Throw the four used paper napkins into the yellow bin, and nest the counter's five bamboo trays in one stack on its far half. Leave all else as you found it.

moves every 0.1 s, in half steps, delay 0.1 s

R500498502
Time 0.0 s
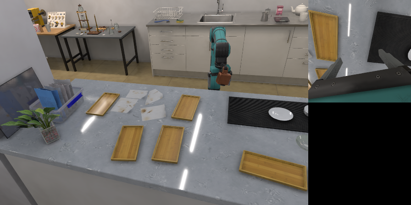C534 R586683556500600500600500505110

E510503
E531511
E555519
E565522
E554518
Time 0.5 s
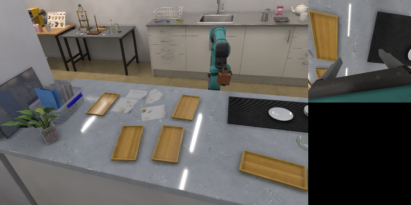C534 R586683556500600500600500505110

hold
hold
hold
hold
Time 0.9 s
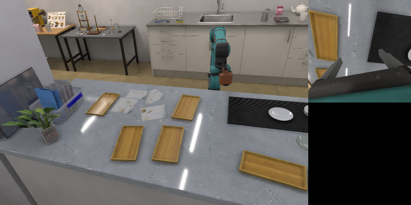C534 R586683556500600500600500505110

hold
hold
R483504517500508500497
R460510534500514500493
R431518557500524500500
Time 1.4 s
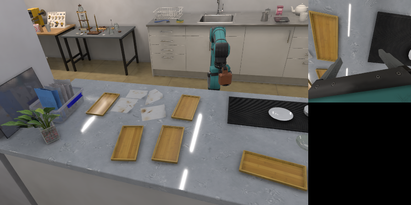C534 R583684558500600500600500502103

R415524571500532500495
R403528578500536500500
R401528581500538502496
R399528581500536502500
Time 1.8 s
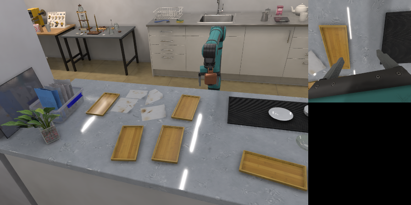C534 R566689572501600500598499479094

R399528582500536502495
R399530584500536502500
R397530583501538502495
R398528583501538502500
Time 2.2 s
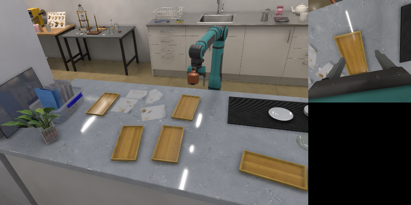C534 R551694584501600500592499461084

R398528582501538502496
R400528581501536502500
R400530582501536502495
R398530582501536502500
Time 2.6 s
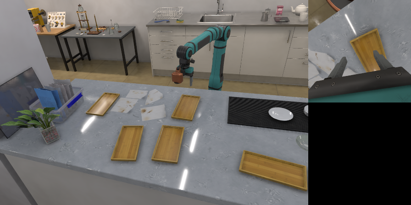C534 R533699598501600500581499442075

R399530582501538502496
R399528582501538502500
R400528583501538501495
R400528581501536501500
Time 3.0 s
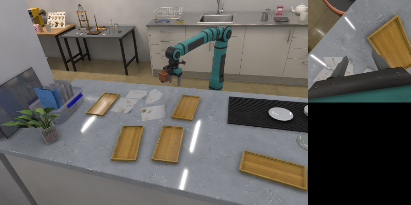C534 R516705611501600499566499425066

R403528577502534501500
R418524565502530501500
R437518551502522501500
R465508532501514503500
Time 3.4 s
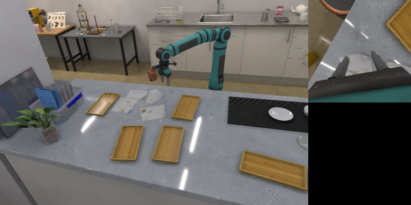C534 R501709623501600500551499414066

R484504516501506503497
R497498505499502502497
R501498503500500500500
hold
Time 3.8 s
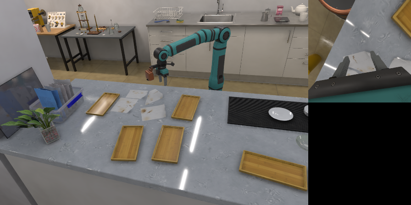C534 R499710625500600499549499413063

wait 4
R503496502
hold
hold
R488506493
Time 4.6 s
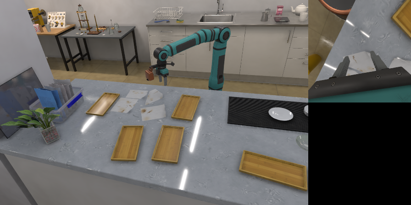C534 R499710625500600500549500413063

R470520483
R446536470
R433548460500498500500
R426558456
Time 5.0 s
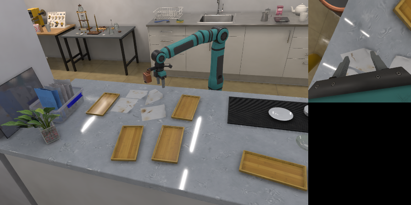C534 R492715620500600500549500413063

R429564458
R448560470
R467550481
R484536491
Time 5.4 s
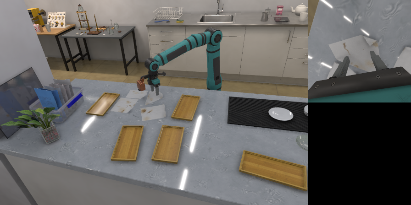C534 R481726614501600500549500413063

R495526497501500503488
R502516501
R505506503499500502482
hold
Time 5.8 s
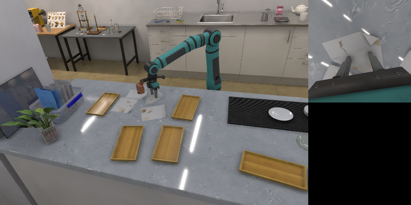C534 R481729614500600500549500413033

R504500505500500500490
R504500505500500500490
R505500503500500500490
R505500503500500500490
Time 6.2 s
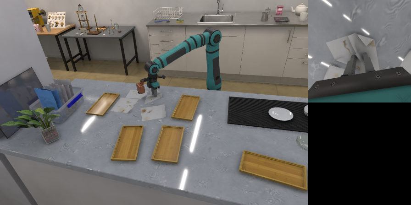C534 R481729614500600500549500413014

R505500503500500500493
R504500505500500500493
R502500504500500500495
hold
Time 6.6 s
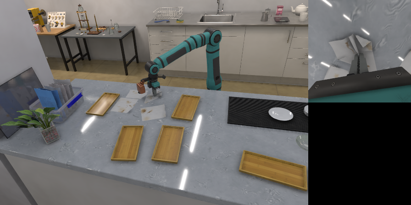C534 R481729614500600500549500413002

hold
R514476508
R529450514
R559422517500494500500
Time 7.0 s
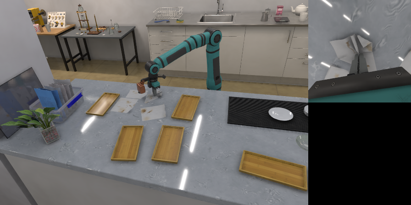C534 R484725615500600500549500413002

R583410515500488500500
R608420504498478499500
R622434495498474499500
R631446489498468499500
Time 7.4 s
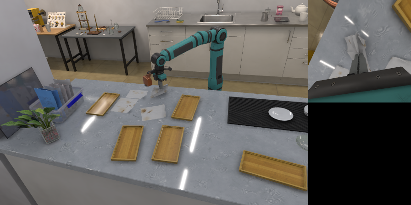C534 R499713616499600500558500419002

R635450486500468497500
R634452485498466496500
R634452483497468497500
R634452484497468497500
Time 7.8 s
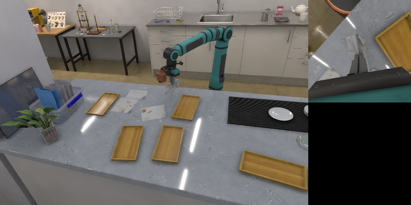C534 R524704613500600499574499433002

R636452484497466497500
R637454485497466497500
R637456484498466497500
R638460485497466499500
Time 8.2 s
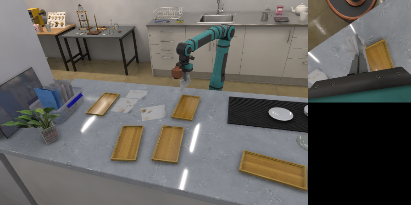C534 R548696610501600498586498449002

R638464482496466498500
R637468483496466497500
R639472483496468497500
R641476483497466497500
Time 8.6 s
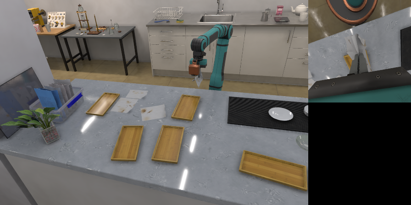C534 R571691607501600497594498467002

R640478482497466499500
R641480482497466497500
R640482482497466497500
R641486483497466496500
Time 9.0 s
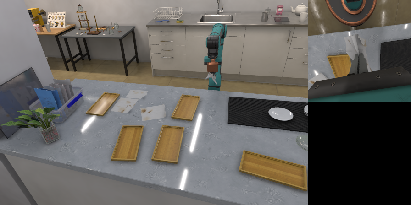C534 R592688604502600496599497484002

R641490482498466498500
R643494481498468498500
R643496480498468498500
R644498481496466496500
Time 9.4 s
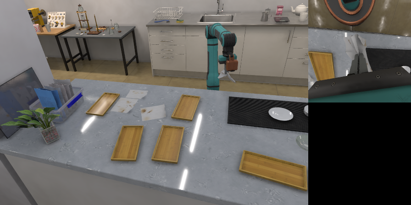C534 R616687601502600496600498504002

R643500482496466498500
R642502483496466498500
R644502483498468498500
R644504481498468498500
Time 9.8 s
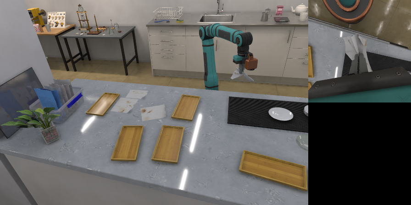C534 R643687597504600494596498526002

R645504480499466498500
R644504480496466499500
R643504480496466499500
R643504483496468498500
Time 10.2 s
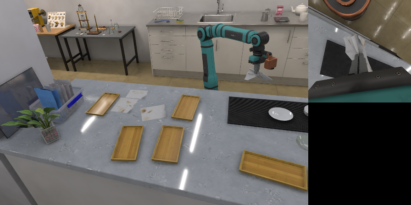C534 R664688594504600493590499543002

R643504483496468498500
R644504481498466499500
R638504482497468501500
R618504485498472499500
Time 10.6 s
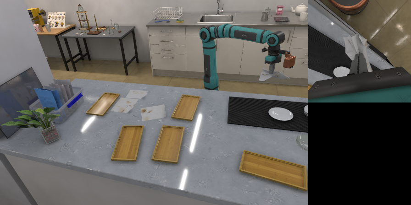C534 R688689591505600493580500559002

R593502489498480499500
R553500494498488499500
R524500497498494499500
R506498500
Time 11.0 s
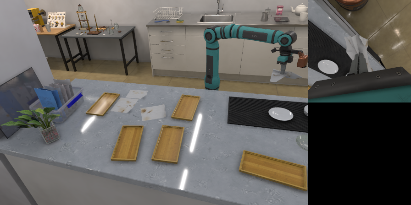C534 R701690590506600492574501567002

hold
hold
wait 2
R496498502
hold
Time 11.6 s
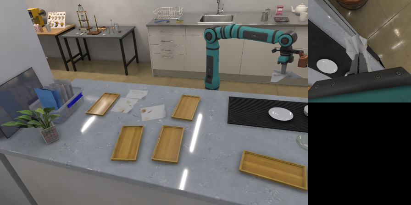C534 R701690590506599492574500567002

R495498503
R496498502
hold
hold
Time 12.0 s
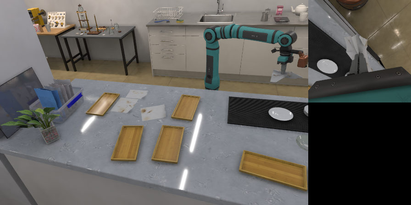C534 R700690589506599492574500567002

hold
B499499500
B496493500
B489484500
B482473500
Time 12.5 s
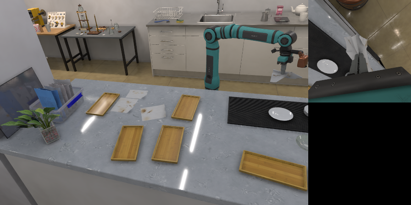C534 R699690590506600492574501567002

B475464500
B470456500
B465450499
B462445499
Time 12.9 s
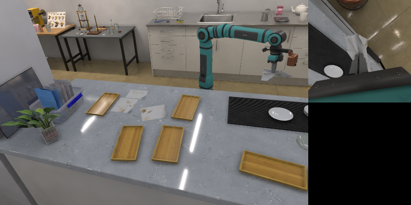C534 R680690602506599492574500567002

B461442499
B461442500
B462444500
B464448500
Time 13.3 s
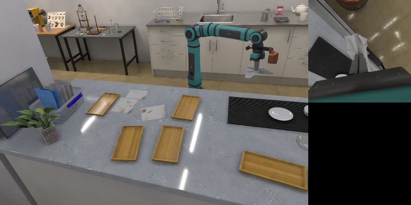C534 R659690614507599492574500567002

B468453499
B473461499
B480469500
B486480500
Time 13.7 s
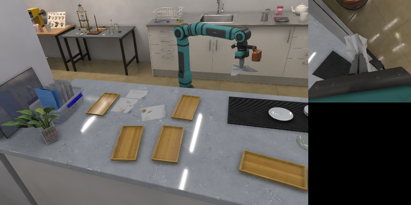C534 R639689626507599492575500567002

B493490500
hold
hold
hold
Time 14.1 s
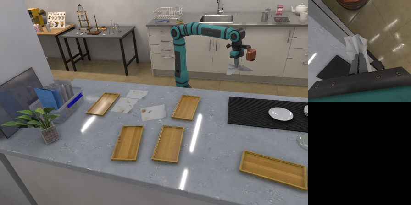C534 R636690628507599492575500567002

hold
hold
hold
R474500509500504500500
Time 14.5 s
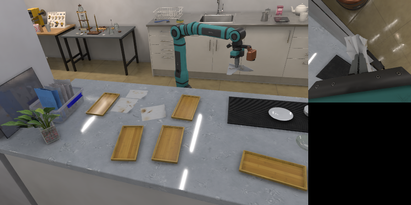C534 R636690628506599492575500567002

R446502519500510500500
R410504530501516499500
R385504536503520500500
R373508539503522500500
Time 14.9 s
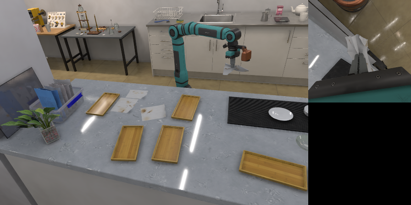C534 R624691632507600493580499561002

R370508539502522501500
R369510540502524501500
R368508540502524501500
R368510539502524501500
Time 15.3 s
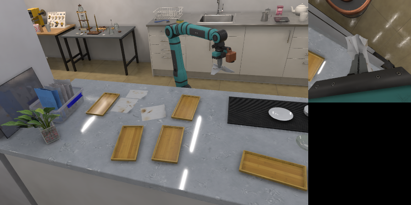C534 R602693638506600493587498549002

R369508541501522503500
R369510540503522504500
R370508540503524504500
R370510539503524503500
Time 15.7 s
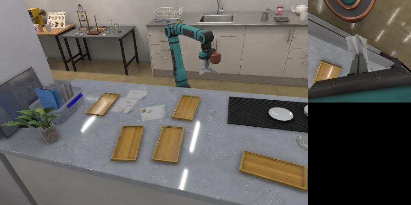C534 R579694645505600494593498537002

R370508541501524503500
R370510539501522503500
R373508538501522503500
R378508537501522502500
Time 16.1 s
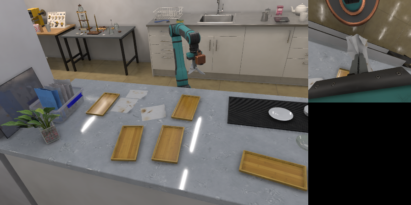C534 R557696652504600494597497524002

R382508535501522502500
R386508536502520502500
R389508533502520502500
R388508533503520505500
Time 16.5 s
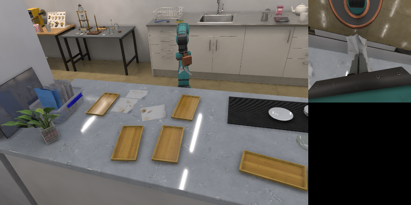C534 R538698658504600495599497511002

R387510533504520504500
R387512535502520504500
R386514538502520502500
R387514539502522502500
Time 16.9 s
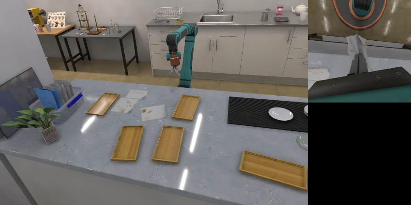C534 R517700665502600495600497498002

R384516543502522504500
R382518545502522504500
R379522549502522504500
R377524551504524502500
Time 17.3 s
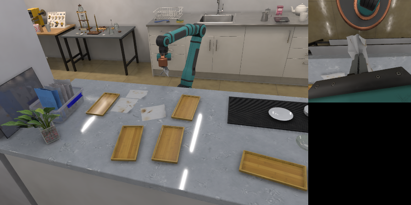C534 R497704672501600495599498485002

R376526555505524503500
R376528558503524504500
R378530559503524503500
R379532561503524503500
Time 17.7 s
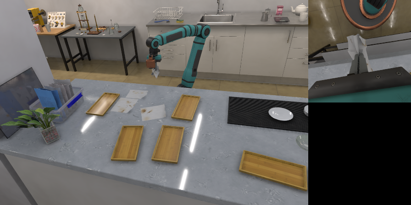C534 R479708681500600496596499472002

R391530556502522501500
R413526548503518501500
R440518533501512502500
R469508519
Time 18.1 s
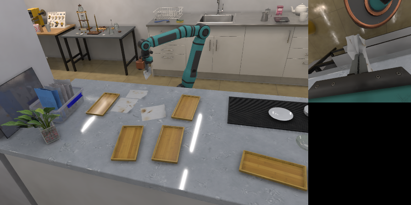C534 R464713689499600497592499461002

hold
hold
hold
hold
hold
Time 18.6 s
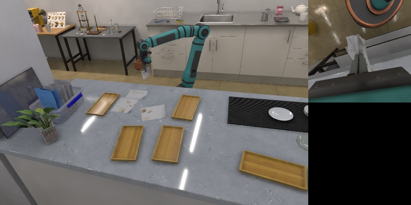C534 R462714690499600498592500461002

R501500502
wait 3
R478506516501508502500
R453514533501514502500
R421528554501520502500
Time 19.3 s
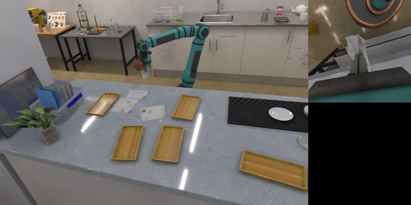C534 R461714691498600498591501459002

R401538566501522502500
R390546576501524502500
R390548578503526501500
R392550581503526501500
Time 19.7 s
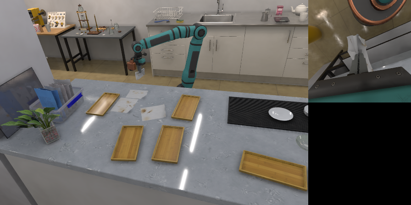C534 R444721701498600498585501447002

R393552581502526503500
R395554584502526503500
R397556586501526504500
R401558587503524503500
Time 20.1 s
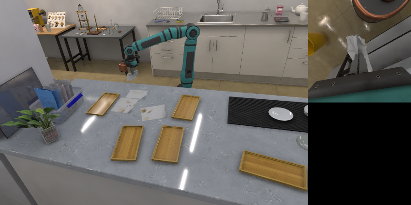C534 R424731717497600499574502433002

R403560590501524504500
R405560589501524504500
R405560589500526503500
R407562588500526503500
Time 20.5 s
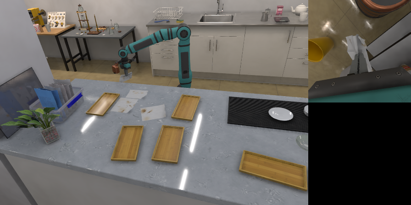C534 R409740730495600500565503424002

R406562588500526503500
R407562588500524503500
R406560588500524503500
R404560588501524503500
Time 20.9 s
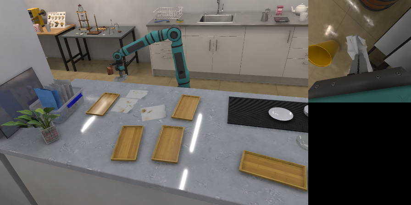C534 R393751745495600500553503415002

R405560587501524503500
R406562587501526503500
R405560588501526503500
R404560588500526504500
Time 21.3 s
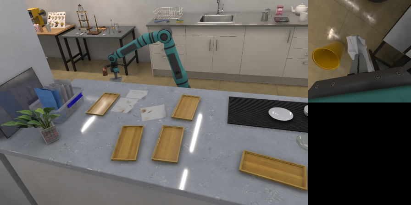C534 R375763761494600501539503408002

R405560588500524504500
R406562586500524504500
R404562586501524503500
R404562584501526502500
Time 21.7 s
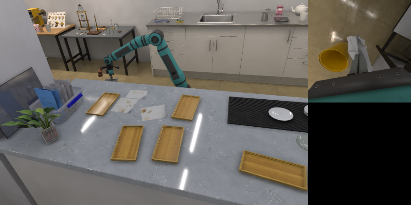C534 R358774776492600502525504403002

R404560585501526504500
R406560586501524504500
R406560587499524504500
R405560586499524504500
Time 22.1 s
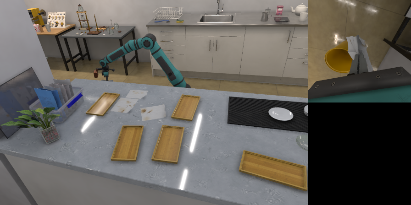C534 R344783789491600503512504401002

R405560585500526504500
R404560584500526504500
R406560585500526504500
R405560585500524504500
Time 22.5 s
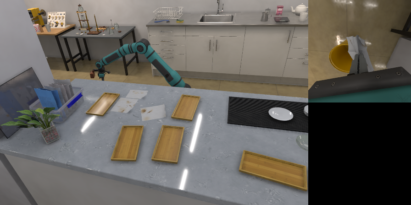C534 R327794804491600503497503400002

R406558585500524504500
R405558585500524504500
R406560584499524504500
R404560584499524504500
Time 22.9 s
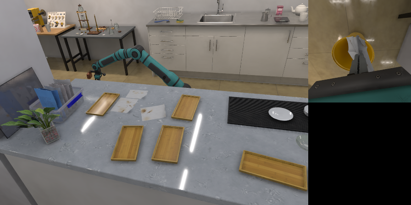C534 R309806821490599504481502402002

R406560584499524504500
R409558583499524504500
R413554578499524504500
R425546568501520504500
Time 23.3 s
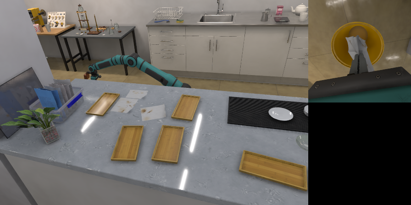C534 R295815834489599504468501405002

R440538553501516504500
R464526533
R483520516501506502540
R495512504501502502540
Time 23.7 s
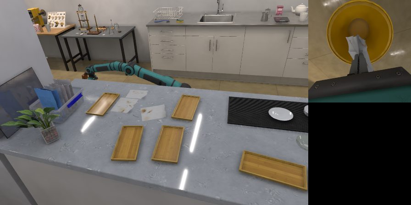C534 R285822843488599506460500408002

R501510497500502500540
R501504497500500500536
hold
R502498499
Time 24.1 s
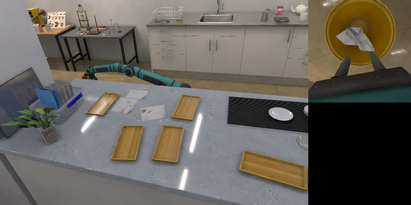C534 R284825843488599506459500409064

hold
hold
hold
hold
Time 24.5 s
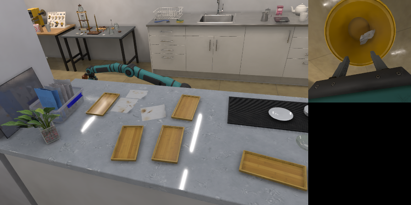C534 R284825843488599506460500409064

hold
hold
R505494496
hold
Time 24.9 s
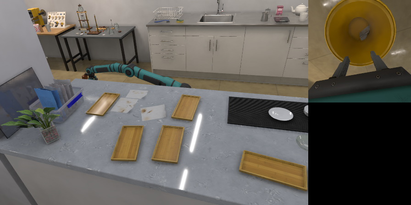C534 R284825843488599506460500409064

hold
hold
hold
hold
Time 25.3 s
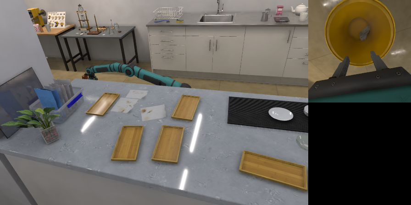C534 R285824843488599506460500409064

R515484485500498500500
R527474468500494500500
R546456447502490499500
R560448431502488499500
R568442423501488497500
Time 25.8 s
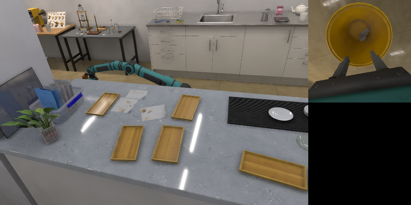C534 R290821837488599506463501407064

R571440417501486497500
R570440417501486497500
R571442418501486497500
R569440421499486498500
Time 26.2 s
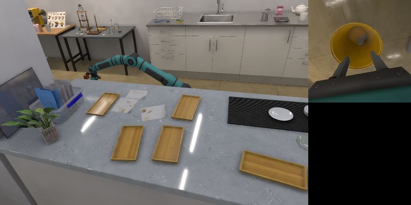C534 R303810822488599506472502404064

R567444424499488498500
R555452435499490498500
R542464452500492498500
R525478474
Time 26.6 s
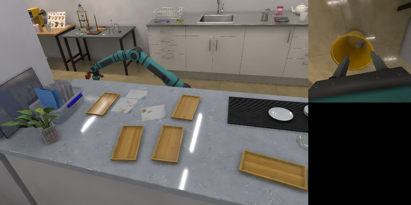C534 R313802810489599505478502402064

hold
hold
hold
hold
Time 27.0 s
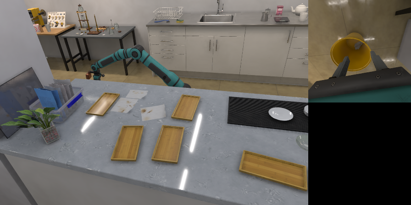C534 R314801809489599504479502402064

R516484480502496500500
R532470460502494500500
R554450436502490498500
R568440421502486498500
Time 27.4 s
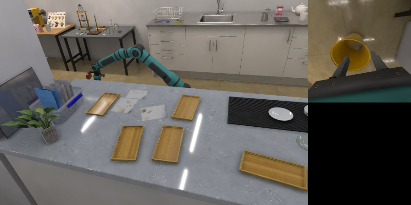C534 R318797804489599505482503402064

R578436413502484498500
R580434408500484498500
R580432407500484498500
R580434407500484496500
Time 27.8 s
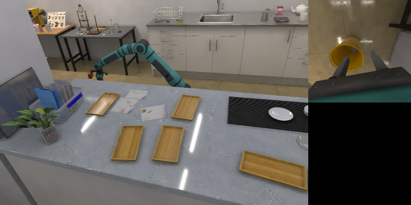C534 R331787789490599504491503400064

R580434407500484496500
R580434407500484496500
R579434407500486498500
R579434407500484498500
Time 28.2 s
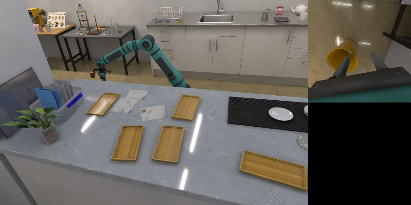C534 R345776773491600504501504400064

R579434409500484498500
R581434408500484496500
R580434409500484496500
R580434408500484496500
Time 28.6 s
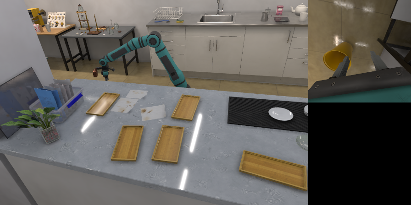C534 R358765757492600504511505401064

R578434408498484498500
R581434408498486498500
R579434407498486498500
R580432409500484498500
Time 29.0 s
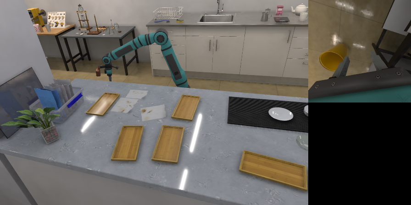C534 R372754741493600503520504402064

R579434410500484498500
R580432409498484498500
R581434411499484496500
R579434410499484498500
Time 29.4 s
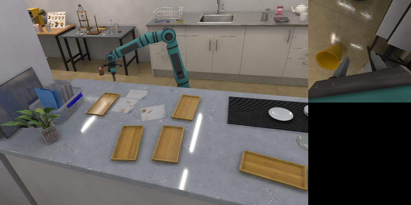C534 R385743725494600503529505404064

R578434409499484498500
R579434408499484497500
R579434410499484497500
R580434411499484497500
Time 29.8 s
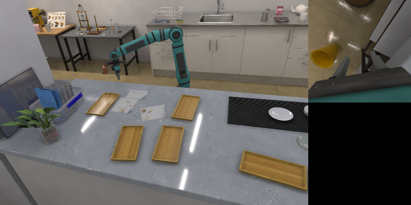C534 R400731707495600503540504408064

R579436410499486497500
R580436409499486497500
R581440408499484497500
R582444407497484496500
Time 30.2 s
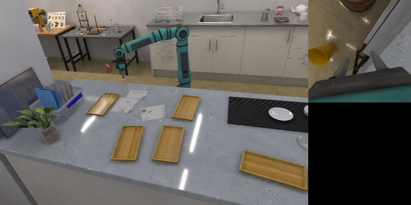C534 R412721693496600503547504412064

R585450404497484496500
R585458403497484496500
R585464399499484497500
R587470399499484497500
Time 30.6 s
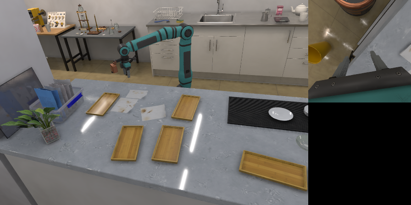C534 R426714676497600502555503417064

R587474397498484499500
R588480398497484498500
R589488396497484498500
R590494397498484496500
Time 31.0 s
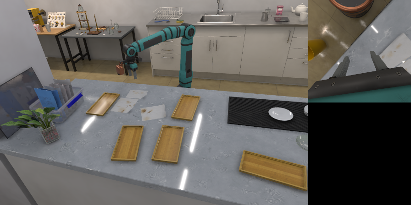C534 R441711659498600501563502423064

R589496397498484496500
R587498401497484497500
R573498415497486497500
R558498436499490499500
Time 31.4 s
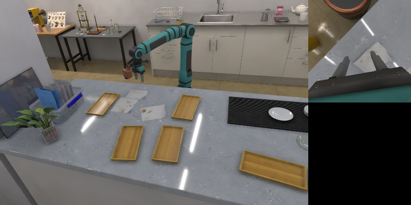C534 R456711642499600501570501429064

R534498463
hold
hold
hold
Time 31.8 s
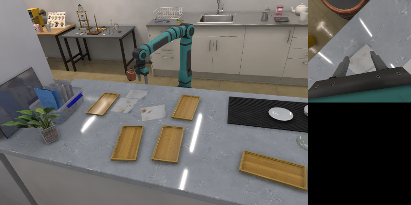C534 R460711637499600501572501430064

hold
hold
R500498503
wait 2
R501498504
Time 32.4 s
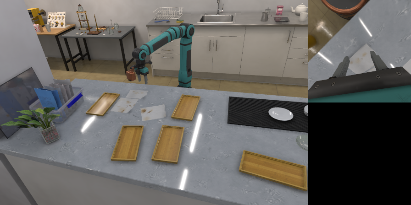C534 R460711637499600501572501430064

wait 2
R501498501
R494506494
R479520481
R460540464499502499500
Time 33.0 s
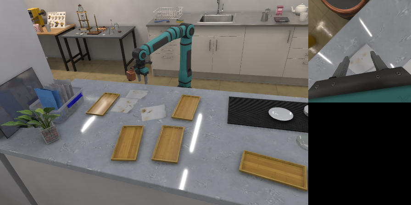C534 R459711637499600500572501430064

R441560448
R438572445
R448572456
R466560471
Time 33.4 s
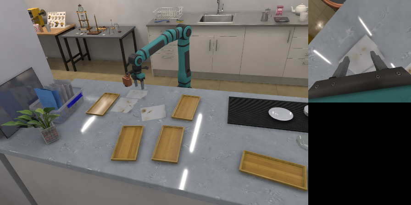C534 R450722628500600500571500430064

R485544487
R497526497499500501487
R503512503
R504504504500500500470
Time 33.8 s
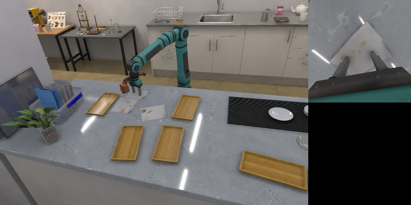C534 R447729625500600500571500430053

hold
R504504504500500500490
R506504503500500500490
R507504504499500499490
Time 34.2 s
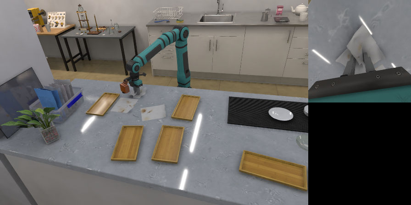C534 R447729626500600500571500430024

R506504506499500499490
R504504504499500499493
R504504504500500500493
hold
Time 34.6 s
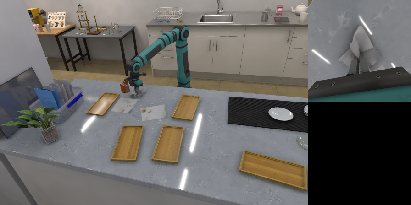C534 R447729626500600500571500430004

R503504503500500500495
hold
hold
R511480511
R520456523
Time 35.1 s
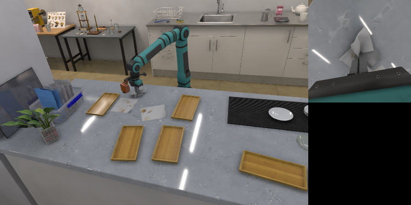C534 R447729626500600500571500430002

R517424545500504500500
R502408565500506500500
R473412583501510501500
R449424592500512503500
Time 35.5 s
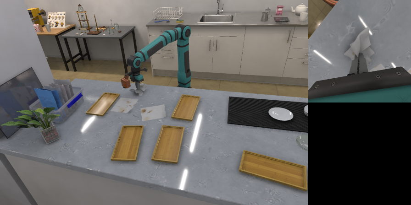C534 R449717634500600500570500428002

R432436598502514504500
R425440599502516504500
R423448600503516503500
R423456598502516504500
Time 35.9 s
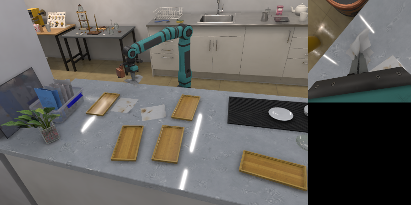C534 R436705652498600500562501422002

R433470585502512504500
R448482569502510504500
R469492542
hold
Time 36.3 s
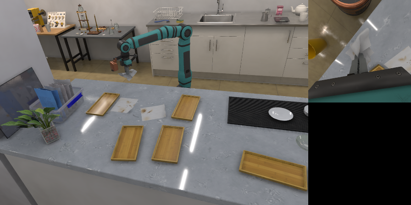C534 R426702664497600501557502418002

hold
hold
hold
R483498525502504501500
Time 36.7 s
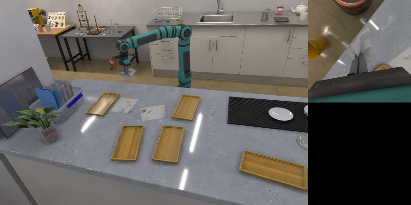C534 R425702665496600501557503418002

R464500548502508501500
R438508579501514503500
R426520597501516503500
R419534605501518506500
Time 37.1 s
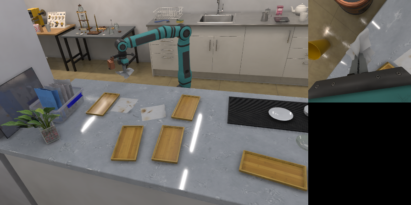C534 R418703673496600502553504415002

R419546608501518505500
R420556604502516505500
R423562602502516505500
R423568600502516505500
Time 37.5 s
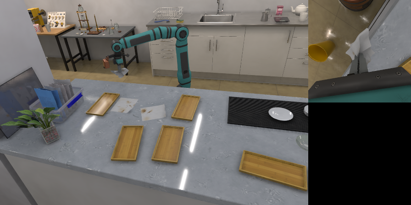C534 R404711691494600502544505410002

R424570599502516505500
R423570600502516505500
R424570601502516505500
R423570601500516504500
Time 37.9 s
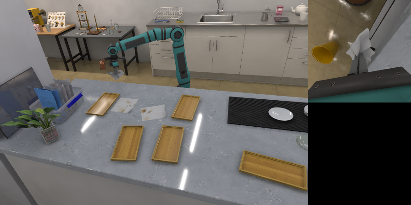C534 R391723708492600503535506406002

R424570600501516504500
R423570599501516504500
R424570598501516504500
R425568600501516504500
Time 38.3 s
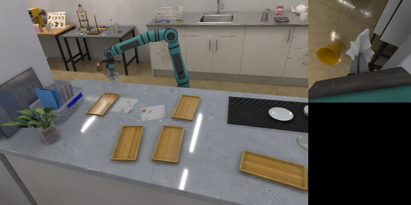C534 R378735724490599504525507404002

R423570600501516504500
R424570600501516506500
R423570599501516506500
R424568598501516506500
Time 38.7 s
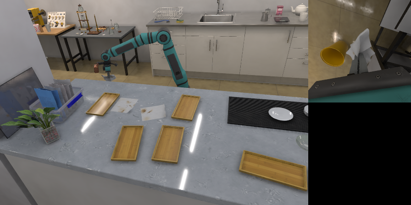C534 R364747741488599505516507402002

R425568598501516504500
R423568597500516504500
R424570597499516506500
R422570598500516506500
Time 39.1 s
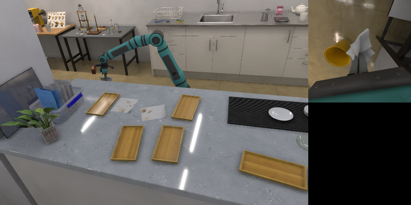C534 R351759758487599506506507400002

R423568598500516506500
R423568598500514506500
R424568598500514506500
R426568597500516506500
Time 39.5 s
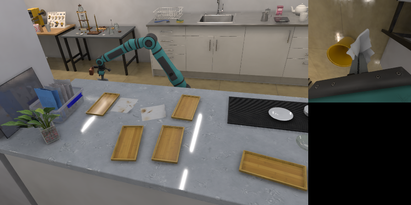C534 R338772775484599507497506400002

R426570597500516504500
R424568595500516506500
R424568595501516506500
R424568595499516506500
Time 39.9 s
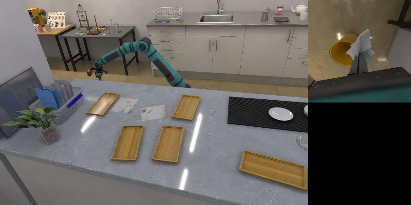C534 R324784792482598508488506401002

R424568597499516506500
R425568597499516504500
R424568596499516506500
R424568596499516506500
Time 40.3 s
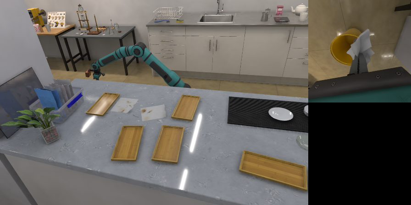C534 R309797810481598509477504403002

R424568596499516506500
R424568596500514506500
R424568597499516504500
R425566595500514506500
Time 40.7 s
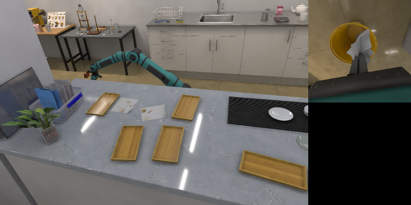C534 R296810827478597509468502405002

R427564592500516506500
R439554577500512506500
R452542559500510504500
R471530534
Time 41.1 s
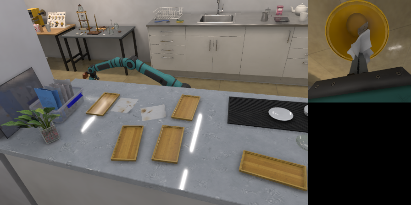C534 R286819840477597510461501408002

R487520516499504503540
R497514503500502500540
R502508499500500500540
R502504499500500500539
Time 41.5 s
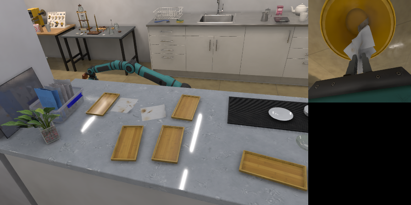C534 R283824844477597511459500409044

hold
hold
hold
hold
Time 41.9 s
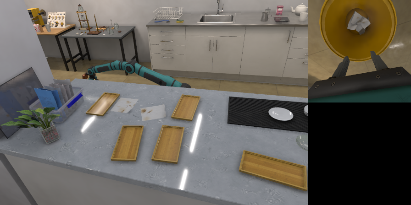C534 R283824844476597510459500409064

hold
hold
R503496497
hold
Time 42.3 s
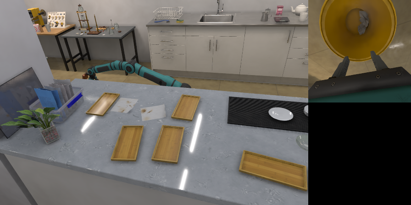C534 R283824844476597510459500409064

R502494495
hold
hold
hold
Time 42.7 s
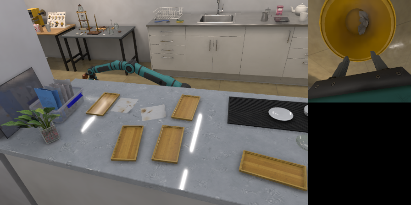C534 R283824843476597510459500409064

R515486485502498499500
R527474468502494499500
R544454446502490499500
R556442432501488497500
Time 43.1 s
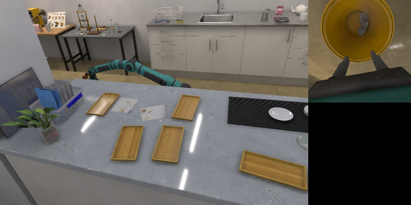C534 R286821839476597510462501407064

R563438422502488495500
R567436418502488495500
R566436418502488495500
R567436419501488496500
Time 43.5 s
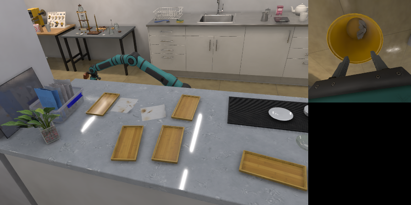C534 R299810824478597510470503405064

R564436420501486496500
R562440422501486496500
R550448436501490498500
R539462453501492498500
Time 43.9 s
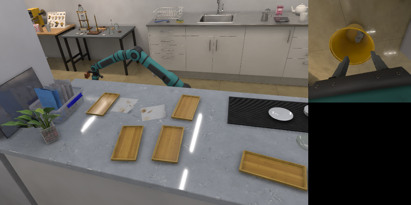C534 R308800812479597509477504403064

R524476472
hold
hold
hold
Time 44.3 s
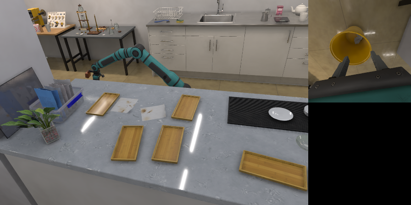C534 R310799809480598509478505403064

hold
R516484482500498500500
R532468460500494498500
R553446433502490498500
R567432419501486496500
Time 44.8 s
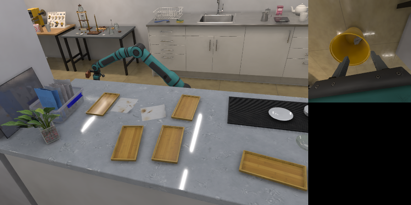C534 R315795804480598509481505402064

R574428410501484496500
R577426406501484496500
R577428404501486496500
R577428404502486496500
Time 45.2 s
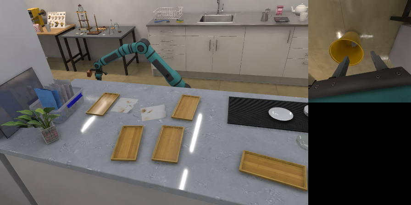C534 R327783788482598508490506401064

R577428406501484494500
R577426408502484494500
R577426406502484494500
R577426406500484496500
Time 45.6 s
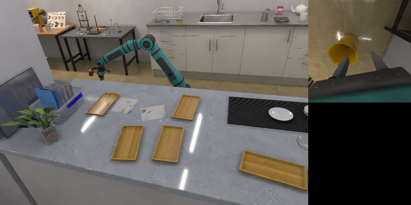C534 R340771772484598508500508400064

R578426406500484496500
R578428408500484496500
R576428405500486494500
R577428405500486494500
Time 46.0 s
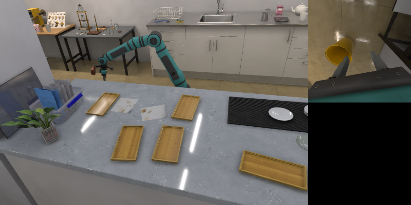C534 R355757754486599507510508401064

R577426405500484496500
R577426406498484496500
R577426408499484496500
R576428407499484494500
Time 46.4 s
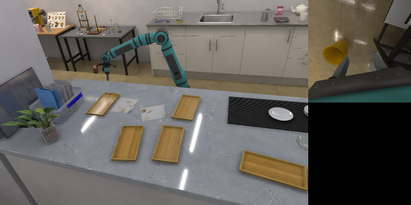C534 R368745738487599506520508402064

R577428407499484496500
R578430406499484496500
R577432405499486496500
R574434402499484496500
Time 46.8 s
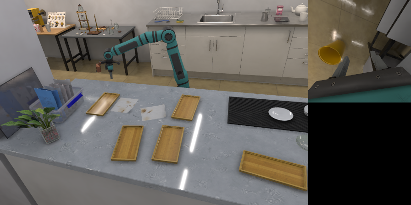C534 R380735723489599505528508404064

R573436401499484496500
R574440398499484496500
R573444394499484496500
R571448392500484496500
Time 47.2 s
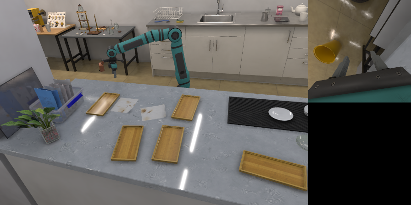C534 R392725706491599505537508408064

R569452388498484495500
R569456386498484495500
R567460383498484495500
R566464383498484495500
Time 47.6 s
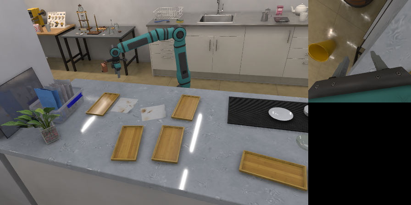C534 R405716683493600504548507412064

R563470380497484496500
R561474378497484496500
R560476375498484496500
R557480375498484496500
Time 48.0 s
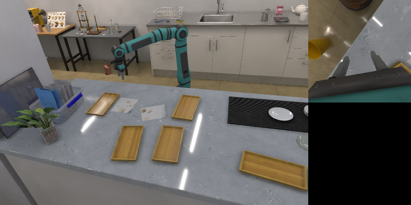C534 R414712665495600503555505417064

R555486373498484496500
R554490372498484496500
R553494370498484496500
R551496371498484496500
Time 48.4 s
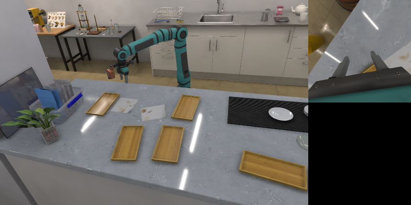C534 R425711640497600502564504423064

R550498368498484496500
R550498370498484496500
R549500370498484496500
R547500374497486497500
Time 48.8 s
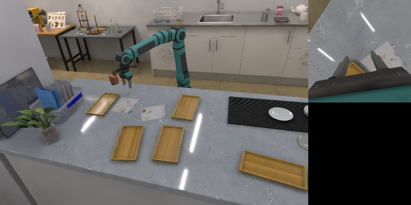C534 R432711621498600502570503429064

R541500392497488497500
R531498417497490497500
R520498451
hold
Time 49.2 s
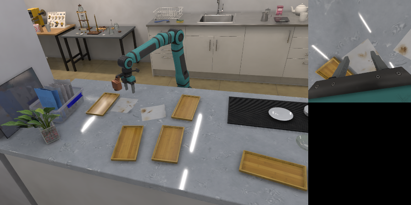C534 R438711605500600501575501433064

hold
hold
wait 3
R500498506
hold
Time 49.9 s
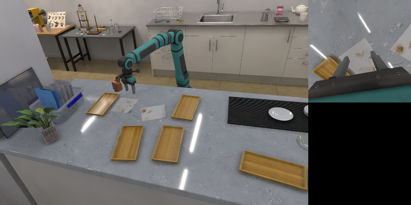C534 R438711604500600501575501434064

hold
hold
hold
R488512487
R472528469
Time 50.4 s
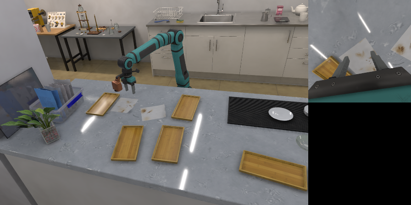C534 R438711604500600501575501434064

R451552448
R441566437497502500500
R445570444
R459566457
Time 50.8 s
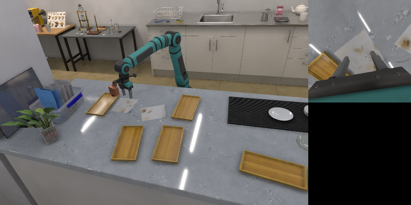C534 R428722594500600500574500433064

R479552476
R491536490499500501487
R500518500
R503506503500500500471
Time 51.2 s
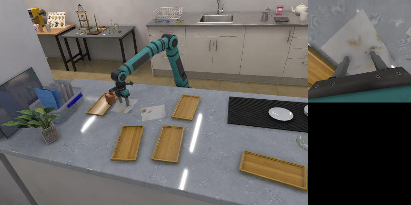C534 R425729591500600500574500433053

hold
R506502503500500500490
R504502504500500500490
R505502506500500500490
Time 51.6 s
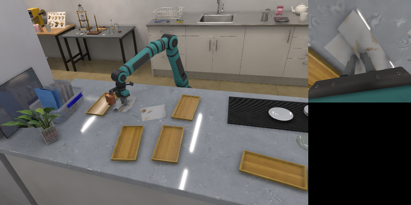C534 R425729591500600500574500433024

R504502504500500500490
R504502504500500500493
R504502504500500500493
R504502504500500500495
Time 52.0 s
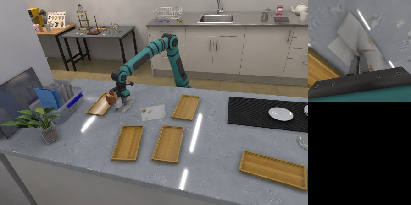C534 R426729592500600500574500433004

hold
hold
R511480512
R519454526
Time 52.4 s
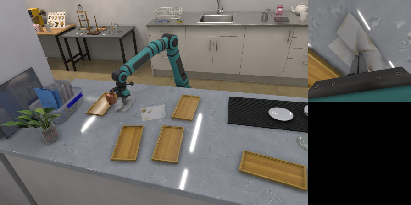C534 R426728593500600500574500433002

R523422552500502500500
R522406577499504501500
R507414602501508501500
R494428617501512501500
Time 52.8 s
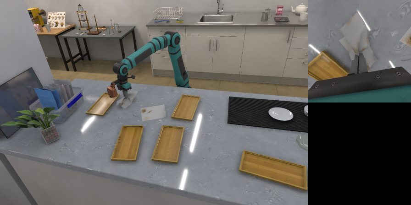C534 R429714606499600500572500431002

R482440627503514503500
R481444629503516503500
R479446630501516504500
R478446630502516504500
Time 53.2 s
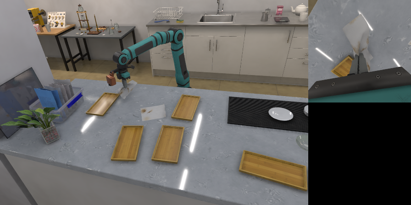C534 R426706625498600500566501425002

R474448632502514504500
R472452630502514504500
R464458630502516504500
R459468625502516504500
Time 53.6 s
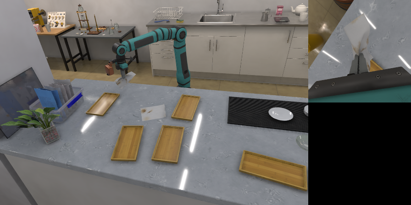C534 R421698647496600501559503419002

R461476608503514502500
R464486583503510502500
R480492549
R490496522
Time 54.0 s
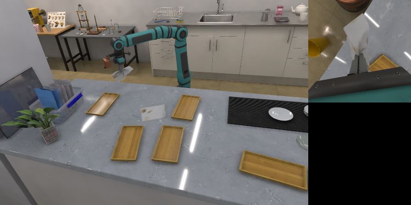C534 R414695663495600502554505416002

hold
hold
hold
R486498526499504502500
R470498554499508502500
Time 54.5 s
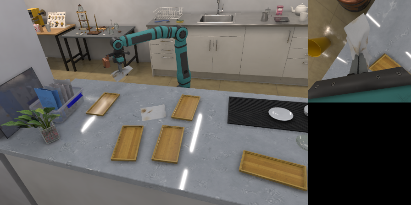C534 R414695663495600503553505416002

R449506588498512503500
R435514606501514503500
R429530614501516503500
R426542612503516504500
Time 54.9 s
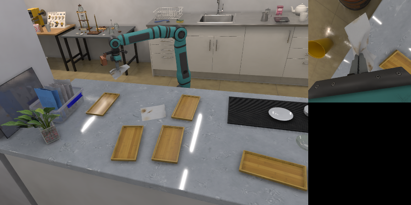C534 R402699682494600502545505411002

R427554609502516505500
R428562605502516505500
R428568603500516504500
R427572601500516504500
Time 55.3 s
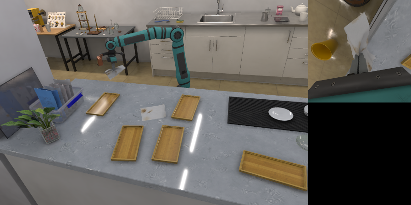C534 R391708697492600503538506408002

R429574601500514504500
R430576600500514504500
R431576599501516504500
R429574599501516504500
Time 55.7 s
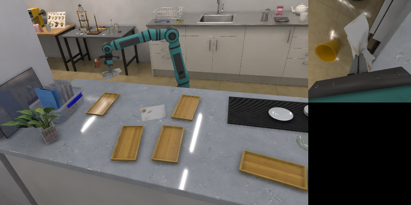C534 R377723716490599503528506404002

R428574597501516504500
R429574599501516504500
R430574598500516506500
R430574599501516506500
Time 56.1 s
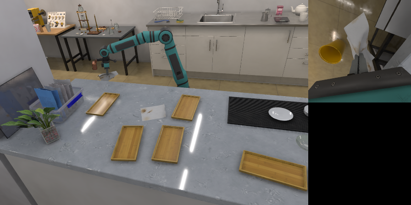C534 R366734731489599504520506402002

R429574598501514506500
R428576599501514504500
R428574598499514504500
R428574597499516504500
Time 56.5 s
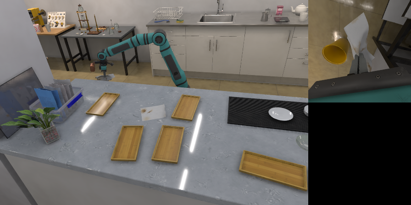C534 R354747748487599505511507401002

R429574597499516506500
R429574596499516506500
R430574598500516506500
R430574597500516504500
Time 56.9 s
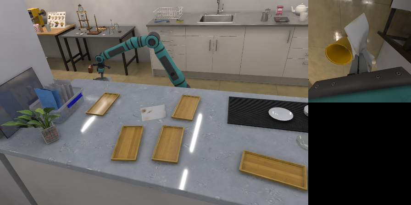C534 R341760764484599506502506400002

R430574597500516504500
R429574597500514504500
R429574596500514506500
R429574596500514506500
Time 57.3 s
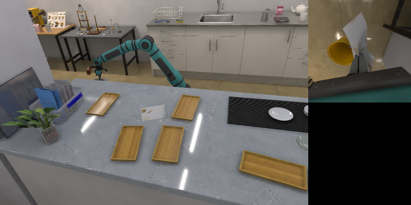C534 R329774781483598507493505400002

R429574595500516506500
R429574595498516504500
R429574597498516504500
R429572595499514506500
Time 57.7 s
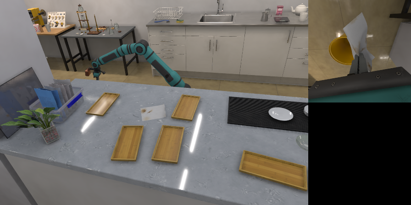C534 R316787797482598507483504402002

R431572597499514506500
R431572595499516506500
R431574597499516504500
R428574595499516506500
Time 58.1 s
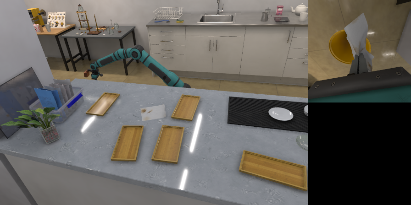C534 R304800814480598508474502403002

R428574596500514506500
R430572595500516506500
R429572594499514504500
R431570591499514504500
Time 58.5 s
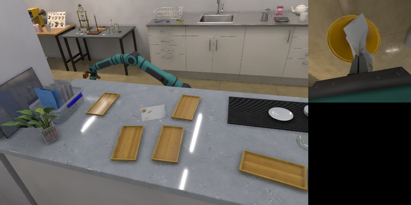C534 R291813831478597509466501406002

R443560578499512504500
R457548560500510504500
R475530534
R489522515501504502540
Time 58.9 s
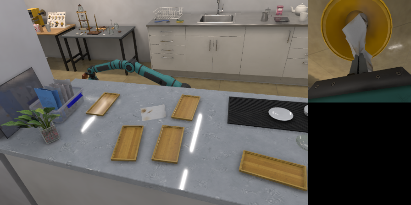C534 R282823843477597510460500408004

R497514503501502502540
R500508500501500502540
R502502499500500500528
hold
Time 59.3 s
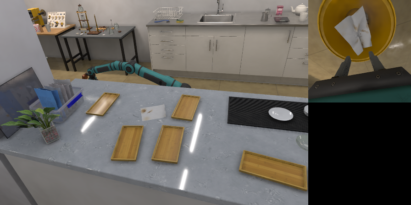C534 R282825843476597510460499408064

R502496499500500500500
R501496497
hold
hold
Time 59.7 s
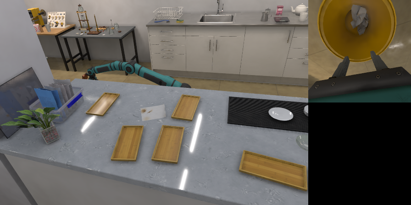C534 R282825843476597510460499408064

R517484484500496500500
R533472466502494499500
R555452441503490497500
R569444426503488497500
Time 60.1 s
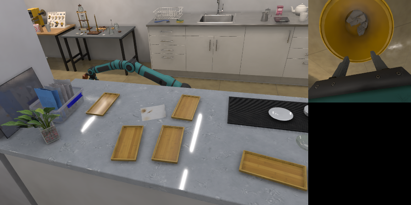C534 R286822838476597510462500407064

R576438415503484497500
R580436412503484497500
R581436412502484495500
R581436414503484495500
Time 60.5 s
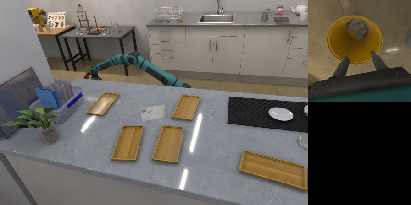C534 R299812824477597510471503404064

R581436415501484496500
R578436414501484496500
R579436412501484496500
R579436415503484493500
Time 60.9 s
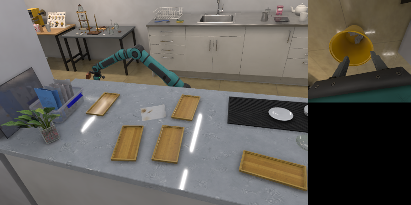C534 R313802809479597509481504402064

R579436413503484495500
R575440418501486496500
R564450430501488496500
R550460447500490496500
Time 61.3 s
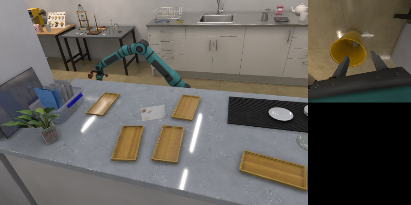C534 R326792795480598508489506401064

R529476469
hold
hold
hold
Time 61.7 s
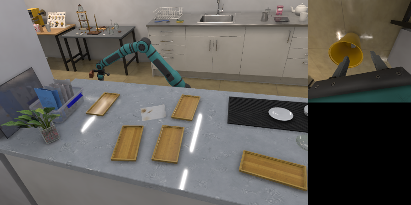C534 R329789792481598508492506401064

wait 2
R502496498
R502496496
hold
R502496498
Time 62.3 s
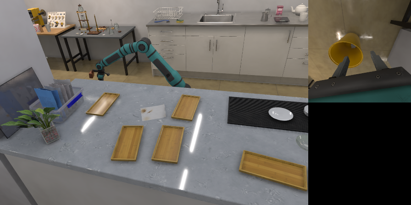C534 R329789791481598508492506401064

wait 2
R519484480502496500500
R537468461502492500500
R561448433502488498500
R575440417502486496500
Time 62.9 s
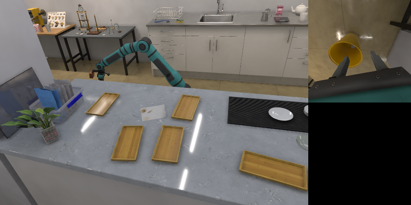C534 R333786787481598508495507400064

R584434408502484496500
R588432406502482496500
R588432406502482496500
R587432407500482494500
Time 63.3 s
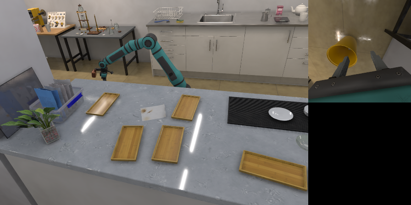C534 R347775772482598508505508400064

R586432405500482494500
R586432407501482494500
R587432405500482496500
R588432408501484496500
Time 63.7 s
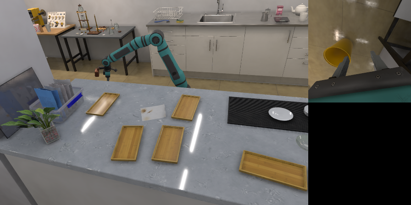C534 R363763754485599507517509402064

R587432405501484496500
R588432407501482496500
R586432407501482496500
R587432408501482496500
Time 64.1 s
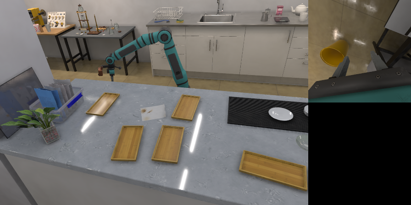C534 R378751738486599506527510404064

R586432408499482496500
R587432408500482494500
R587430407499482496500
R586432406500484496500
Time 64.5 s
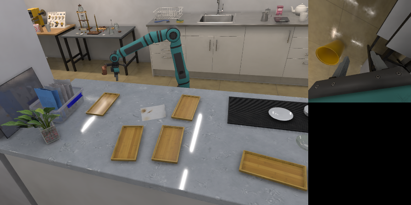C534 R391742724487599506536510407064

R586434405500484496500
R585436404500482496500
R585438403500482496500
R586440400500482496500
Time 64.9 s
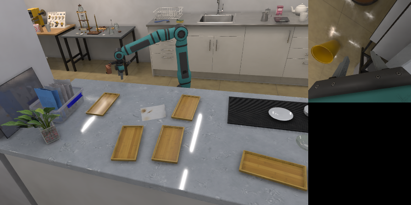C534 R406731707489599505546510412064

R584442398498482495500
R585446396499482495500
R583450394499482495500
R582454391499482497500
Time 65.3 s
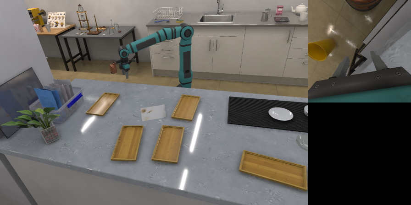C534 R420722690491599505555509417064

R581458389498482496500
R581462386498480496500
R579464384498482496500
R578468383498482496500
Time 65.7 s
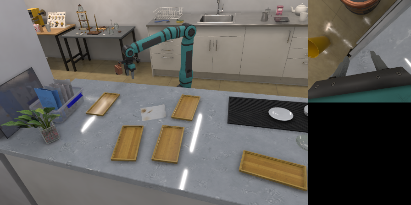C534 R434715671492600504564508424064

R577474381498482496500
R575478379498482496500
R574480377499480496500
R574484375499482496500
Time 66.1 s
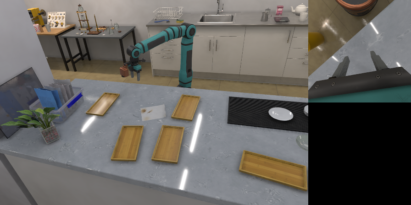C534 R447711650493600503572507431064

R573488376497482494500
R570490373498482494500
R569494373498482494500
R567498372499482496500
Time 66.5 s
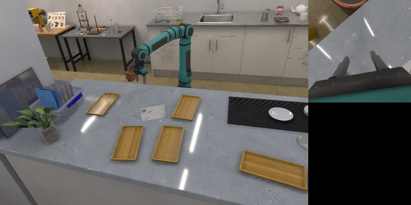C534 R459709629496600502580505440064

R567502372498482497500
R567502371498482497500
R566504371498482497500
R566502370498482497500
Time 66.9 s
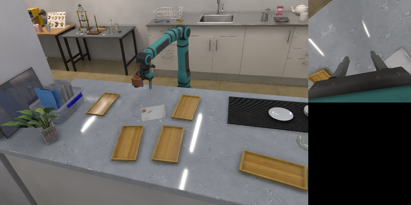C534 R470709607497600502586504449064

R566504370498482497500
R564504374497484495500
R555504391498486496500
R542502416496490497500
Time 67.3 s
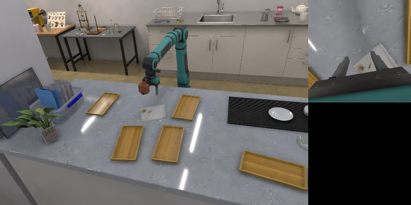C534 R481710586499600501591502458064

R526500451497494499500
hold
hold
R502498499
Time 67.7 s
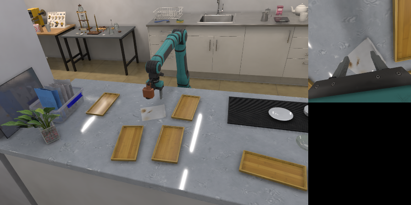C534 R485711577499600500592501461064

hold
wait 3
R502498504
hold
hold
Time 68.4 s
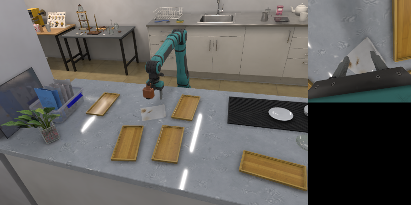C534 R485711577500600500592501461064

R494512485
R485528465
R474554439499498498500
R471568425
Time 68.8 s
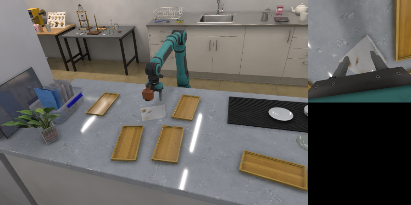C534 R483715572500600500592500462064

R474572433
R481568447
R489550474
R496534491498500501487
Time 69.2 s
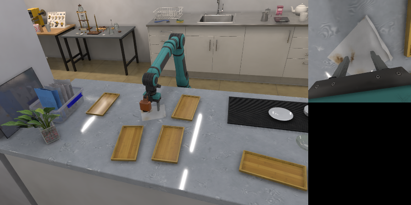C534 R479727562501600500593500462064

R500518500
R503508503500500500471
R503504503
R504502505500500500490
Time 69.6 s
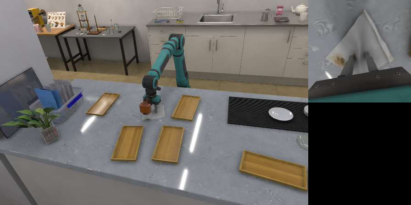C534 R479729562500600500593500462025

R504502505500500500490
R505502507500500500490
R504502505500500500490
R502502506500500500493
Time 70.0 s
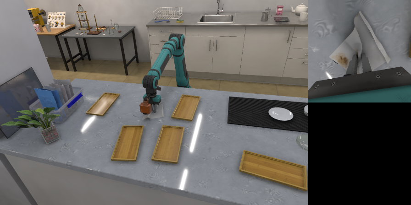C534 R479729562500600500593500462005

R502502506500500500493
R502502504500500500495
hold
hold
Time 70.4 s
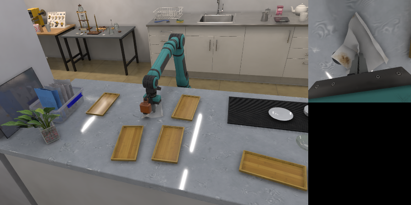C534 R479729563500600500593500462002

R508480514
R510454530
R503424555500504500500
R490408575500506500500
R466418592501510502500
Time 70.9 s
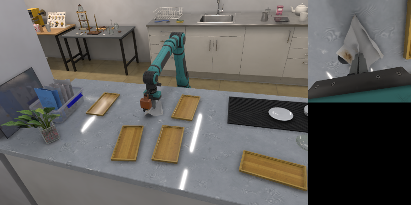C534 R479720570500600500592500461002

R445432600501514502500
R431446605502516504500
R424448606502516504500
R426450607502516504500
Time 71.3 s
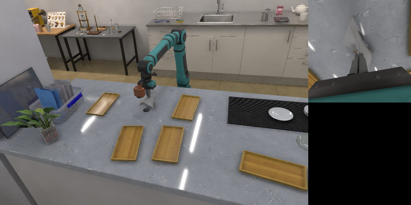C534 R467708589499600500588501452002

R425452606502516504500
R424456609502518503500
R423460609502518503500
R423464610502518503500
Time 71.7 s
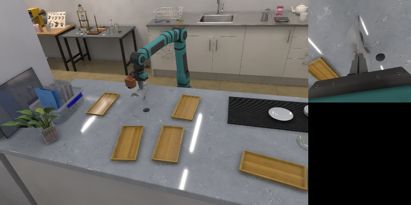C534 R455702605498600501583502444002

R422468610502516503500
R419474611502516503500
R419476613501516504500
R421480613501516504500
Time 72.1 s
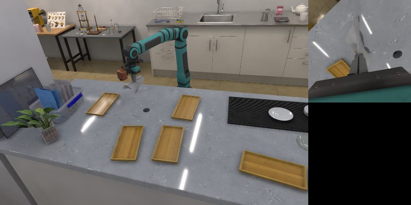C534 R440697626496600501576504436002

R421484612501516504500
R419488612501516504500
R419492614501518504500
R419496613501518504500
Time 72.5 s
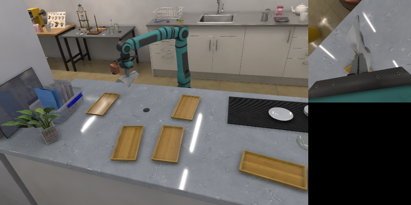C534 R428695643495600502571505429002

R422498609501516504500
R433500594502514504500
R449502572502510504500
R471502543
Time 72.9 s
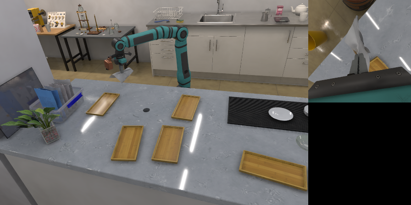C534 R416695659493600502564506423002

R488500521
hold
hold
R502498501
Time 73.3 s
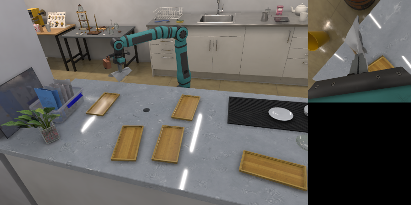C534 R414696661493600503563507423002

hold
R493500515500504500500
R478502536502508501500
R458510567500512503500
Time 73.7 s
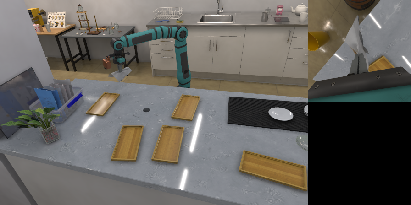C534 R413696663493600503562507422002

R438518591500514503500
R428526608500516503500
R420532613500518503500
R421538613499518504500
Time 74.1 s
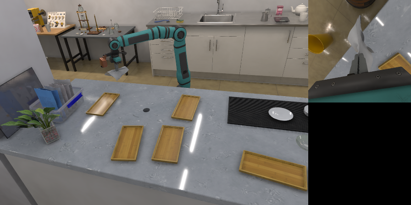C534 R401700680492600504555508417002

R422544612501518506500
R425550611501518506500
R425554609501518505500
R426558608500518504500
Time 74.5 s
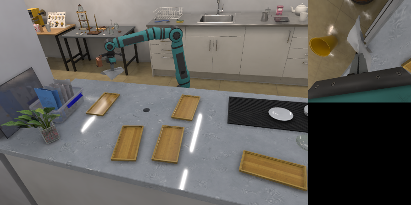C534 R388709698490599505545509411002

R427564604500518504500
R429568603500518504500
R430572600500516504500
R430574601500516504500
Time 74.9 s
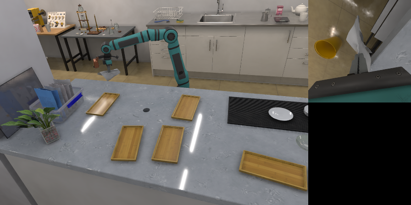C534 R375720716489599505535509407002

R430576600500516504500
R431576599500518506500
R432574598500518506500
R431574598498518506500
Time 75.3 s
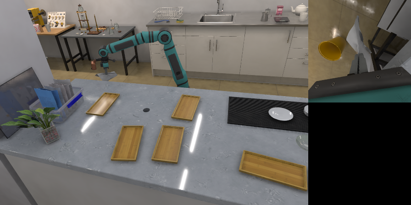C534 R363734732487599506526509404002

R430574599499518504500
R431576599499516504500
R430576598499516504500
R433576600499516506500
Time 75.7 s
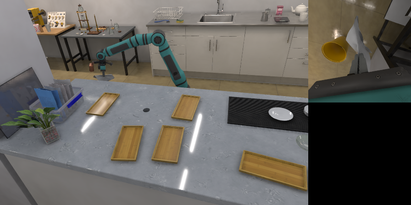C534 R349749751485599506515508401002

R431574598499518506500
R432576598499518506500
R431576597500518504500
R430576599500516504500
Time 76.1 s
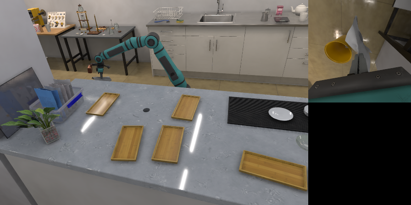C534 R339761766484598507505508400002

R431576599500516504500
R431574598500516506500
R432574596500518506500
R432574597500518506500
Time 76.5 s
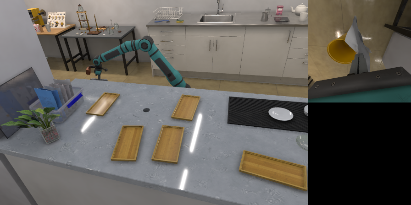C534 R327774783482598508495507400002

R433576595498518504500
R433576597498516504500
R431574596498516504500
R432574595499516506500
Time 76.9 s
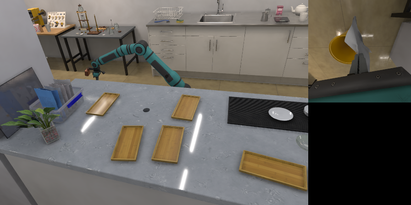C534 R313789802481598509484505401002

R431574595499518506500
R432576595499518506500
R432574598499518504500
R430574596499516504500
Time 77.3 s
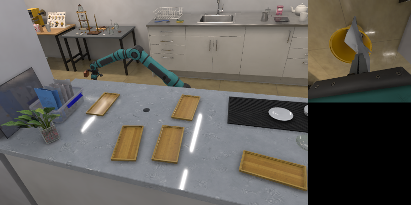C534 R303801816479597509475504403002

R430574597497516505500
R432574597498516507500
R433574594498516507500
R439566586500516506500
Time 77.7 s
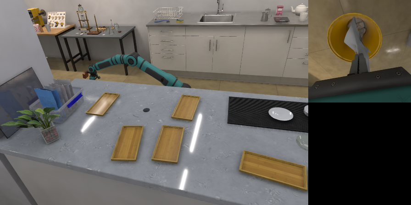C534 R291814833478597510466501406002

R449554570499512504500
R466540546499508503500
R484526524
R495518509501502502540
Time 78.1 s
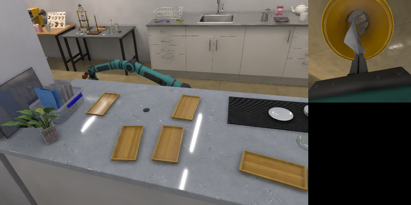C534 R283823843477597510460500408002

R500510500501502502540
R502506499500500500540
R502502499500500500532
hold
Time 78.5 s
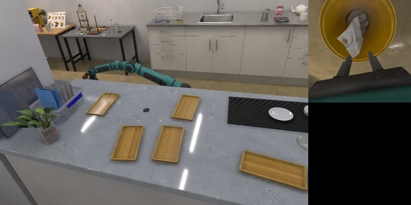C534 R283825843477597510460500408064

hold
hold
hold
hold
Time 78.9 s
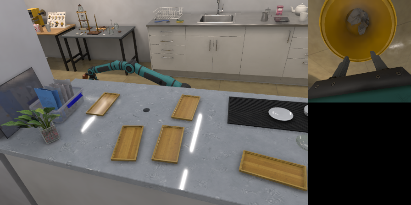C534 R283825843476597510460500408064

hold
hold
R503496497
hold
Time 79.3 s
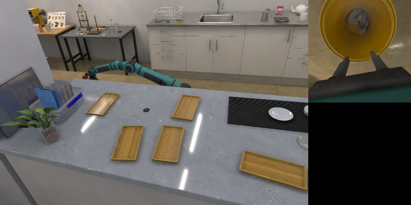C534 R283825843476597510460500408064

hold
R501494497
hold
hold
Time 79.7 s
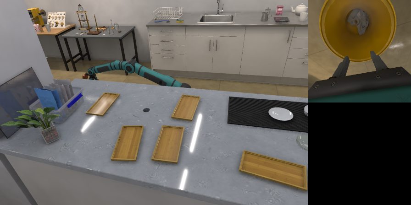C534 R283825843476597510460500408064

R511484484500496500500
R522472466501494497500
R536452443501488497500
R546438429501486497497
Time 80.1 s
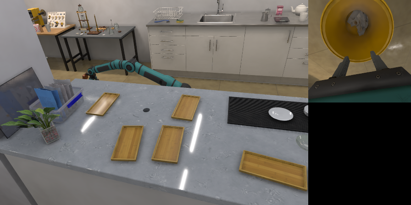C534 R287820837477597510464501407063

R553432418501482497500
R556430415500482496500
R555430413501480496500
R555432416501482496500
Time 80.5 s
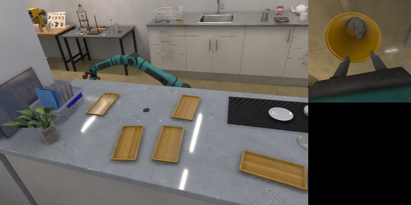C534 R295810824478597508473502404061

R553432416501482496500
R552434419499482496500
R544444433500486498500
R533458451500488498500
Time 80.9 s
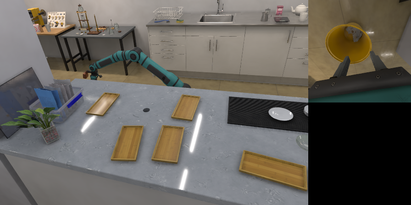C534 R303800811479597506483503401061

R519476470
hold
R503496495
hold
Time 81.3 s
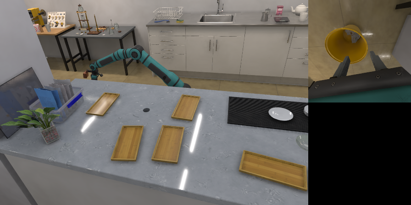C534 R306797807479598506486503401061

hold
R513482480500496500497
R527466460500492498500
R545442431500486498500
R554428417502482498500
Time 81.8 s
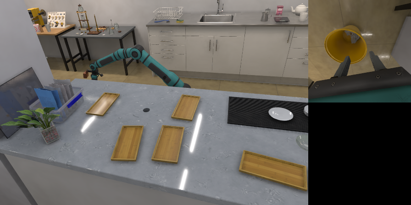C534 R308794803480598505489503401058

R561422406500478498500
R563422401500478496500
R565422404500478496497
R564422402500478496500
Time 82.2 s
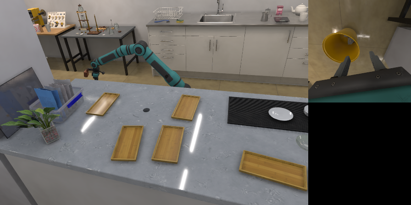C534 R320780786481598503503503400055

R563420402500478498500
R562422402498480498500
R562422401498480498500
R563422403499478496500
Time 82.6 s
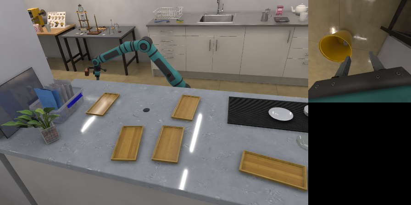C534 R330767769482598500515503401055

R564420403501478496497
R563422404500478498500
R563420404498478498500
R564422405499478498500
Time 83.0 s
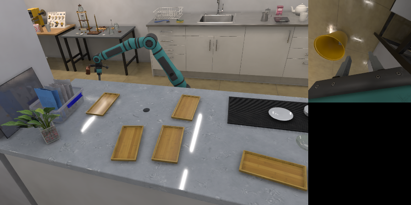C534 R339755754483599499527503404052

R564422404499478498500
R564422403499478497497
R563422404499480497500
R561420404498480499500
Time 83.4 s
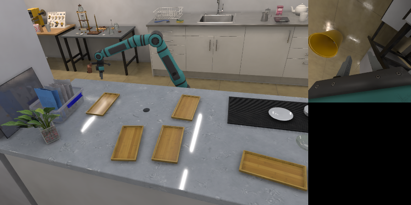C534 R350742738485599496539503408049

R563424403498478499500
R563424402498478499500
R562428399496478498500
R561432397497478498497
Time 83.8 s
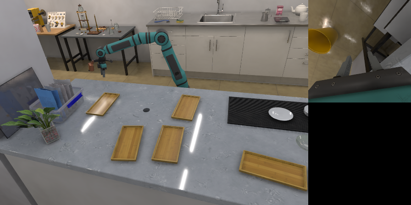C534 R361730721486599494551502414049

R559438393497478498500
R558440390498476499500
R557446386498476499500
R556450384497476500500
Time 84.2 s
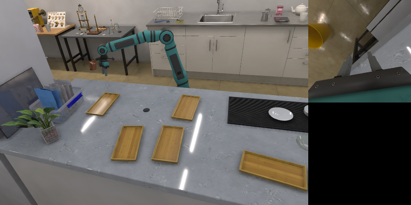C534 R371719702487599491562501422046

R554458381497478500500
R551464379497478500496
R549470376497476500500
R547476374497476500500
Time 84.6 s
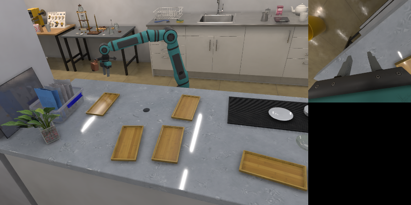C534 R380712681488599489572501431042

R545482372497476500500
R543488371497478500500
R539494369497478500500
R538498370496478501497
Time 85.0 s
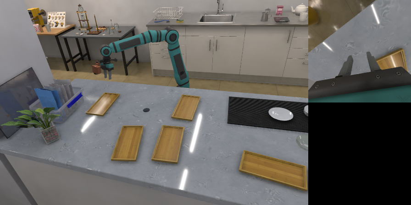C534 R388710656490599487582500443042

R535504368496478501500
R534506369496478500500
R533510368496478500500
R532512368496478500500
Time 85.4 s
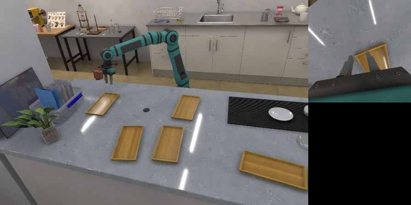C534 R393711636491598484588500453039

R532512369496478502500
R530510375496480502497
R526508393496482502500
R520506419496488501500
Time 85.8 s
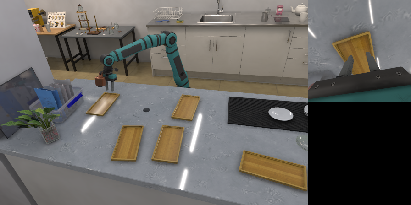C534 R398713613493598482594500465036

R513502453498492501500
hold
hold
hold
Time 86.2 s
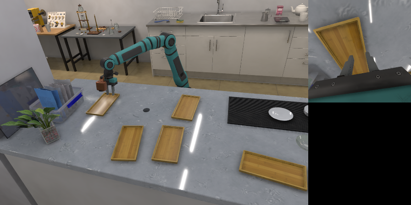C534 R400714605493598481595500469036

hold
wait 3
R502498506
hold
R502498506
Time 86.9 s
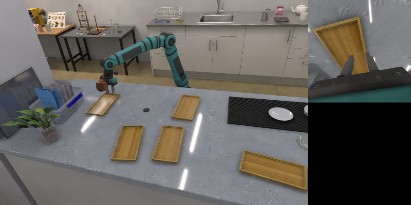C534 R400714605494598481595500469036

hold
hold
R510516486
R519536473498500501500
R521556468
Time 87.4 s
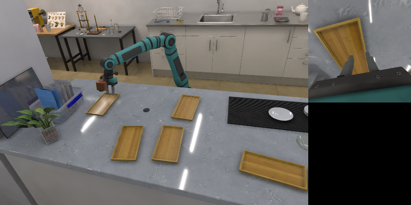C534 R400715604493598481595500469036

R517562475
R511552488
R505538496
R502518499
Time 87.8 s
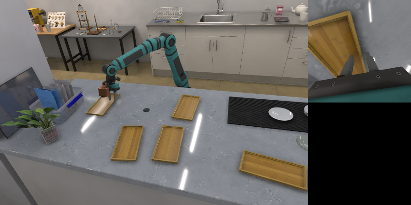C534 R403726600493598480595500469036

R501506502
hold
R501500502500500500464
hold
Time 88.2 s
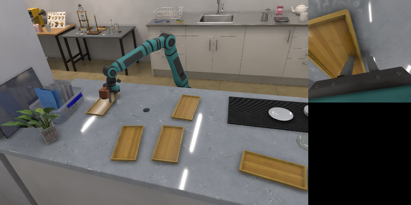C534 R403727600493598480595500469036

hold
hold
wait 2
R508476498
R517454488
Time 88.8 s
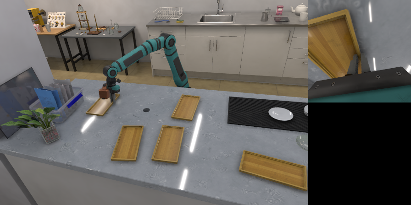C534 R403727600493598480595500469010

R542442461
R569446435
R590456414498498501500
R596462408
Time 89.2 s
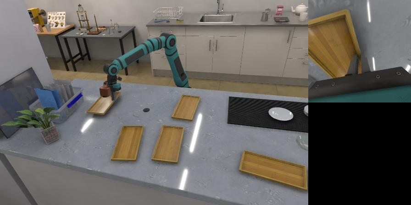C534 R410720592494598481595500469010

R594464407498498501500
R594464407
R596466406500498500500
R596464407
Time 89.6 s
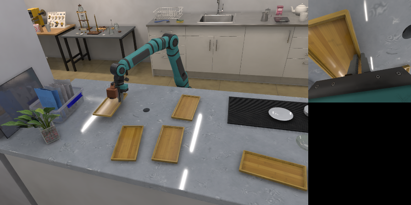C534 R426714576494598480595500470010

R596468407498496501500
R596470405
R597476405
R597478404
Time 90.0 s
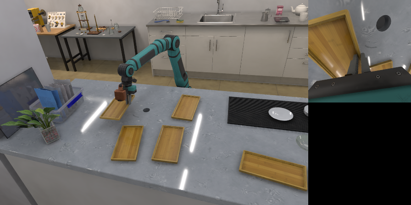C534 R443709560494598480596500471010

R597482406500498500500
R597484406
R597492405
R597494403498498501500
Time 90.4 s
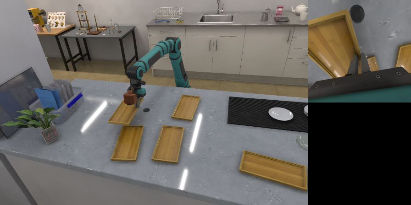C534 R461707541495598481596500472010

R599500403
R600502405
R598508406498498501500
R596510406
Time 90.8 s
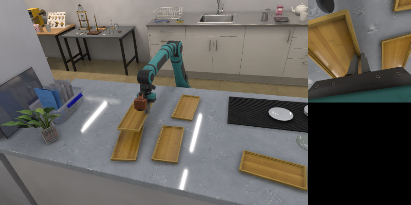C534 R476708526495598480596500473010

R596516405
R596518405498498501500
R597522407
R597524407
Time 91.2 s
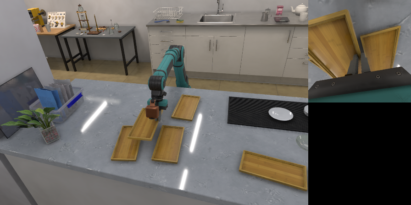C534 R492711509495598480597500474010

R594524409500498500500
R588522412
R572518429
R553512451
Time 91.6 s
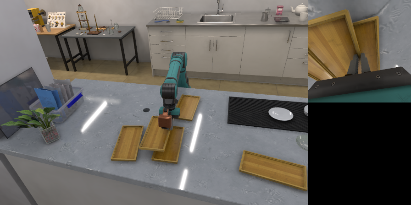C534 R507716493495598480597500475010

R531504476
hold
hold
hold
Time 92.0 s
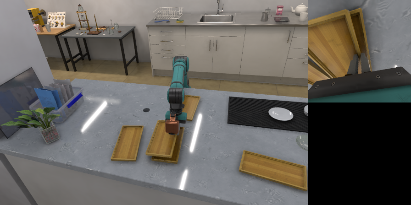C534 R513717488496598480597499475010

R500496502499498502500
hold
hold
R514502499500500502500
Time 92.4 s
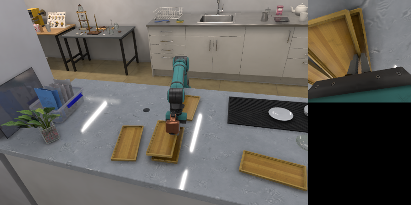C534 R513717488495598479597500476010

R526508496
R537514491
R537516493500498502500
R528516495
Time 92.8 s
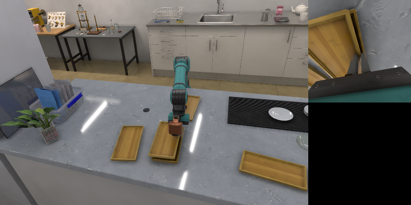C534 R518720487495598480597500476010

R514516499
R504514501
R500512502
hold
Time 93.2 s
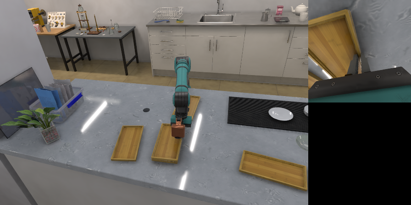C534 R519723486494598480597501477010

R503502503
hold
hold
hold
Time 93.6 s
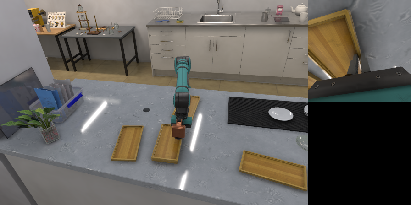C534 R519724486494598480597501477010

R500496502500502498513
hold
hold
R502496501
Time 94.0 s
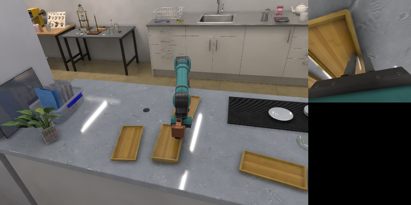C534 R519723486495598480597500476023

hold
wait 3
R502472508
R503452520500500500503
R504446557
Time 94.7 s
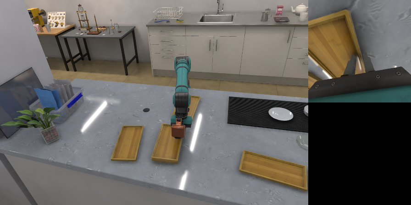C534 R519720487495598480597500476026

R505462596500502500500
R506478624500504500500
R509486636500506500500
R508492636500506500500
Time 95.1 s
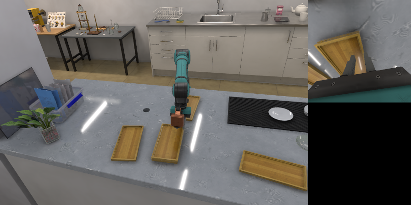C534 R520716505494598480597500474026

R509494636500506500504
R507492639500506500500
R508492637500506500503
R507492638501506502500
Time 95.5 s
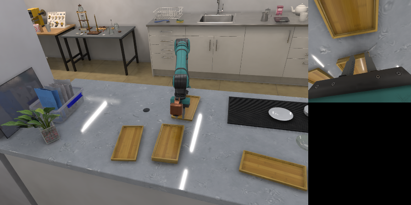C534 R521715528494598480596500471032

R508492636501506502500
R508492638
R507492637502506499503
R508492637
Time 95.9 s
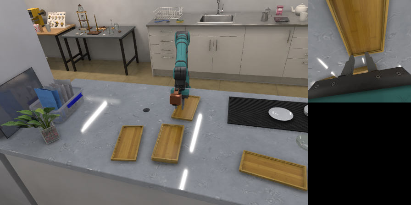C534 R523714552492598480595501468035

R506492631502506499500
R508494612500504500500
R505494585
R503496550500502500500
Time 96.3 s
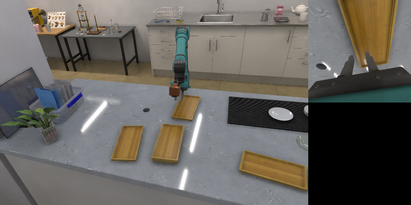C534 R524713571492598480594500465035

hold
hold
hold
hold
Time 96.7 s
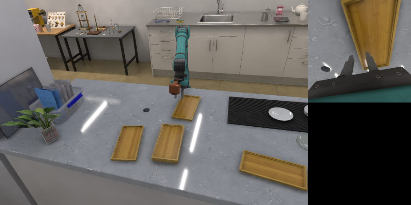C534 R524713574492598480594500465035

R501518519
R500540534
R500562540
R500566534
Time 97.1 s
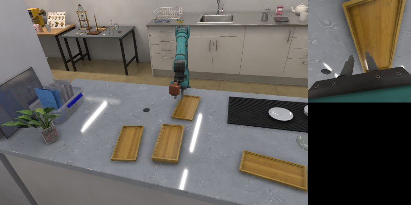C534 R524720579492598480594500465035

R501556519
R502540510502500499500
R501520504
hold
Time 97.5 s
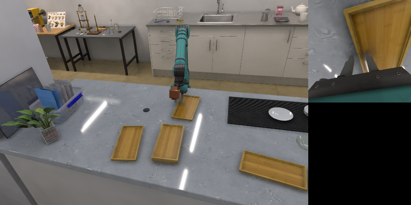C534 R524727580492598481594500465035

hold
R501500502500500500465
hold
hold
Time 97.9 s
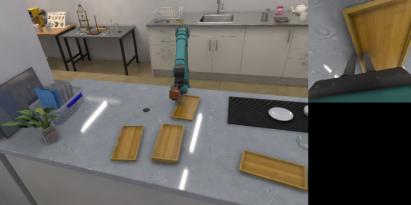C534 R524727580493598481594500465010

hold
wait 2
R497476497
R492456486
R482440453498498501500
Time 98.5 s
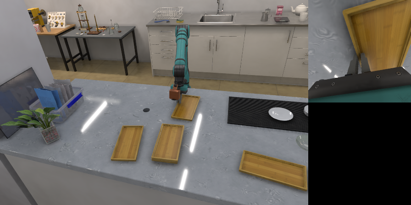C534 R523725580492598482594501465010

R474442420497496499500
R464448394497494499500
R460454385
R459456383500496500500
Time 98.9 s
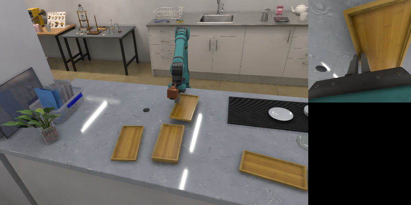C534 R518716564493598481595500467010

R460458383498496501500
R462464382498494501500
R460470381498494501500
R461476380
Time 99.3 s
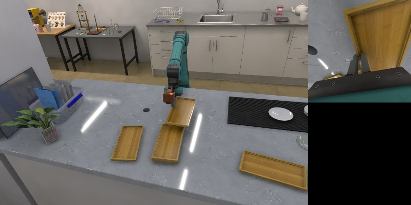C534 R511710543493598481595501470010

R460484378497496499500
R459492379498496499500
R457500379498494499500
R458508379498494501500
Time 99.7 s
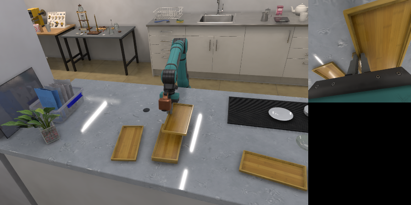C534 R503709519495598481596500473010

R459516379498494501500
R461520382
R465520389498496501500
R471516410500496500500
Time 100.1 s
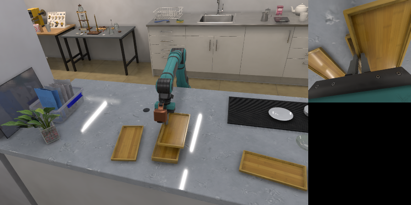C534 R497712501495598481597500475010

R480510437
R490504467
R497498488
hold
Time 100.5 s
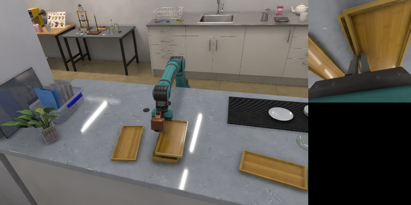C534 R494714493495598481597501477010

R502496501498500499500
hold
hold
R491502504
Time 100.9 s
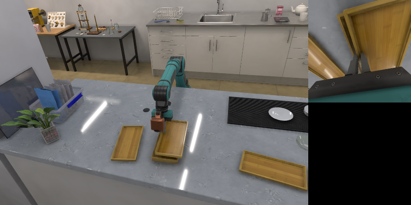C534 R494714492495598480597500477010

R479508507
R469512509498500499500
R469512509
R479514507
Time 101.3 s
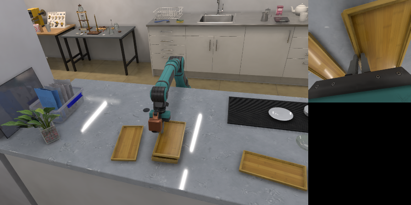C534 R489716493496598480597500477010

R491516504
R499516502
R502512501
R502506501
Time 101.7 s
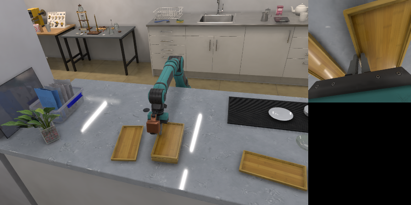C534 R488720494496598480597499477010

hold
hold
hold
R500496502500500502513
hold
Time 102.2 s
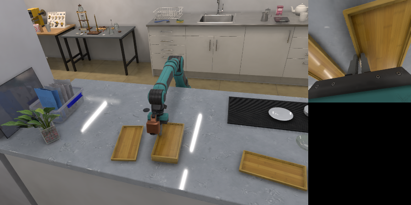C534 R488720494496598480597499477018

hold
hold
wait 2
R500476502
R495460503498498500505
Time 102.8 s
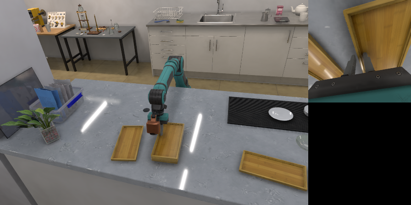C534 R488720494496598480597499477023

R466454506498494500500
R434464507500488500507
R408480509500486500500
R404492508500484500500
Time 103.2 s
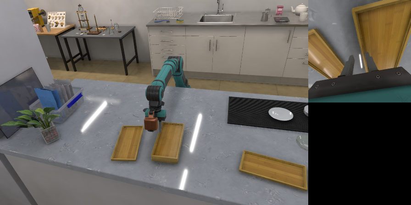C534 R481714494496598479598499481033

R418496509500488500500
R438498508500490502500
R466498505
R486496504500498502503
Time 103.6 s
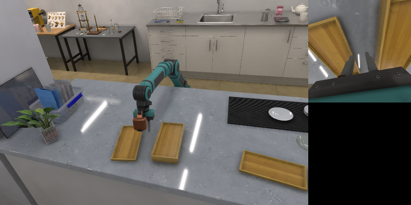C534 R466714495498598479599500489033

hold
R500498502500500500500
hold
hold
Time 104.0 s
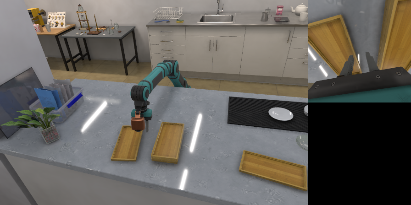C534 R466714495498598479599500489036

hold
R486516504
R470538503
R462558504
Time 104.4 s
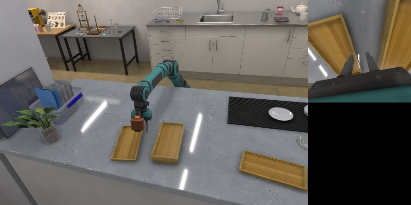C534 R464716495498598479599500489036

R470564503
R486554504
R496538502
R500520502
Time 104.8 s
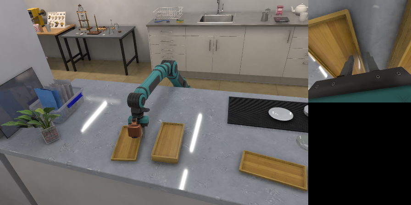C534 R460727495498598479599500489036

hold
hold
R502500502500500500464
hold
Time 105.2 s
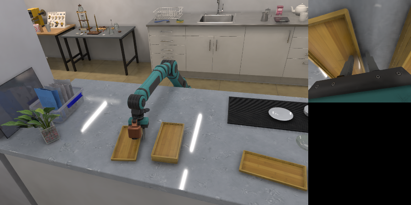C534 R459727496498598479599500489015

R502500502
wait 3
R506478501
R516456500
R544434497500502500500
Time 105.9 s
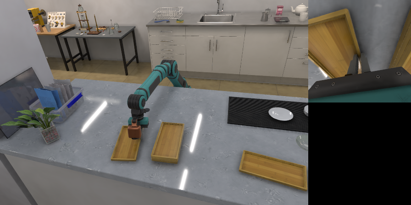C534 R460725495498598480599499489010

R576426491498504502500
R601428488498506502500
R613432486498508502500
R613438487500508500500
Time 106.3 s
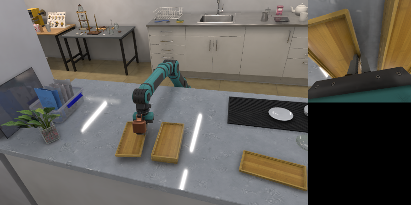C534 R472715494497598479599500486010

R615444487500508500500
R619462487500506500500
R621482485498506500500
R621500486498508500500
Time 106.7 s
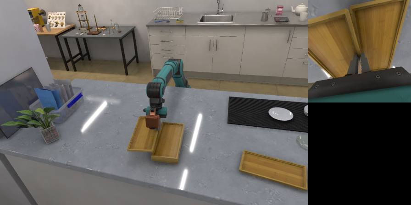C534 R492707491496598480598500481010

R613512486
R594514489500506500500
R566510492
R536502498
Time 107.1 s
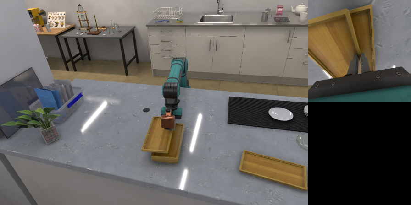C534 R511710488496598480597499477010

hold
hold
hold
R500496502499500502500
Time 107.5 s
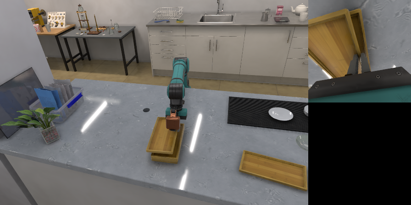C534 R513710488496598480597499477010

hold
hold
R512502499
R521508495500502502500
R533514492
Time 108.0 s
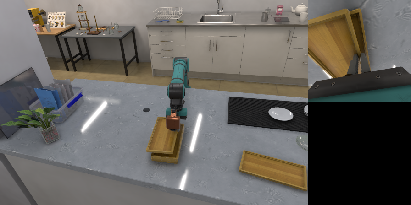C534 R515711487495598479597500477010

R533514492
R526516496
R514516499
R504516501
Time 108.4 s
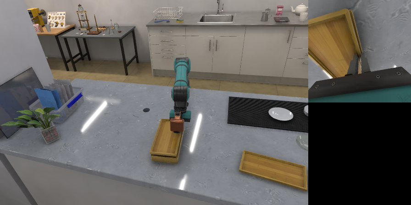C534 R519714486495598480597500476010

R500514502
hold
hold
R502498501500500500500
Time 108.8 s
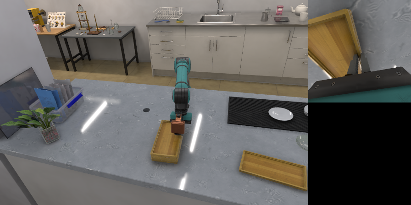C534 R519717486494598480597501476010

hold
hold
R502496501500500498513
hold
hold
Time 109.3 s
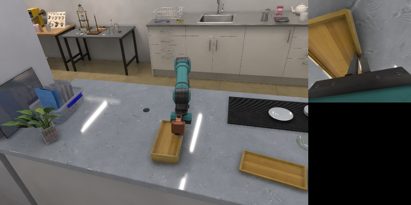C534 R519716486494598480597501476010

hold
hold
hold
R501496504
hold
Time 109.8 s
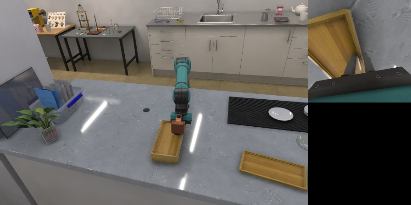C534 R519716486495598480597500476023

hold
R502478501
R505460503500502500531
R519442503498508500500
R532438506499516502540
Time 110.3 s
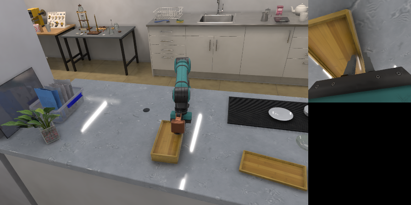C534 R520712486494598480597500475051

R539446506499518502519
R533462507499516502500
R520480504498510501500
hold
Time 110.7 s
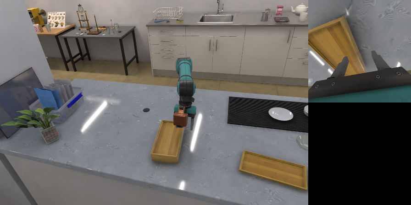C534 R525705487491597479594501466070

hold
hold
hold
B502505500
B505513500
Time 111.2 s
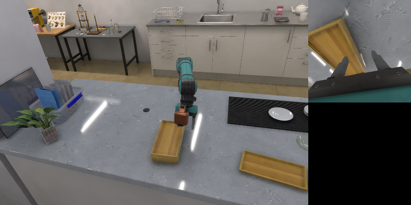C534 R526704486491597479594501465070

B508523500
R505498502 B511532500
B515540500
B518548500
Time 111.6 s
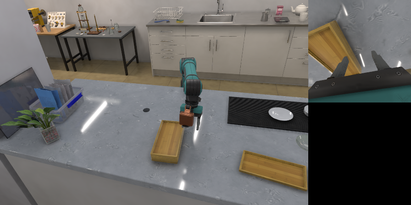C534 R536704484491597479594501465070

B520555500
B522560500
B524564501
B525567501
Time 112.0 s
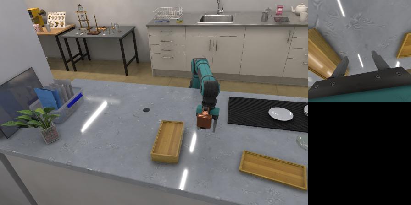C534 R562704475491597479594501465070

B525570501
B525570500
B525569500
B524565500
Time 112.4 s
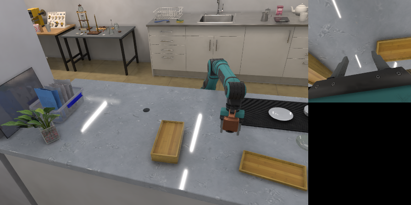C534 R588704467491597479594501465070

B523562501
B521557501
B518551500
B515543500
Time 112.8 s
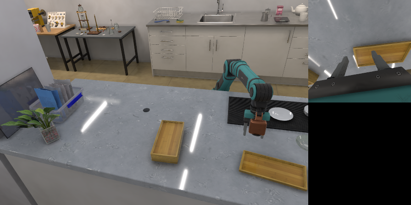C534 R613704459491597479594501466070

B513534500
B510526501
B506517500
hold
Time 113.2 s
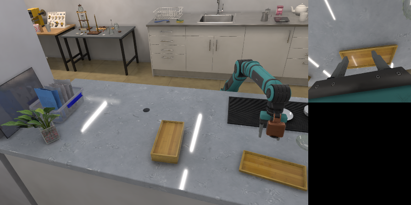C534 R628704455491597479594501466070

hold
hold
hold
hold
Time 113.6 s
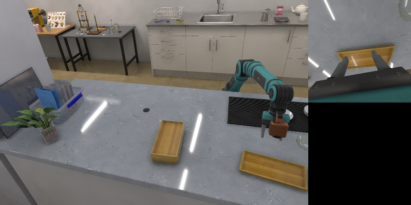C534 R627704455491597479594501466070

hold
hold
R512508504498508501500
R523518504498514501500
R532526505497518499500
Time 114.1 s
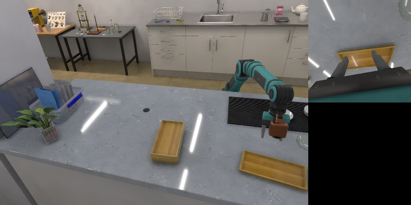C534 R630706455490597479592501461070

R529524503497516499500
R521516502497512499500
hold
hold
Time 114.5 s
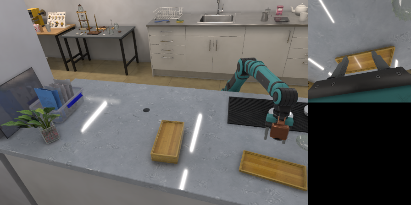C534 R633709455489597478589500455070

hold
R493512481496500502500
R482526455493500504500
R470548423489500505500
R464558406488500506500
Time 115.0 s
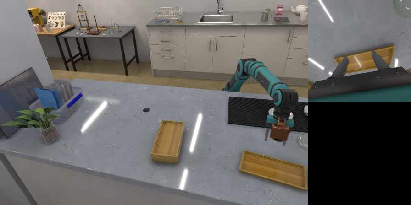C534 R630713449488596475589500455070

R467564413488500508500
R476560434489500505500
R490548471
R502530504
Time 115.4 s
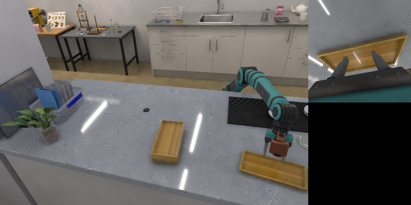C534 R626724436485594470589500455070

R514514527
R520504539
R523500546
R524498548
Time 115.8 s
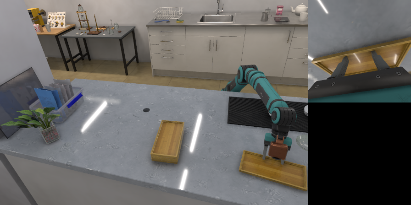C534 R627727440485594469589500455070

R521498537
hold
hold
hold
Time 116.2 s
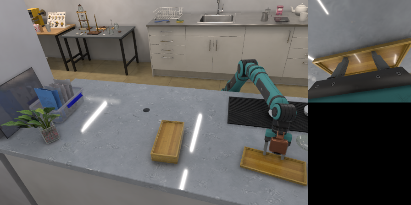C534 R630726446484594469589500455069

hold
R498478501503494501500
R497458499504488503497
R496450502506478504500
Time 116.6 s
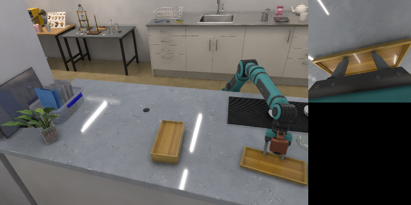C534 R630723445485594470591501459067

R496460506508468503497
R496476511512460502500
R498482511511456502497
R498486515511454503500
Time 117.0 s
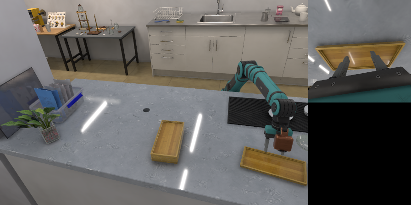C534 R629719446490596473597504478061

R499488515509454502497
R499490516508456501500
R499490516508456501497
R500490516508456500500
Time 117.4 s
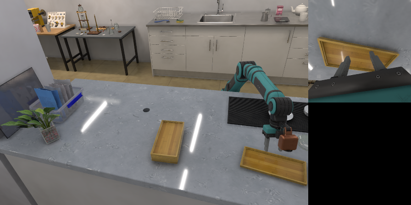C534 R629718449495597476600506505055

R501490516508454500497
R500492516508454499500
R499492514506456499497
R498492514506456500500
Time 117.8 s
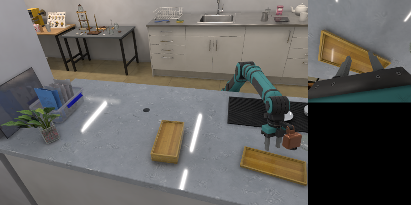C534 R629717451502598480595505532049

R499490515504456499497
R499492517503454497500
R499492515504454497497
R500490516502454497500
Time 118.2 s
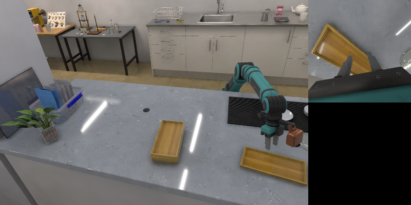C534 R629716453507598483583503556043

R500490514502456497497
R500492516501456496500
R501492517501456496497
R501492516500456497500
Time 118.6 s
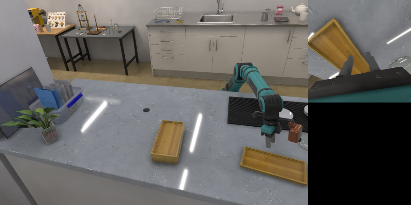C534 R628714456514598488562501578037

R500492516500458497500
R500492513499466496500
R498494508501476497500
hold
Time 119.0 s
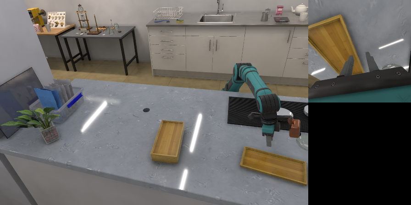C534 R628714458518598491546500589037

hold
R504498503
hold
hold
R496518488499500498500
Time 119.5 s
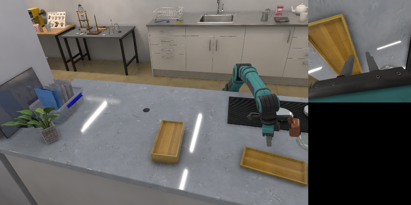C534 R628714457518598491545500589037

R491540473
R488562468
R492566475
R497552490
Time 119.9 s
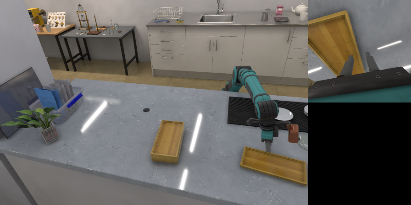C534 R626724452519598491545499589037

R501536497
R501518502
hold
hold
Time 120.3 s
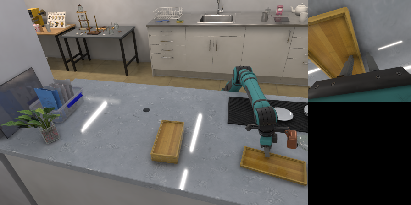C534 R626727452519598491545500589037

R501500502500500500463
hold
hold
hold
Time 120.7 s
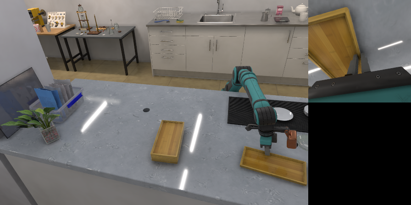C534 R626727452519598490545500589010

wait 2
R503476505500502500500
R502450513500504500500
R497420538501514502500
R492402563501522502500
R486394583502530504500
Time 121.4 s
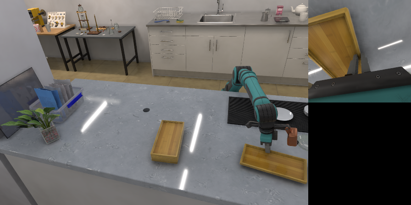C534 R626718457518598490551499586010

R477396590501534502500
R457412588502538503500
R433428584501540502500
R408448574500540503500
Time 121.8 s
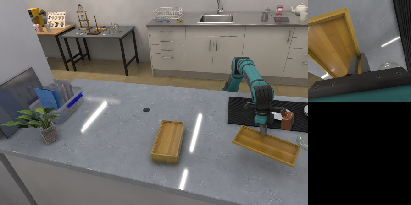C534 R619702472514598488569499573010

R392464563500538503500
R381480553500538503500
R376490545500536503500
R373496543500534503500
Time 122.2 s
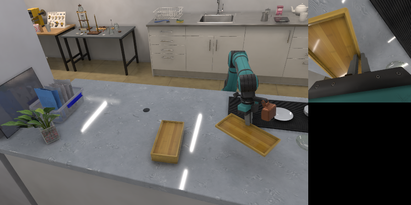C534 R599698481511598486584499555010

R373496544501534503500
R372496543499534502500
R374496543498534504500
R374496541497534503500
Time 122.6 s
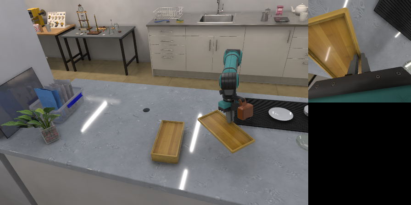C534 R580698487508599485592499539010

R374496541499534504500
R372498537497534501500
R371500533498534501500
R369506520498536502500
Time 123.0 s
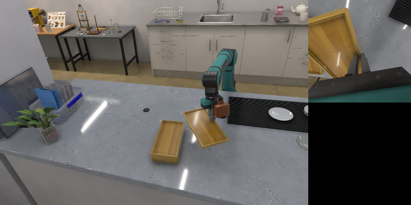C534 R558699494504598483598500519010

R369510508498536502500
R370518491498536502500
R373524479496536502500
R380526468496534502500
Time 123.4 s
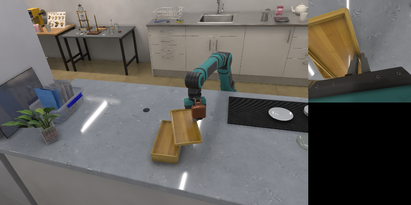C534 R535701495500598482600499498010

R390528462496532502500
R412522465496526500500
R437516475496518501500
R469504488498510500500
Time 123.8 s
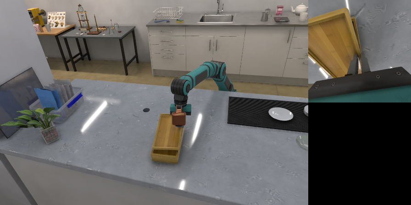C534 R516707488497598480598499479010

R489498496498504502500
hold
hold
hold
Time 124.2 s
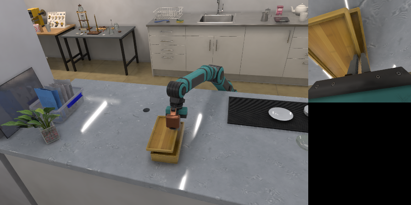C534 R514707487496598479597499476010

R511500502
R522506499499500502500
R532510496
R534510496499500504500
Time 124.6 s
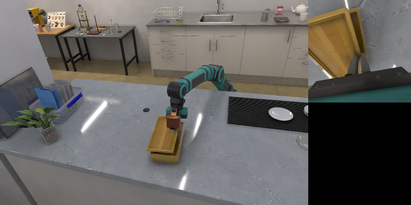C534 R515708487496598479597499476010

R524514498
R515516501
R505516503
R500512502
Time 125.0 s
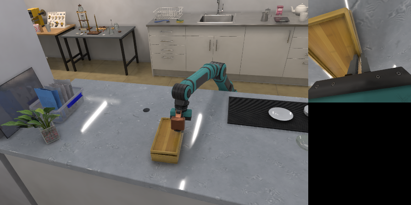C534 R519711486494598479597501476010

R500508502
hold
hold
hold
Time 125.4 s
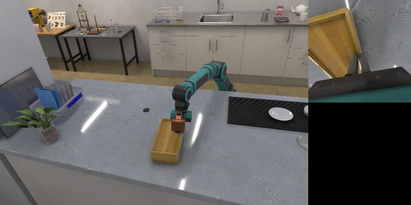C534 R519713486493598479597501476010

R502496501500500498513
R502494501
hold
hold
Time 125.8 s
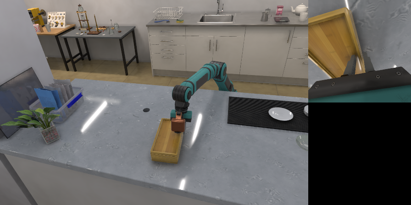C534 R519713486494598479597501476023

hold
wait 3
R503470505500500500503
R507442511500500500528
R519408528504500499500
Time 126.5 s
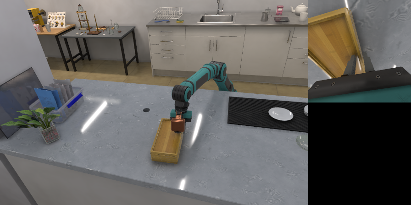C534 R519711486494598479597500476035

R531392550508500498531
R541384566512500497500
R544386572514500497518
R537404561514500497500
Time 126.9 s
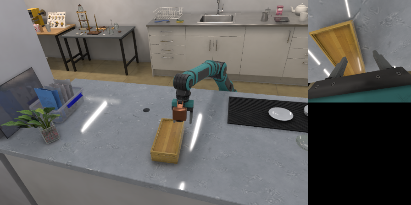C534 R524693494496599484597500476087

R530426548
R517458529506500499500
R510478516
hold
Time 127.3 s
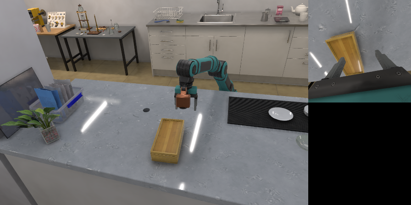C534 R529682501497599489597500476090

hold
hold
hold
hold
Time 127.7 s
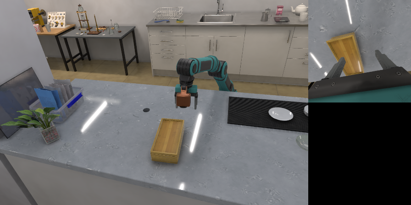C534 R529682501497599489597500476090

hold
hold
hold
hold
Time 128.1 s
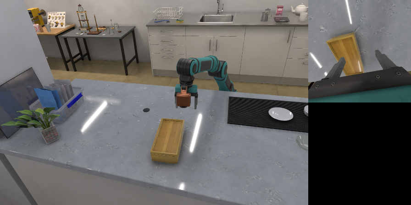C534 R529682501497599489597500476090

hold
hold
hold
hold
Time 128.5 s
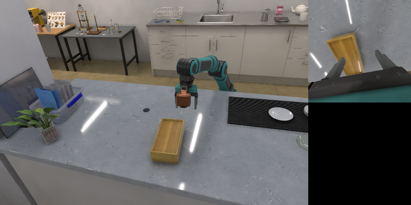C534 R529682501497599489597500476090

done
